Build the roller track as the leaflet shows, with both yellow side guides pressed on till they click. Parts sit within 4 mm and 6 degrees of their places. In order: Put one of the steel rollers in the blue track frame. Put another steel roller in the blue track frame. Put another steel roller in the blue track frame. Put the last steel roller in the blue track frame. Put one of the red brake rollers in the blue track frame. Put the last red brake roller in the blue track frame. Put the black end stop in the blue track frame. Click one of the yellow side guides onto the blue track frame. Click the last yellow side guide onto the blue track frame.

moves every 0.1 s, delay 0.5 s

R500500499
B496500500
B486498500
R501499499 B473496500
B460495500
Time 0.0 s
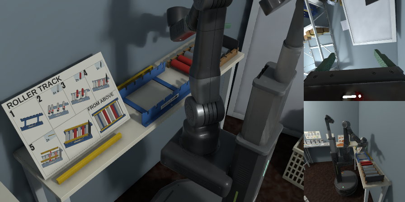C541 R577676585589524539462492592110e544607493

B450494500
B443493500
B439493499
B438493499
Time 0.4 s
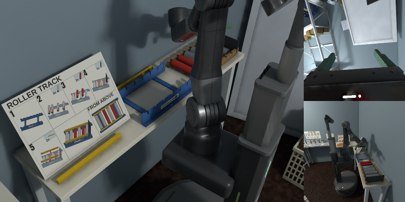C541 R579676584589524539462492592110e546607492

B441493500
B447494500
B457495500
B468496500
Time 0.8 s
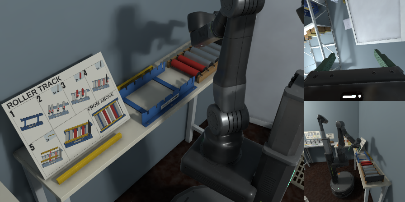C541 R597676574589524539462492592110e564607482

B481498500
hold
hold
hold
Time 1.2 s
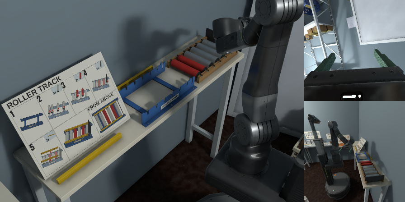C541 R620676562589524539462492592110e587607470

hold
hold
hold
hold
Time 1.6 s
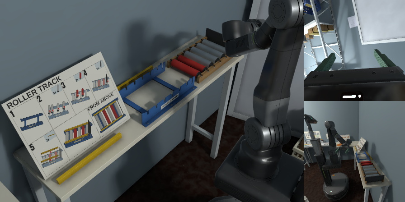C541 R628676557589524539462492592110e595607466

R494505503501502505460
R488511507501504510460
R483516511502506514460
R480518512502508516460
R479519513502508517466
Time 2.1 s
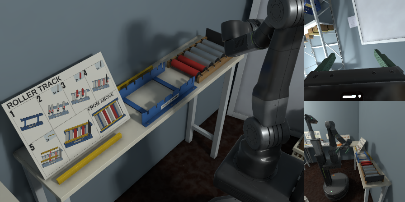C541 R627676557589524539462492592110e594607466

R478519513502508518500
R478519513503508518500
R478519513503507518500
R478519513502507518500
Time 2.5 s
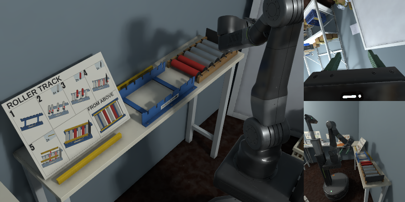C541 R623680560587534535468486594076e593607469

R478518512502508518500
R478518513502508518500
R478518513502507518500
R477518513503507517500
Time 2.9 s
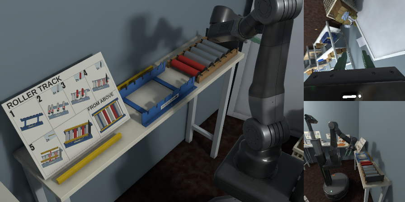C541 R612690567578557525487475596042e589609477

R477518513503508517500
R477517513502508518500
R477517514502508518500
R476516514503507518500
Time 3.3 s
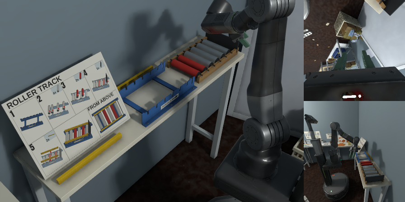C541 R604697572565574520503471596042e586611483

R476516514503507518500
R477516513502508518500
R477516514502508518500
R476516514503508518500
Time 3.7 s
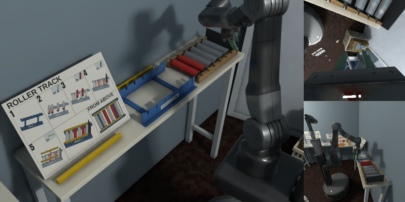C541 R593706579543589516524472593042e584613489

R476515514503507518500
R476515514503507518500
R477515514503508518500
R476515514502508518500
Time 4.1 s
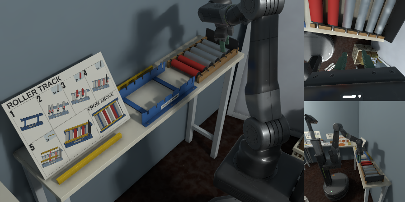C541 R584712585523596515540476589042e583615494

R477513513502507517500
R482510511502506514500
R487507507502504510500
R493504503501502505500
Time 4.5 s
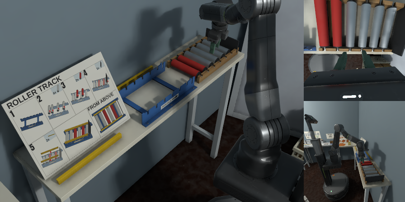C541 R572720592496598518556487582042e583618500

hold
hold
hold
hold
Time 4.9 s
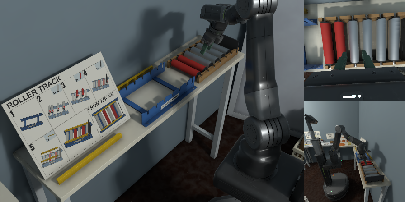C541 R564726598478595522565498576042e583621506

hold
R500498497
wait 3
R497511504
R493523508
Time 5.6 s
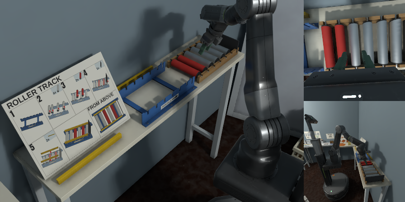C541 R562727599474594523567500574042e583621507

R490530510500501501500
R490529509
R492526507
R494521505
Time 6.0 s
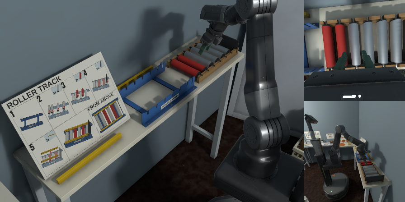C541 R562727599474594523567500574042e583621507

R497511502
hold
hold
hold
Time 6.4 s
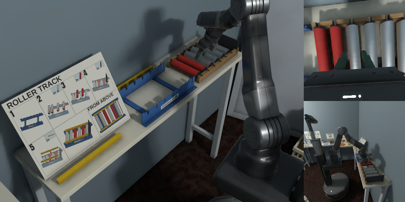C541 R559738603474594523568501574042e580627515

R500499499500500500460
R500499499500500500460
R501499499501500500460
R501499499501500500462
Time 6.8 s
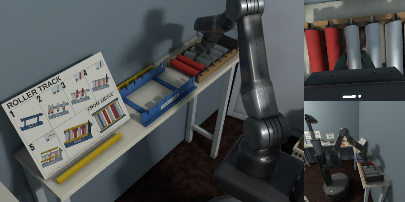C541 R557744604474594523568501574042e578630519

R500497499
R500484499500500500500
R499469497
R492459489
R484459481
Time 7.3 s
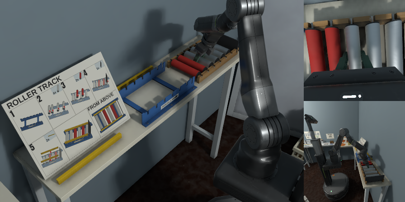C541 R557744604474594523568500574035e578630518

R474472470
R467487462
R462496458
R462498457501500501500
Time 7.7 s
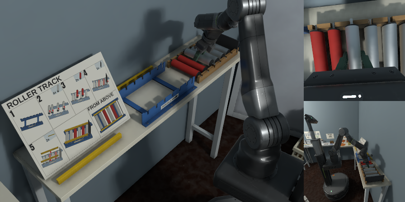C541 R557738604474594523568500574035e579627515

R463499457
R463498457
R463498457
R463499457
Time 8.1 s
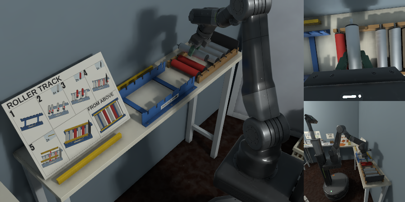C541 R547727593474594524568500574035e577620503

R463499458500499501500
R463499458
R463498458
R463498457
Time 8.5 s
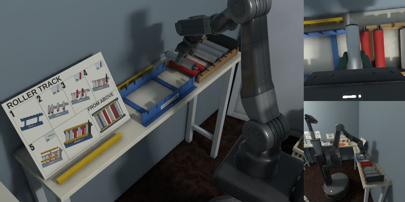C541 R530727575474593525568499573035e573616491

R462498458500500501500
R463499458
R463499458
R463500458501500501500
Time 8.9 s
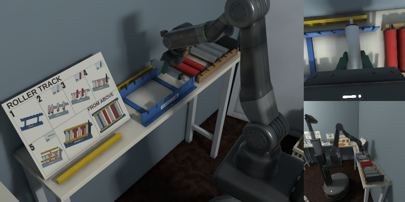C541 R514727557473593525567500574035e569614482

R464503459
R467508462501499502500
R476515474502499503500
R487519486502500503500
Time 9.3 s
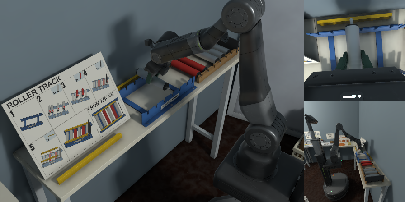C541 R499726541473593525568500574035e564613474

R496513495
hold
R502499500
hold
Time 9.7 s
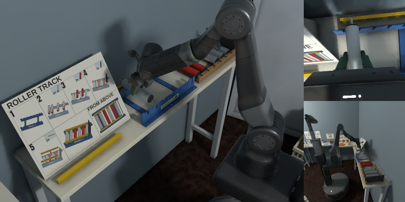C541 R483728524473593526568499574035e557615468

hold
hold
R502499501
hold
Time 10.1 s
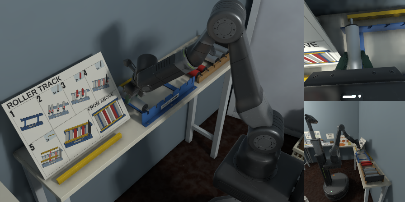C541 R477734518470591528568500574035e553617468

R502498501
hold
hold
hold
R501505499501500501500
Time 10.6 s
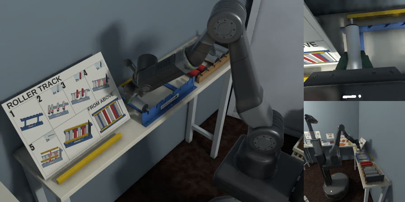C541 R478734518470591528568500574035e553617468

R502511498
R503511497
R504507497
R503505498499500500500
R502504500498500498500
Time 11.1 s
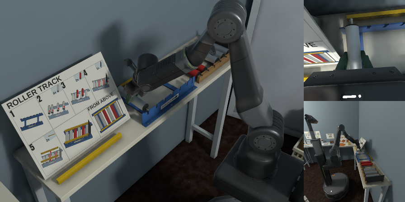C541 R478734519470591528568500574035e553617468

R502505500497500496500
R502505501497500496500
R501504501
hold
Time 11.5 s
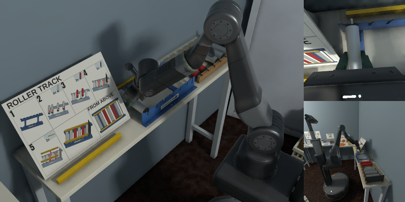C541 R478738518469591529568500574035e550618469

R501499501500500501500
hold
hold
R501499500500500500500
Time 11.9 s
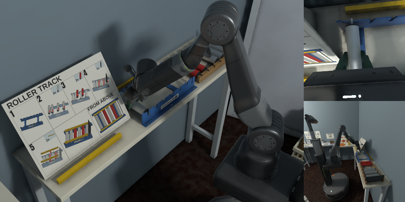C541 R479741517473593525567500574035e548620470

hold
hold
hold
hold
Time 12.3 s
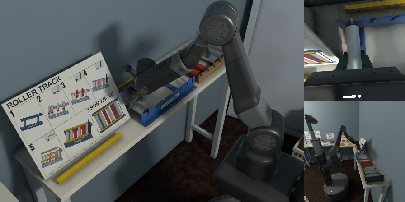C541 R479742517473593524567500574035e548620470

hold
hold
hold
R501499500500500500510
R501499500500500500507
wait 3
R501490500
R502476501501500500500
R508467507
R518466516
R528475527
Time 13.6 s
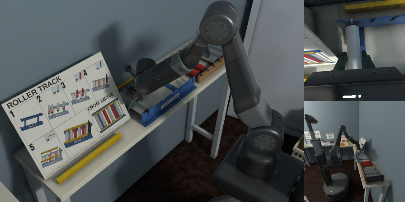C541 R479742518474593524567500574042e548620470

R536488535
R539498539
R540500539
R540500539
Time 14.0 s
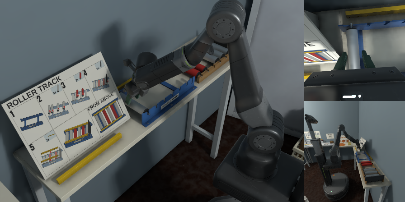C541 R480733519473593525567500574042e554617469

R540499539
R540499539
R540499538
R540500539500500499500
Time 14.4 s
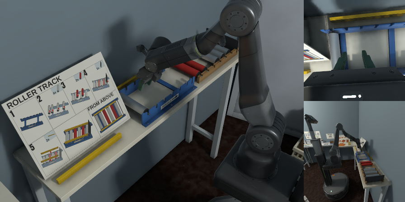C541 R493727533473593524567500574042e563613472

R540500539
R540500539
R540499539
R540499538
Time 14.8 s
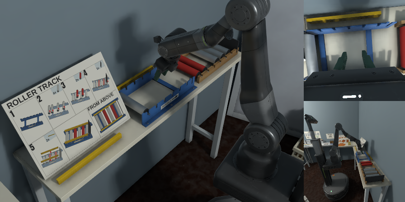C541 R510727550473593524567500574042e569613478

R539499538
R539499538
R540500538
R540499538
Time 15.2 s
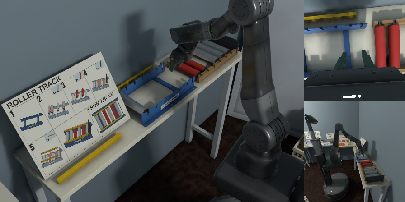C541 R528727567473593524567500574042e573614487

R539499539
R538502539
R536507539
R527512532
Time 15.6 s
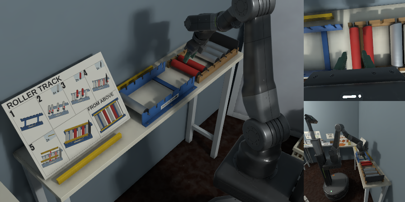C541 R545727584474593524567500574042e578617497

R514517522
R504514511
R501506503
hold
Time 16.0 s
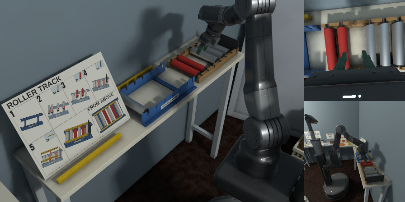C541 R562727601474593524567500574042e583622509

R500498499500500500500
R500499499
hold
hold
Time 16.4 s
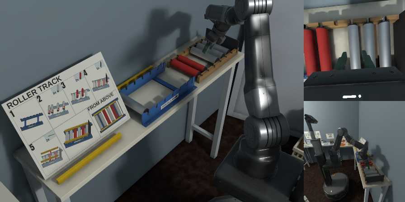C541 R569734612474594524567500574042e585629519

hold
R499498498
R499498497
hold
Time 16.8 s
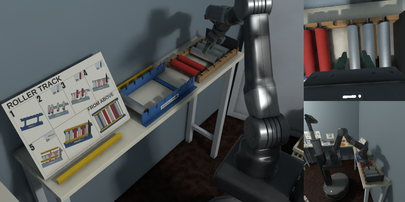C541 R569734612474594524567500574042e585629519

hold
R500501500
R497510502
R494520504
R493523505
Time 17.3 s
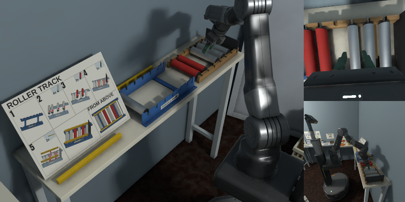C541 R569734612474594524567500574042e585629519

R494520505
R497511502
R499503499
hold
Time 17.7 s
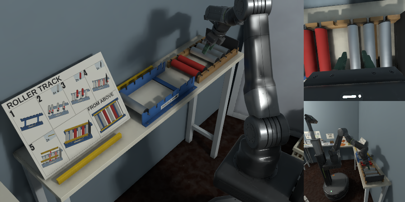C541 R568736612474594524567500574042e584630520

hold
R500499499500500500460
R500499499500500500460
R500499499500500500460
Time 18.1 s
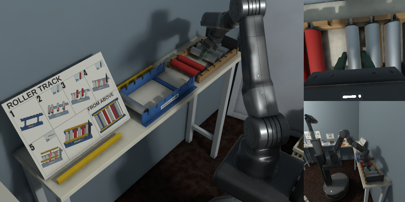C541 R566744614474594523567500574042e582634525

hold
R501499499501500500490
R501499499501500500490
R500496499500500500490
R500484499
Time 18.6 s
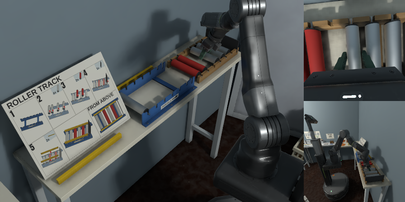C541 R566744614474594523567500574035e582634525

R499469497
R493459490
R484459480
R474472469
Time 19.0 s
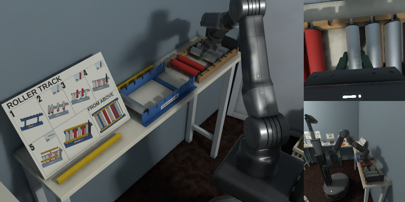C541 R566744614474594524567500574035e582634525

R466487462
R463496458501500501500
R463498457
R463498457
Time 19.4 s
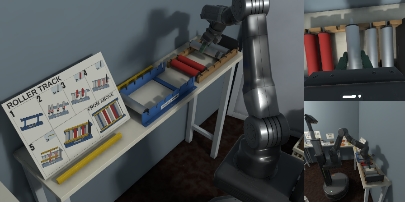C541 R565734613474594524567500574035e583629519

R462499457
R462499457
R463498457
R463498457
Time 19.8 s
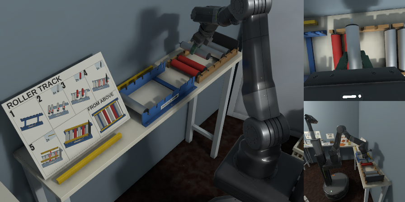C541 R551727598474593524567500574035e579621506

R463498457500500501500
R463498458
R463499457
R463499457
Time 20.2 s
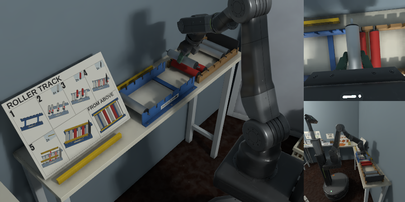C541 R533727578474593525567500574035e574617494

R463498458501499501500
R463498458
R463500458500500501500
R464504458500500501500
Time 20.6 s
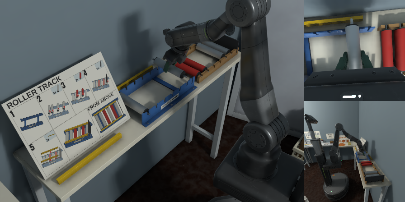C541 R516726560473593525568500574035e570614484

R466509462501500502500
R476515473502500503500
R487519486502499503500
R497513495501499502500
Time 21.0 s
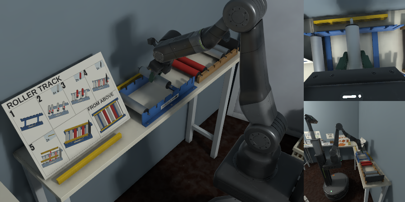C541 R500726542473593526567499574035e566613476

R500504499
hold
hold
hold
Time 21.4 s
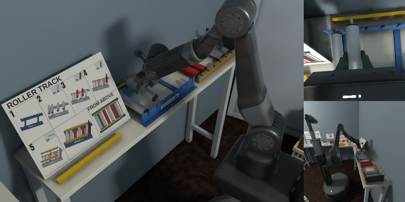C541 R487732528470591528567499574035e559615471

hold
R502499501
hold
hold
hold
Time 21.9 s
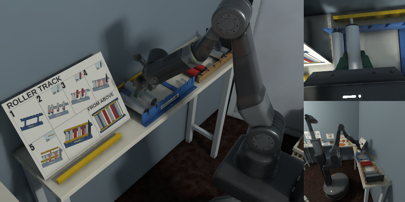C541 R486734527469591528567500574035e557616472

R501505500
R502511499
R502511498
R503506498
R503504498499500500500
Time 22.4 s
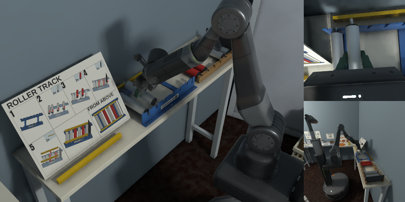C541 R487734528469591528567500574035e557616472

R503505499498500498500
R501506500497500496500
R501506500497500496500
hold
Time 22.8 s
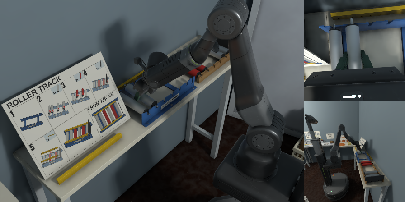C541 R487738528469591528567500574035e554617473

hold
R501501501500500500510
R501501501500500500507
hold
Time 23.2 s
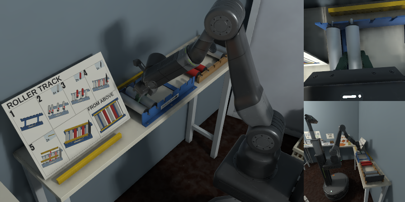C541 R487741527473593525567500574035e552618474

hold
R501497500
R501484499
R503471501
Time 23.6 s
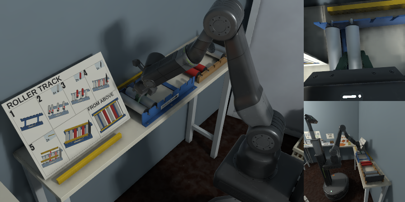C541 R487742527473593524567500574035e552619474

R512465510
R522467521
R531479531
R537492536
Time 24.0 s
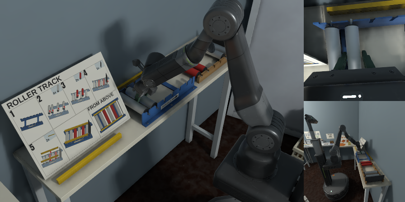C541 R487741527474593524567500574042e552619474

R540499538
R540500539
R540500539
R540500539
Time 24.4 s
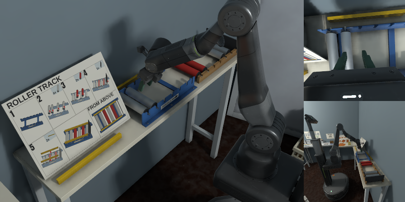C541 R493727534473593524567500574042e561614472

R540499539
R540499538
R540499538
R540500539
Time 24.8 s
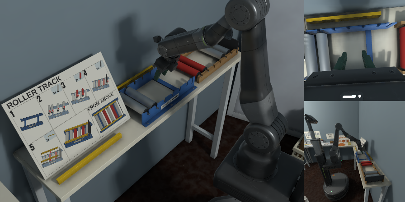C541 R510727550473593524567500574042e568613478

R539500539
R539499539
R540499538
R540499538
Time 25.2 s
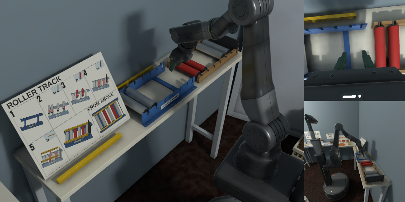C541 R525727565473593524567500574042e573614486

R540499538
R539499538
R539499538
R539500538
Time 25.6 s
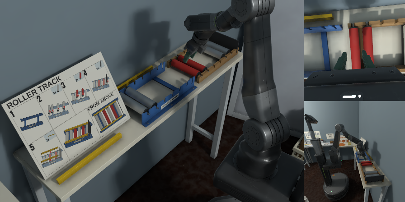C541 R544727584473593524567500574042e577617496

R537504538
R533509537
R522514529
R510517518
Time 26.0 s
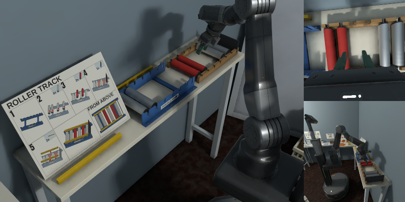C541 R560727599473593524567500574042e582621507

R502511508
hold
hold
hold
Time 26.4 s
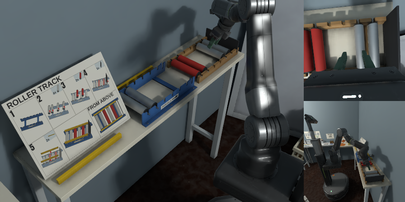C541 R577730618473593524567500574042e588629520

hold
hold
R500499498
R499498497
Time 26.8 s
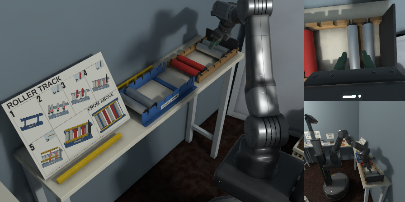C541 R578734622473593524567500574042e589634526

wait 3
R497510502
R494521505
R493524506
R495520505
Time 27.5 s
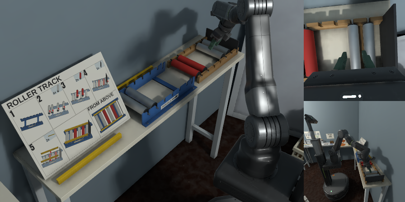C541 R578734621473593524567500574042e589633525

R497511502
hold
hold
hold
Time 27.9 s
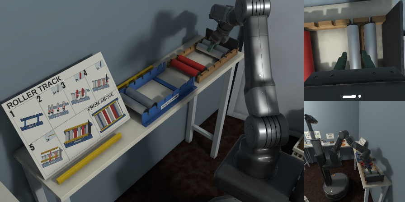C541 R576738622473593524567500574042e588636528

R500499499500500500460
R500499499500500500460
R500499498500500500460
hold
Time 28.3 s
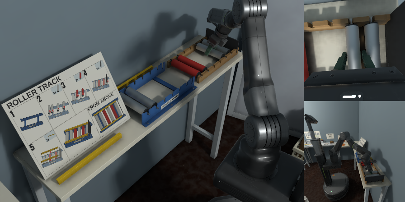C541 R575744624473593524567500574042e587639531

R500499499500500500460
hold
R501496499
R501484499
R499469498
R492459490
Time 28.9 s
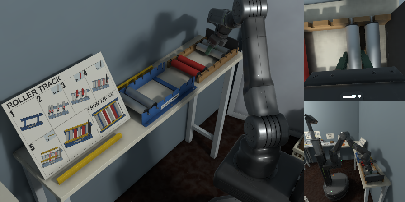C541 R575744624473593524567500574035e587639531

R484459481
R474471470
R467487462
R463496458
R463498457
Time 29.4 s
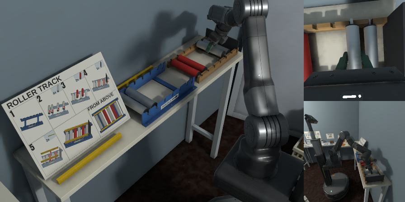C541 R575738624474593524567500574035e587637528

R463498457501500501500
R463498457
R463498457
R463499458
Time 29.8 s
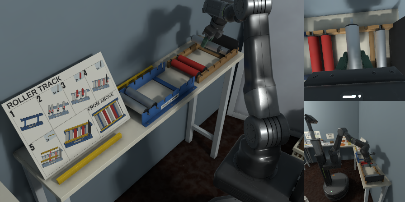C541 R564727612474593524567500574035e583627516

R463499458
R462498457
R462498457500500501500
R463498457
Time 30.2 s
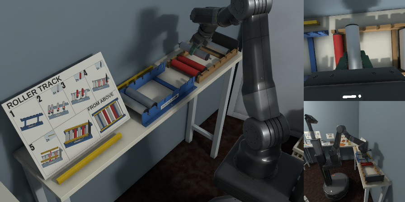C541 R548726594473593525567499574035e578620503

R464498458
R463499458
R463503459501500502500
R466509462
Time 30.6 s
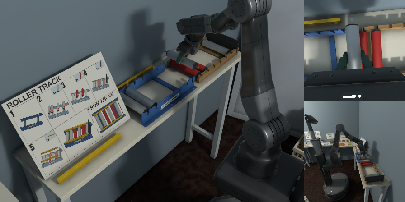C541 R531727577473593525567499574035e573616492

R477515473502499503500
R488519486502499503500
R496513494
hold
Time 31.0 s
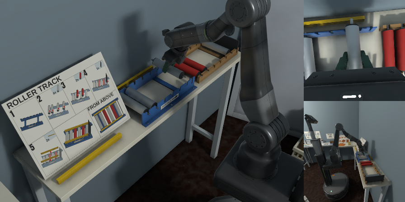C541 R517726561473593525568500574035e569614482

hold
hold
hold
hold
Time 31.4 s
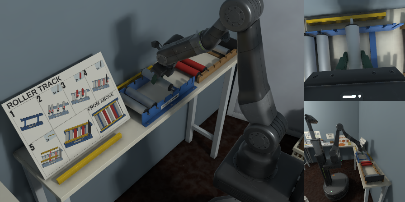C541 R504733547469591528567500574035e564615479

R502499500
R502499501
hold
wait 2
R501505499501500501500
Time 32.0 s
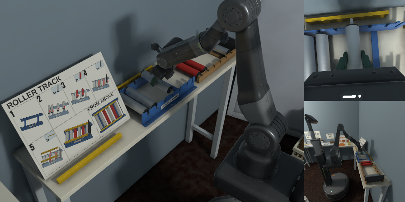C541 R504734547469591528567500574035e563615480

R501511499
R502511498
R503507497
R503505497500500499500
R502505498498500498500
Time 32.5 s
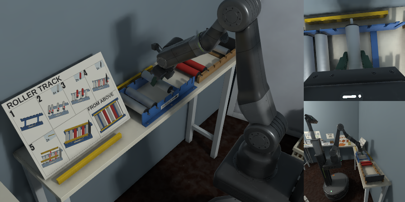C541 R504734547469591528567500574035e563615480

R501505499497500497500
R501505500497500496500
hold
hold
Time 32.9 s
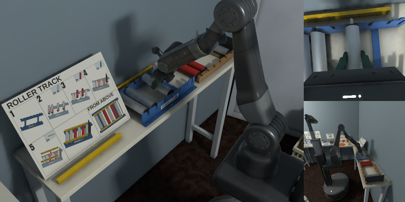C541 R504739547469591528567500574035e561616482

R500500500
hold
R501499499
hold
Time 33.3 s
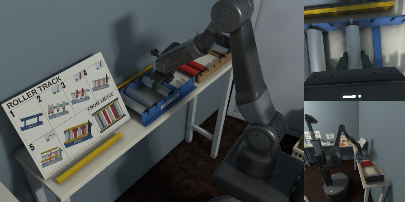C541 R505741546473593525567500574035e559618483

hold
hold
R500499500500500500510
R500499500500500500507
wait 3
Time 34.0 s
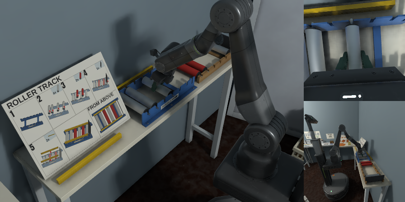C541 R505742546473593525567500574035e559618483

R501488500
R502474501
R510466508
R519467518
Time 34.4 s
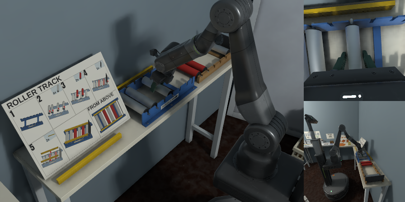C541 R505742546473593525567500574042e559618483

R529477528
R536490534
R539498538
R540500538
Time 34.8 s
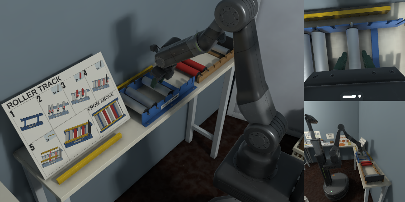C541 R505734547473593525567500574042e562616481

R540500538
R540499538
R540500538
R540499538
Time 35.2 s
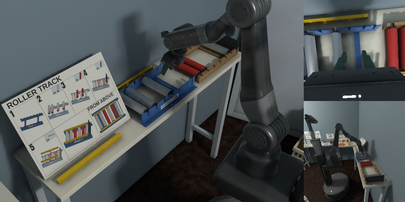C541 R516727558473593524567500574042e570614482

R540499538
R540499537
R539500537
R539499538
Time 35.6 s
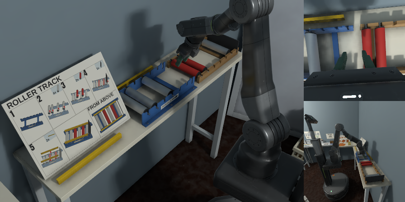C541 R535727577473593524567500574042e574615491

R539499538
R540499537500501500500
R540499537
R539499538
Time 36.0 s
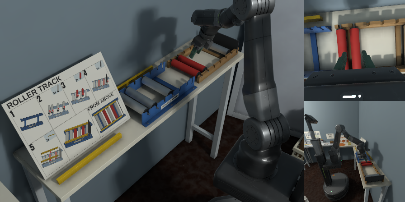C541 R551727591473593524567500574042e579619501

R537503538
R535508537
R524514530
R511517520
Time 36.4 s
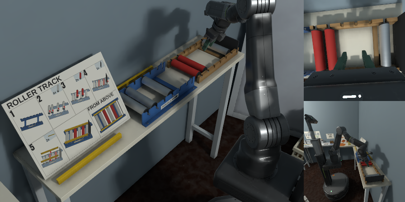C541 R570727610473593524567501574042e585625513

R503512509
R501504502
R500499499
hold
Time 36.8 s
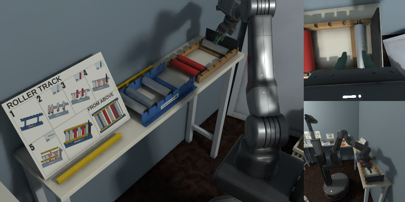C541 R585729627473593524567501574042e592634526

hold
hold
hold
R499498498
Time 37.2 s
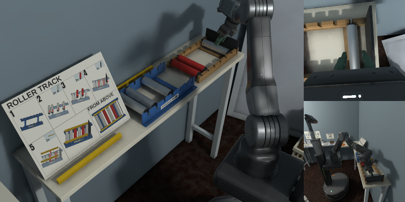C541 R587734631473593524567500574042e593640532

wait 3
R497510501
R493521504
R492524505
R494519504
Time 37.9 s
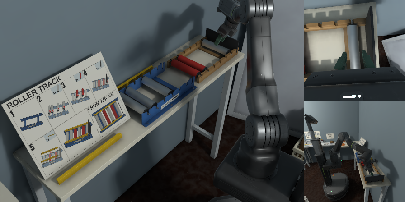C541 R586734631473593524567500574042e593640532

R497511502
hold
hold
hold
R500499498500500500460
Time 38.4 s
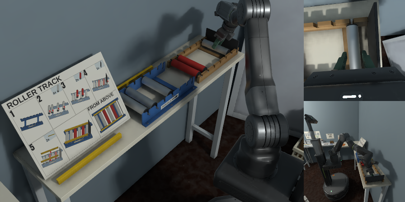C541 R584741632473593524567500574042e591643535

R500499498500500500460
R500499499500500500460
hold
R500499499500500500460
hold
R500491499
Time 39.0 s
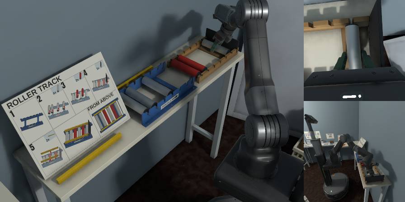C541 R583744633473593524567500574042e591645537

R500477499
R496463494
R489457485
R479464476
R471480466
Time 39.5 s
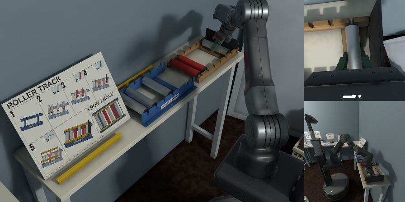C541 R583744633473593524567500574035e591645537

R465493460
R463497458501499500500
R463498458
R464498457500500501500
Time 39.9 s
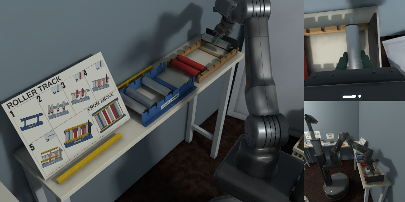C541 R581731631473593524567500574035e590639531

R464498458
R463498458500500501500
R463498458
R463498457
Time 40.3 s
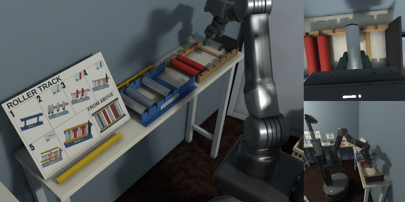C541 R567727615473593525567499574035e584628518

R464498457
R464499458501500501500
R464501459
R464506459501499501500
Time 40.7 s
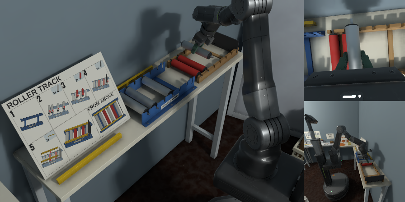C541 R551727598473593525567500574035e579621505

R471512467502499502500
R482518480502500503500
R493516491502500503500
hold
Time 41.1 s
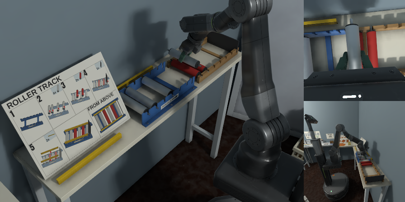C541 R535727580472593526567500574035e574617494

R501500498
hold
hold
R500505500
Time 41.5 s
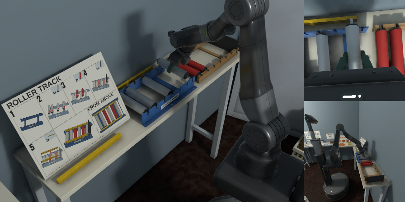C541 R522732566470591528567499574035e570616488

R500510500
R502510498
R503506497
R503505497499501499500
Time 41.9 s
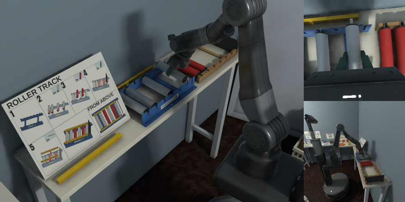C541 R522734566469590529567500574035e569616489

R502505498498501498500
R501506498497500497500
R500505499497500497500
R500502499498500498500
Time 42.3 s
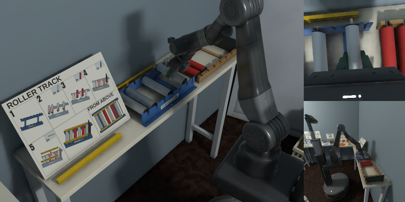C541 R522738566469591529567500574035e567617491

hold
hold
hold
hold
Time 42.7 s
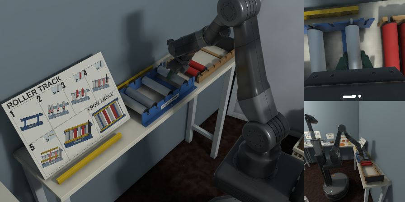C541 R522741565472593526568500574035e566618493

R500500500500500500510
R500500500500500500507
R501500499
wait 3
R500492499
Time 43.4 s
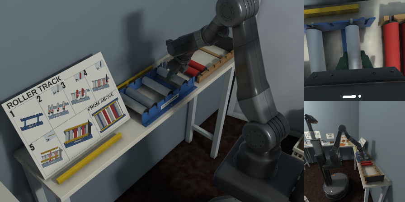C541 R522742566473593524568500574035e565619494

R500480499
R505470502
R513465507
R523471515
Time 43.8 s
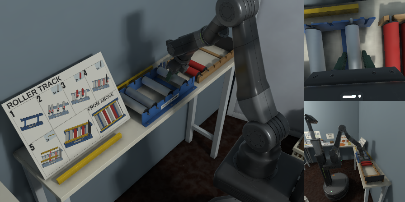C541 R522742566473593524568500574042e565619494

R533484522499500499500
R537497526
R536507528
R528513524500499499500
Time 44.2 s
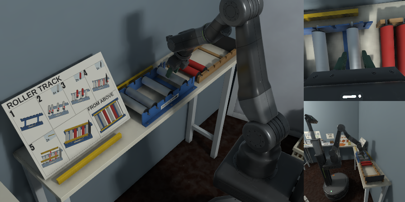C541 R522736566473593524568500574042e568617490

R514517516
R504514508
R500506502
hold
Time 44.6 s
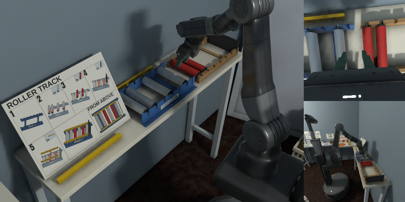C541 R533727573474594524567500574042e575615491

R500499498
hold
R499506500
R496516503
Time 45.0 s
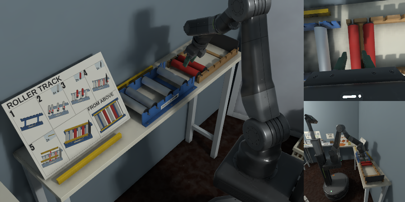C541 R543733583474594523567500574042e575619499

R493523505
R493523505
R496516503
R499507501
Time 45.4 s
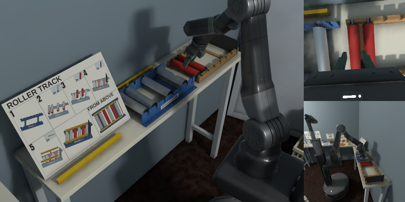C541 R543734583474594523567500574042e575619500

R500500499
hold
hold
R500499499500501500460
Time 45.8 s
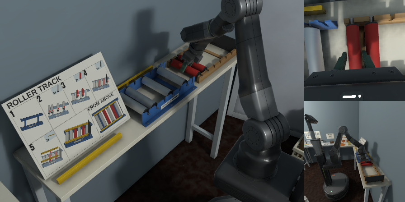C541 R540744585475594523567500574042e571623505

R500499499500501500460
R501499499500500500460
R501499499
R501499499500500500490
R500499499500500500490
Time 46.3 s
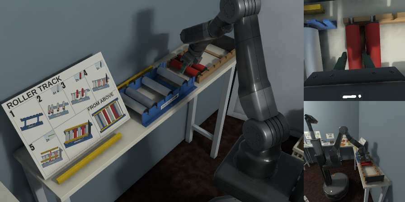C541 R540744585474594523567500574042e571624507

R500491499500500500490
R500477499
R497465495
R490458487
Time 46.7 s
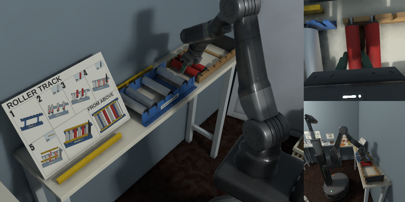C541 R540744585475594523567500574035e571624507

R480464477
R471479467501500501500
R466492461
R464497459
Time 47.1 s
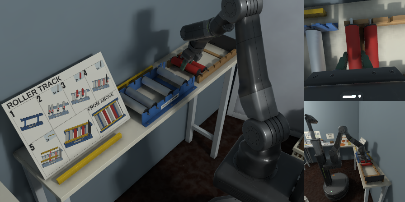C541 R540741585475594523567500574035e572623505

R464498459
R464498459501499501500
R464498458
R464498459
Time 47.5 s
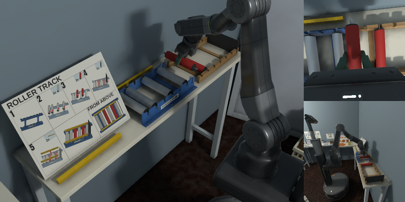C541 R530727574474594524568500574035e573616493

R464501460500500501500
R465507461501500502500
R472513468502500503500
R483518481502500503500
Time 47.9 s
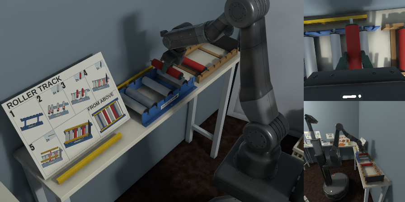C541 R516727559474593524567499574035e569614483

R493516492501500503500
R499508497
hold
hold
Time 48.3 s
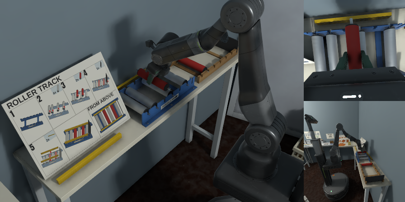C541 R498729540473593526567499574035e564614476

hold
hold
R502499501
R502499502501500500500
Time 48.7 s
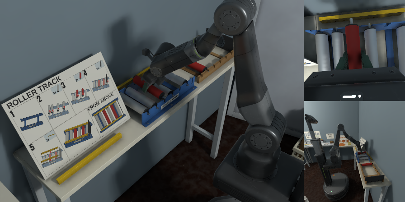C541 R495735537470591527567500574035e560615476

hold
hold
hold
R501505499
R502511499
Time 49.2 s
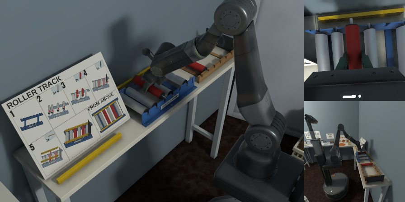C541 R495735537470591527567500574035e560615476

R503510498
R504506497500500500500
R503505498499500499500
R502505499498500498500
R501506500497500497500
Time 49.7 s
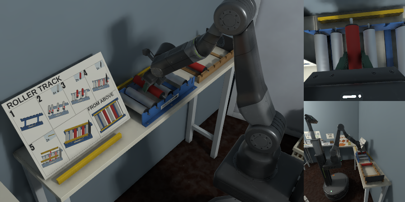C541 R495736538470591528567500574035e559616476

R501506501497500496500
hold
hold
hold
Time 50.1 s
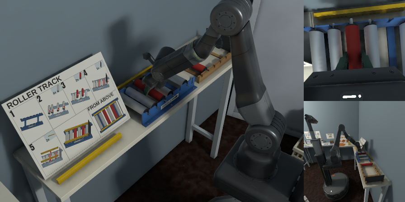C541 R496739537470591528568500574035e557617477

R501500500500500500510
R501500500500500500507
hold
hold
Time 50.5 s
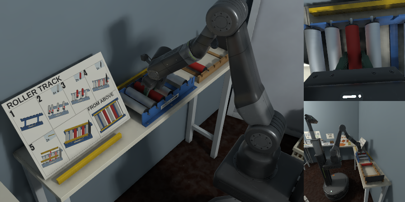C541 R496742537475594523567500574035e555618479

hold
R501500500
R501492500
R501478500
R506468504
R515465512
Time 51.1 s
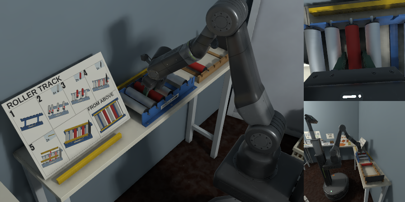C541 R496742537475594523567500574045e555618479

R525472523
R534486531
R538496535
R539499536
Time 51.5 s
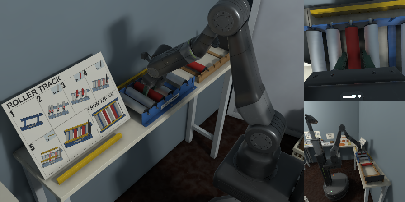C541 R496738537475594523568500574042e557617478

R540499536
R540500536
R540500536
R539500536
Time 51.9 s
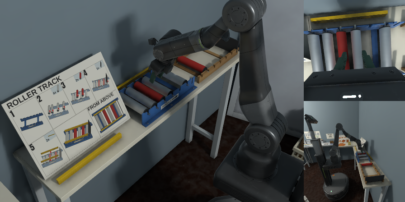C541 R506727546475594523567500574042e567613477

R539499536
R539499536
R538502536
R536507536
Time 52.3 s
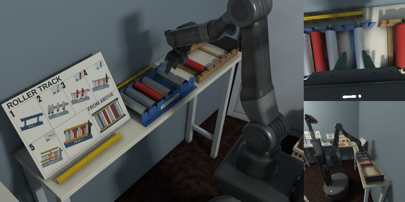C541 R521727560475594523567500574042e572614484

R528511532
R516516522
R506514511
R501507503
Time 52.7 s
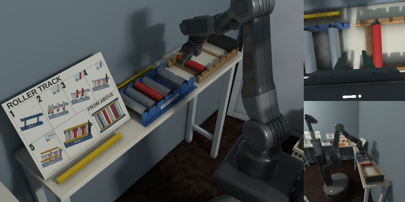C541 R537727576475594523567500574042e576616493

hold
R500498499
hold
R498505500
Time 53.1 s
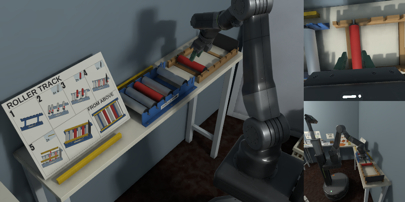C541 R551732591475594523567500574042e578621504

R495515502
R493522504
R493523504
R495516503
R498507500
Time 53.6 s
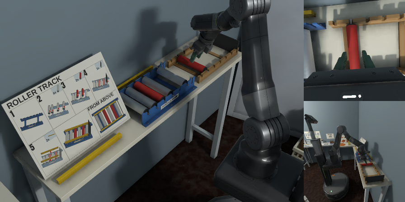C541 R552734593475594523567500574042e578622506

hold
hold
hold
hold
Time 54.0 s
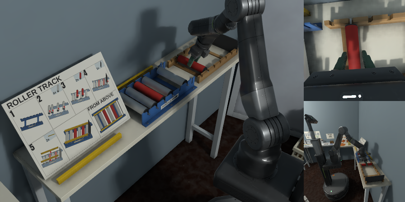C541 R549742595475594523567500574042e575626511

hold
R500498498
hold
hold
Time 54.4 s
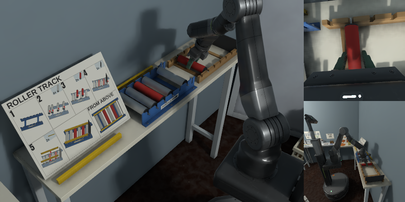C541 R549744595475594523567500574042e574627513

hold
R500499498500500501460
R500499498500500501460
R500499499500500500460
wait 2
R500499499501500500490
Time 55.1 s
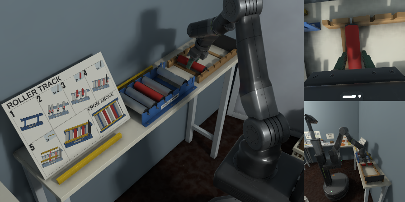C541 R548744595475594523567500574042e574627512

R500491499501500500490
R500478499500500500490
R497465495
R491459487
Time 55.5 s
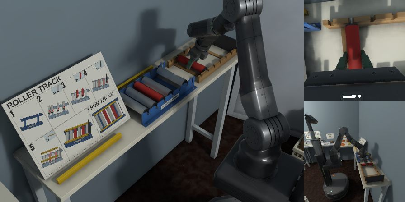C541 R548744595475594523567500574035e574627513

R482464478501500501500
R473478468
R467490462
R464496459
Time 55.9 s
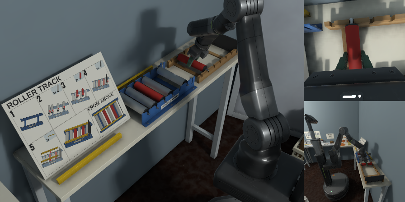C541 R548741595475594523567500574035e575625511

R464498459501499501500
R465498459
R465501460501500502500
R466506462501500502500
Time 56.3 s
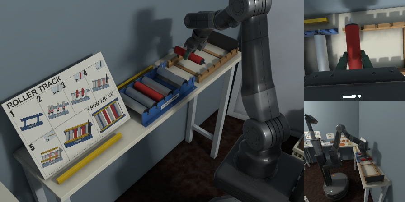C541 R541727586474594524568500574035e576618498

R473513469501500502500
R484518481502500503500
R493516491502499503500
hold
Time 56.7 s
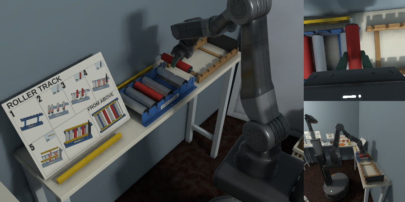C541 R527727571474593525567499574035e572615488

R501500499
hold
hold
hold
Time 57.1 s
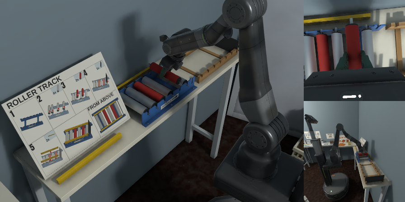C541 R513732557471592527567500574035e567615483

R500505500500501500500
R500511500
R502511499
R504506497
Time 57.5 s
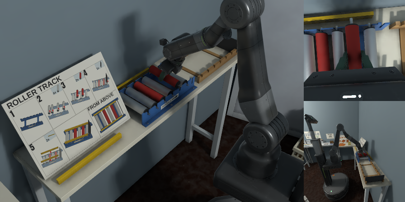C541 R513734556469591527567500574035e566615484

R503504497500500499500
R501504498498500498500
R501506499497500497500
R501506500497500497500
hold
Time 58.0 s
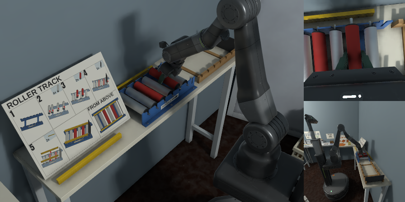C541 R513738556470591527567500574035e564617486

hold
R500499499
hold
R500500499500500500510
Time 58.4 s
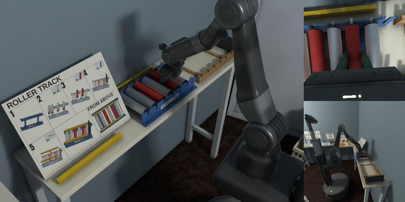C541 R513741556472593525567500574035e563618487

R500500499500501500507
hold
hold
hold
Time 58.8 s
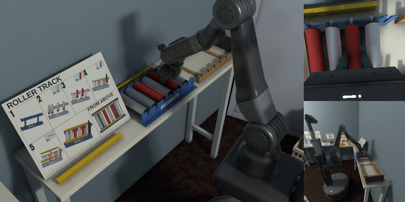C541 R514742556474594524567500574035e562618488

hold
R501496500
R501484500
R502470500
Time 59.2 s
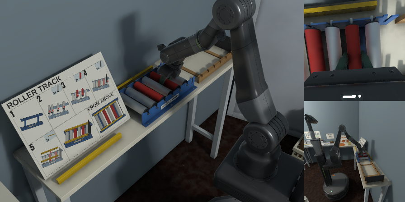C541 R513742556475594523568500574041e561619488

R507459505
R513456512
R523465522
R532477531
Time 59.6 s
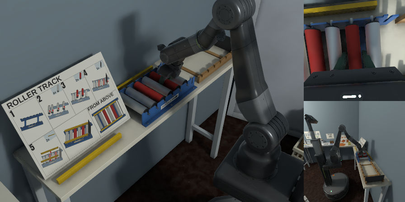C541 R513742556475594523568500573042e562618488

R537489537
R539496538501500500500
R540500539
R540499539
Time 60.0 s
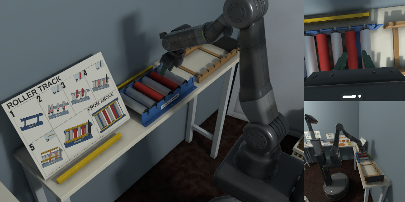C541 R515728558474594524568500573042e570614483

R540500539500500500500
R540499538
R540499538
R539499538501500500500
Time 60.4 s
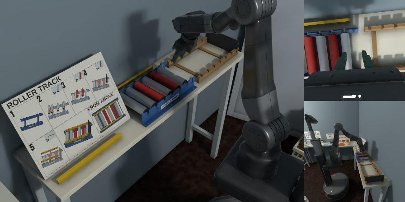C541 R531720573474594524568500574042e575614487

R540500539
R540499539
R540499538
R539499538
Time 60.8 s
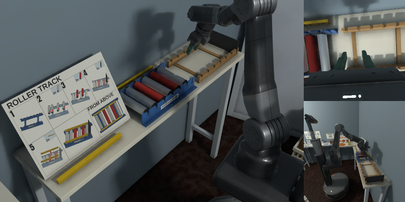C541 R548720591474594524567500574042e579617498

R539499538
R539499538501500501500
R539500538
R537502537
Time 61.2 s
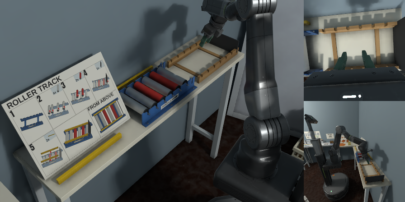C541 R565720608473593524567500574042e585623511

R528506530
R518508521
R508505510
hold
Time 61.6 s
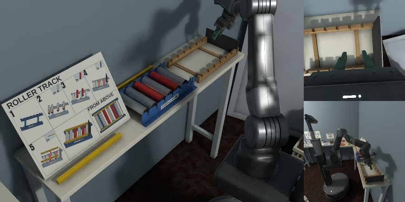C541 R582720625473593524567500574042e591632524

R500498499
hold
hold
hold
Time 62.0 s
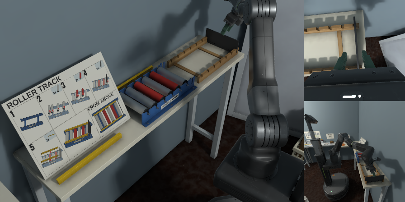C541 R595723638473593524567501574042e597643535

R498507501500500500482
R495515503
R494520504
R494520504
R495517504
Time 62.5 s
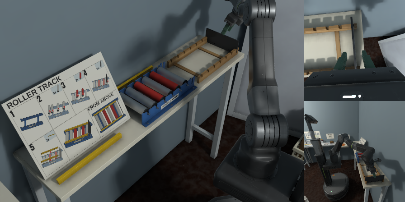C541 R595723639473593525567500574042e597644536

R495514503
R497507500
hold
hold
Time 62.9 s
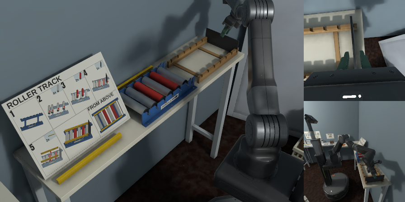C541 R594728641473593524567500574029e596646538

hold
R500499499500500500476
hold
hold
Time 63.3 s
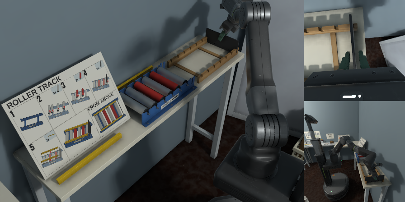C541 R592735643473593524567500574024e595650541

hold
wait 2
R501497499
R501485499
R500471498
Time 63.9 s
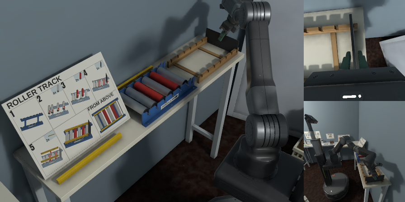C541 R592735643473593524567500574009e595650541

R498460496
R495456493
R485467481
R474481469
R467491462501500500500
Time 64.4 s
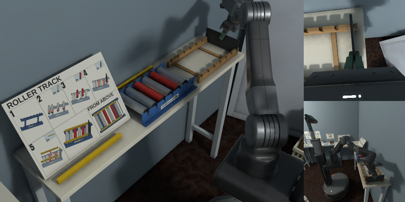C541 R592733643473593524567501574005e595649540

R466496460
R466499460
R466499460
R466498460500500501500
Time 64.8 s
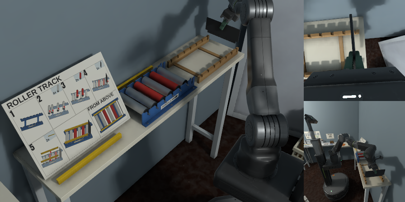C541 R589718639473593524567500574005e594642534

R466498459
R466499459
R465499460
R465498460
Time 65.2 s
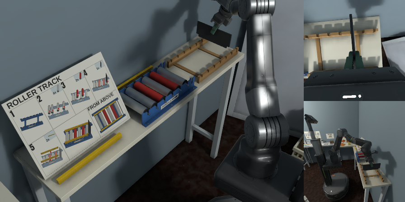C541 R574716623473593525567499574005e588629520

R466498460
R466499460501500501500
R466500460
R466500460
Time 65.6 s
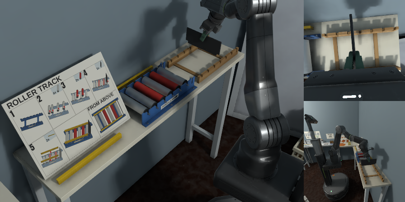C541 R559716606472593526567500574005e583621507

R468502462501499501500
R475506471502499503500
R485509482502500504500
R493507492
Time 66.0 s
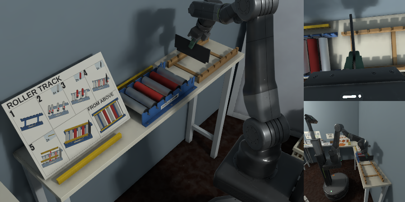C541 R546716591472593526567500574005e579616495

R498502497
hold
hold
R500506500
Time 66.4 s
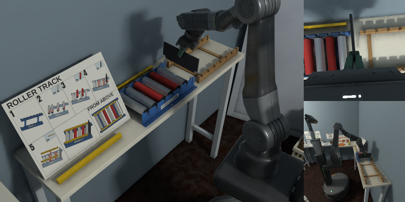C541 R531717574470591528567499574005e577613485

R500514500
R500517499
R500515499
R501513499
R501512499
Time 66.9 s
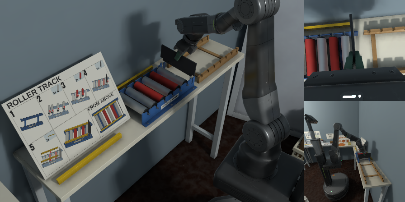C541 R529719572468590529567500574005e577613485

R502509498
R503506497
R502504498500500499500
R500505499498500497500
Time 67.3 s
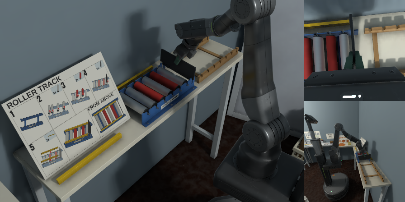C541 R529726573468590529567500574005e574614488

R498506501497500496500
R498506501497500496500
R499502501
hold
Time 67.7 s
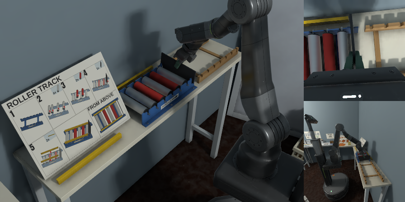C541 R529730572468590529567500574005e573616490

hold
R500501499500500500520
hold
hold
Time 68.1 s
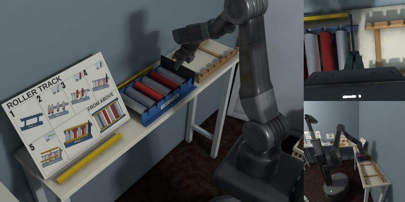C541 R529733573473593525567500574005e571617493

hold
hold
hold
R501490499
R500476499
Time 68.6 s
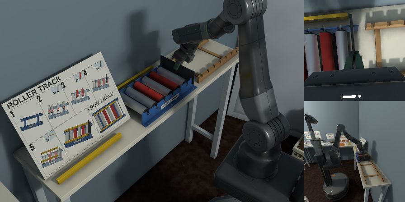C541 R528733573473593525567500574009e570617493

R497467498501497499500
R490465496502491498500
R485474495504486497500
R482489494505484496500
R480499494505483495500
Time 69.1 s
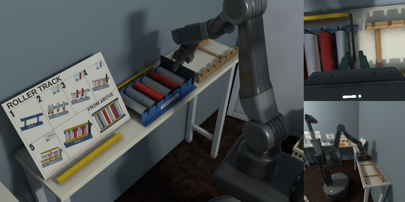C541 R528732573473593525567500574025e571617493

R479502494505482495500
R480503494505482495500
R481503494505482496500
R481502494505482496500
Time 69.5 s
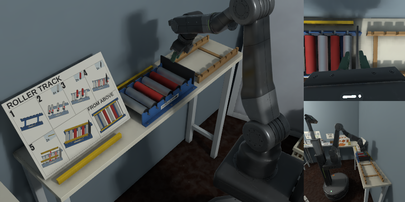C541 R525719572473593524558495581025e573614487

R480502494505482495500
R480503494505482495500
R480503494504482496500
R481502494505482496500
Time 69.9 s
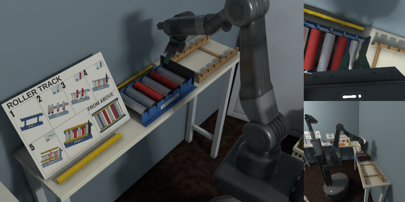C541 R516720569474593524534485593025e569615487

R481502494505482495500
R481502494505482495500
R480502494505482496500
R481503493505482496500
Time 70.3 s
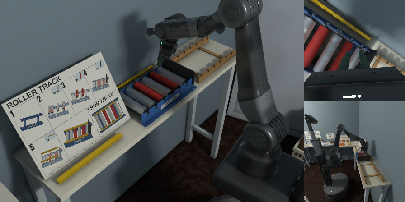C541 R507721567474593524507477597025e565617487

R481503493505483496500
R480502495505483495500
R480503495505482495500
R479509496505482496500
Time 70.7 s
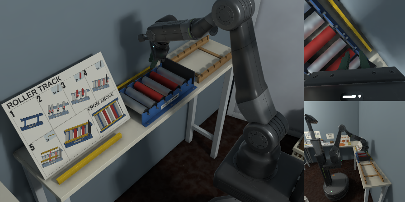C541 R498723565474594523479471593025e560619488

R477516497505483496500
R479523500503486496500
R485525503502492498500
R492519503501497500500
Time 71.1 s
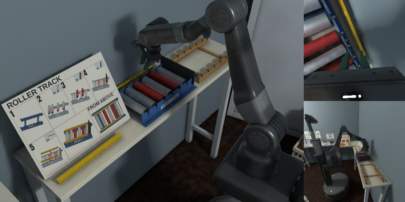C541 R490724563474594523453467582025e555621488

R498508501
hold
hold
hold
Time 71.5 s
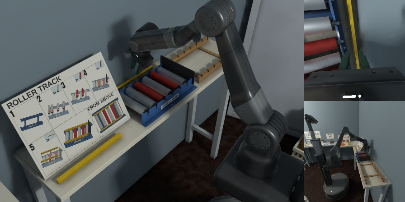C541 R481729562475594523434466567025e547626490

R498507502
R496515503
R495519504
R496518504
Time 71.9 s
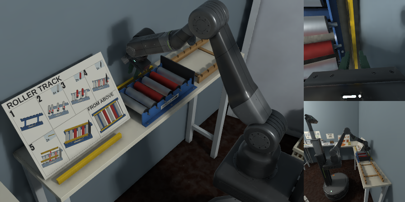C541 R478736563475594523430466563025e544629492

R497516504
R497513503
R498507501
hold
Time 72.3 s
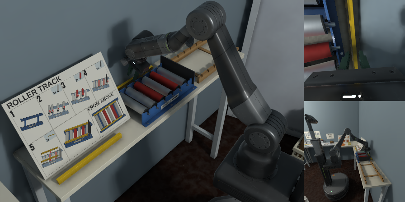C541 R477739564475594523431466563025e542631494

hold
R501499499500500500475
hold
hold
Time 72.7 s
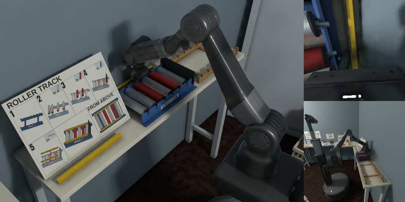C541 R475747566475594523431466563025e539635497

hold
R501497499
R502486498
R504472496
R506461494
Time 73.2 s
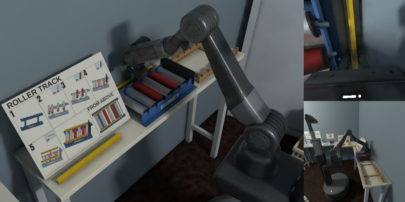C541 R475747566475594523431466563017e538635497

R508459492498500498500
R511469489494500493500
R513482487490500488500
R514493486488500486500
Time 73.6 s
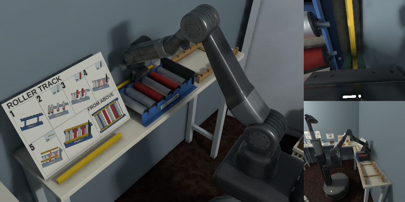C541 R475745565475594523431466563012e539634496

R513499486488500487500
R511506488490500490500
R508510492493500493500
R505508496496500496500
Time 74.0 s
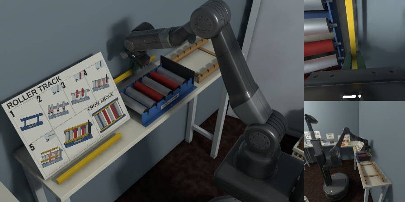C541 R478731563477595521430469564012e546628491

hold
hold
hold
R500503499
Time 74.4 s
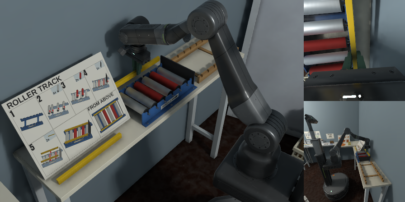C541 R484729557496600503426495567012e543630493

R500507498501500501500
R501509499
R501508499
R501508500
R500509499
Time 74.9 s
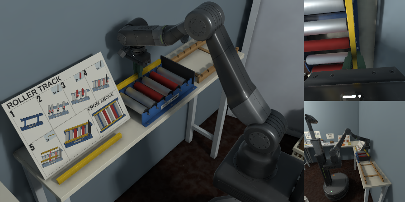C541 R485731556500600500426500567012e542632495

R500511499
R500514499
hold
R500514500
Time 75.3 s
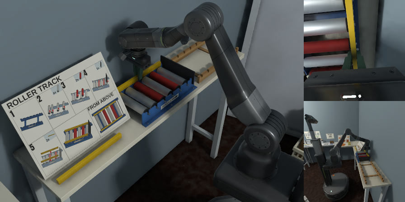C541 R485735555499600501426499567012e541632495

hold
hold
R500509499
R500504499
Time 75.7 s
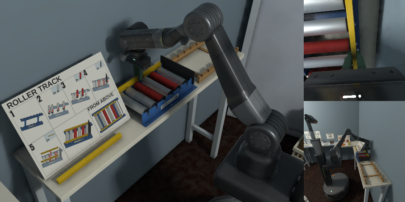C541 R485736555499600501426499567012e540633495

R500500499
R500496500
R500495500
hold
hold
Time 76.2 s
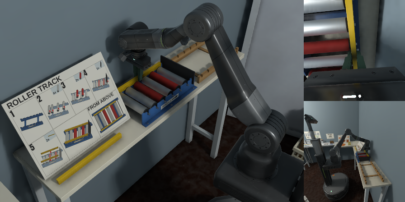C541 R485736555499600501426499567012e540633495

R501499499500500500500
hold
hold
hold
R501499499500500500516
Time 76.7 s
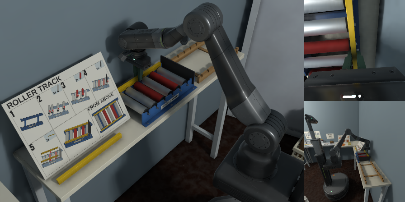C541 R485736555500600500426499567012e541633495

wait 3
R500494499
R500480499
R500470491500500501500
R501474474499500502500
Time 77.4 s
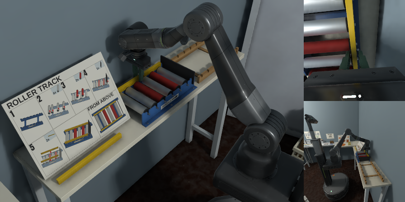C541 R485735555500600500426499567028e541632495

R501484458498500502500
R500493450497500502500
R499498448496500503500
R498501447496500503500
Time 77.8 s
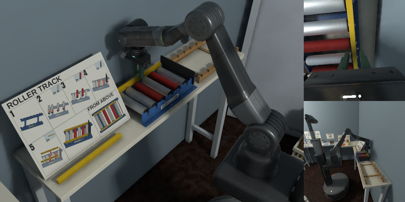C541 R485732555500600500426499567028e542631494

R497500446496500503500
R496500446496500503500
R494500447496500503500
R492501447496499503500
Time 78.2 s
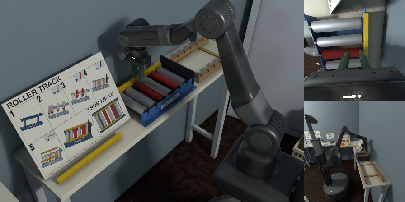C541 R484724537496600497426499567028e548624485

R490500447496499504500
R488500448496500504500
R485500449495500504500
R481501451495500503500
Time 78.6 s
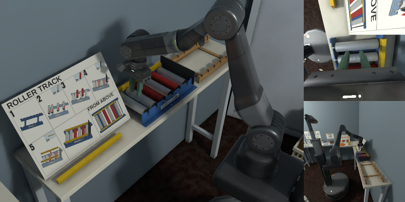C541 R483725514492599492426499567028e552618474

R477500453495500504500
R473500455495500504500
R468500458496500504500
R463501462496500504500
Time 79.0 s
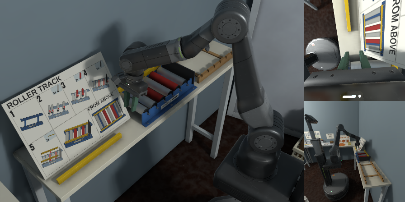C541 R478725494487598487426499567028e555616466

R462505466495500504500
R463514471496500504500
R469521476497500503500
R480523484
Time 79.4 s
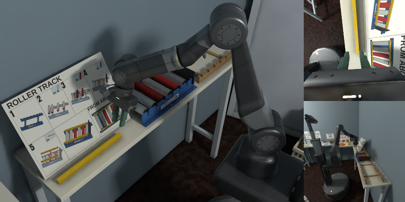C541 R466726471482596480426500567028e552617460

R490518492499500501500
R497509497
hold
hold
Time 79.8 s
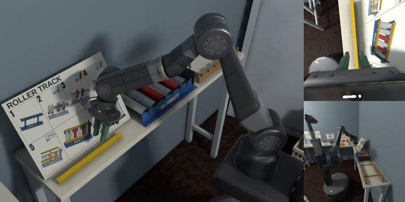C541 R452729458477594476426500567028e541622455

hold
hold
R502499501
R502499502
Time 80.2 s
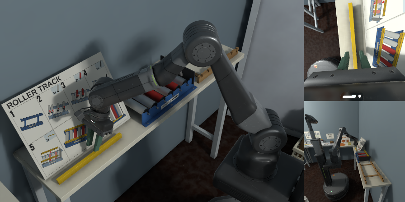C541 R446737454476594474426500567028e534627454

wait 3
R500506498
R498514495
R497518494
R497518495
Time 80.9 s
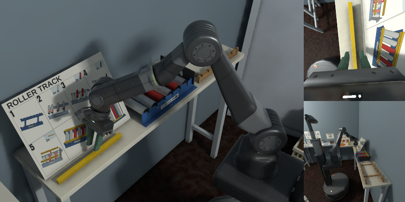C541 R446737454476594474426500567028e534627454

R497515496
R498512496
R500507498
hold
hold
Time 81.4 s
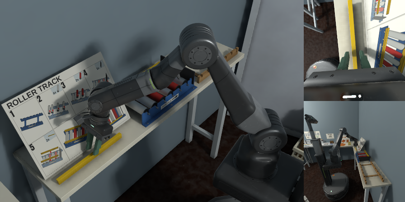C541 R445741453476594474426500567028e531629453

hold
R501499500500500500472
hold
hold
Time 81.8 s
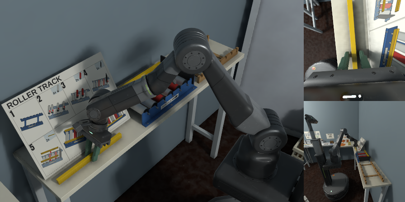C541 R443748451476594474426500567028e528632452

hold
hold
hold
R501496501
R502485502
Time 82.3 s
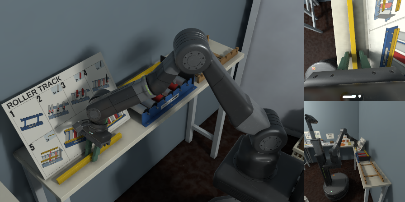C541 R443748451476594474426500567028e528632452

R506473505
R516466515
R526466525
R532471532
R535478534
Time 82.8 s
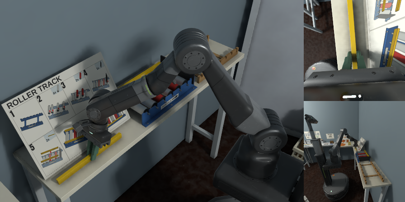C541 R443747451476594474426500567012e528632452

R536485536
R537490537
R538495538
R538498538
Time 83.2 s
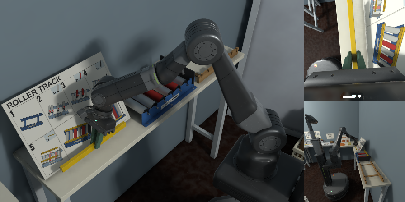C541 R448737455476594474426500567012e537625455

R538499538
R538499538
R538500538
R538500538
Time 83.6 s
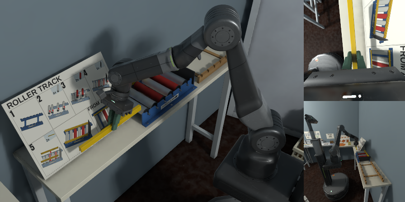C541 R464728472476593474426500567012e549618461

R538499538
R538499538
R538500538
R538500537
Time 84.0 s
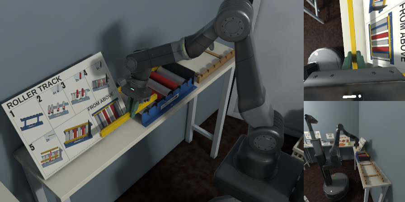C541 R480727489476593474426500567012e558615467

R537500537
R535502535
R527507527
R517510517
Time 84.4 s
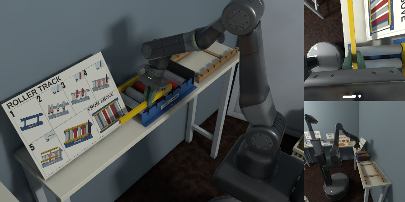C541 R497728505476593474426500567012e565613473

R508507508
hold
hold
hold
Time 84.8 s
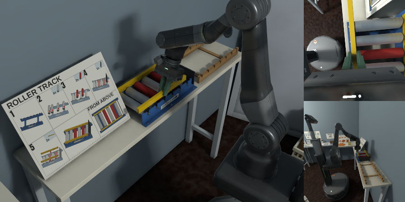C541 R512728521476593474426500567012e569613479

hold
hold
R500500498
hold
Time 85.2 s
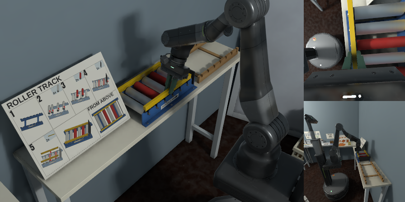C541 R517731526476594474426500567012e569614483

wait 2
R500502499500500501500
R500505499501500501500
R500508499501500501500
R500508499
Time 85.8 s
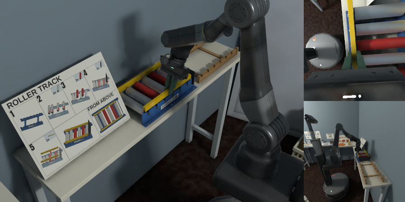C541 R517731526476594474426500567012e569614482

R501508500
R501508500
R500509500
R499510499
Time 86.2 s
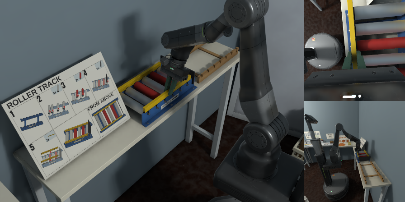C541 R517733526475594475426499567012e569614483

R499511499
hold
hold
R499504500
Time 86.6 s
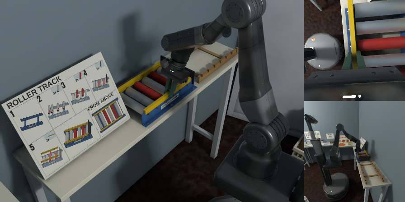C541 R517735526475593474426499567012e567615484

R499498500
R499497500
hold
hold
R500499499500500500500
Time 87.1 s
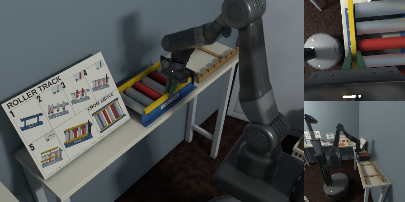C541 R517736526475593474426499567012e567615485

hold
hold
hold
hold
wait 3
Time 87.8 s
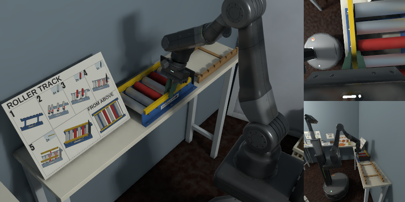C541 R517736526475593474426499567012e567615484

R500499499500500500518
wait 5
R501496500
R501483500
R501469498501500501500
R506459493
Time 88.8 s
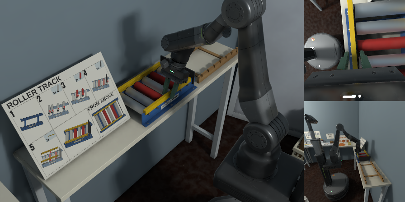C541 R517735525475593474426499567030e567615484

R513456487500500500500
R522460481
R527467476
R524476478
R518484483
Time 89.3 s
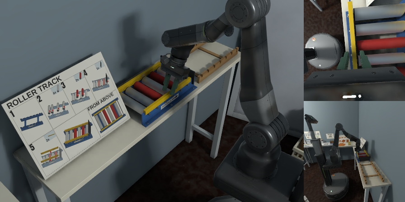C541 R517729525475593475426498567030e571613481

R509492492
R503498497
hold
hold
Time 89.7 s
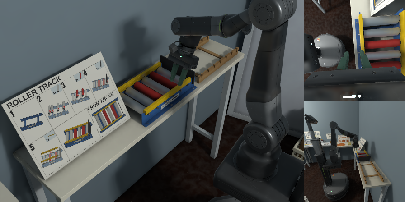C541 R524713519475593475426498567030e585608467

hold
hold
hold
hold
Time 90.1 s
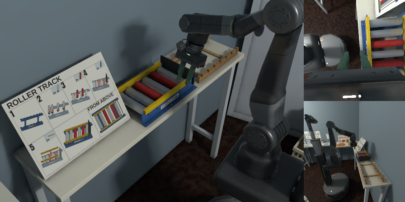C541 R530707514475593475426498567030e590607461

hold
hold
hold
hold
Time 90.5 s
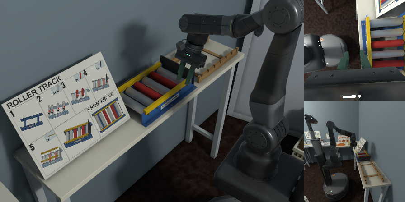C541 R530708514475593475426498567030e590607462

hold
hold
hold
hold
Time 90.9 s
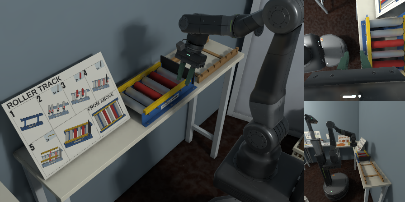C541 R530708514475593475426498567030e590607462

done
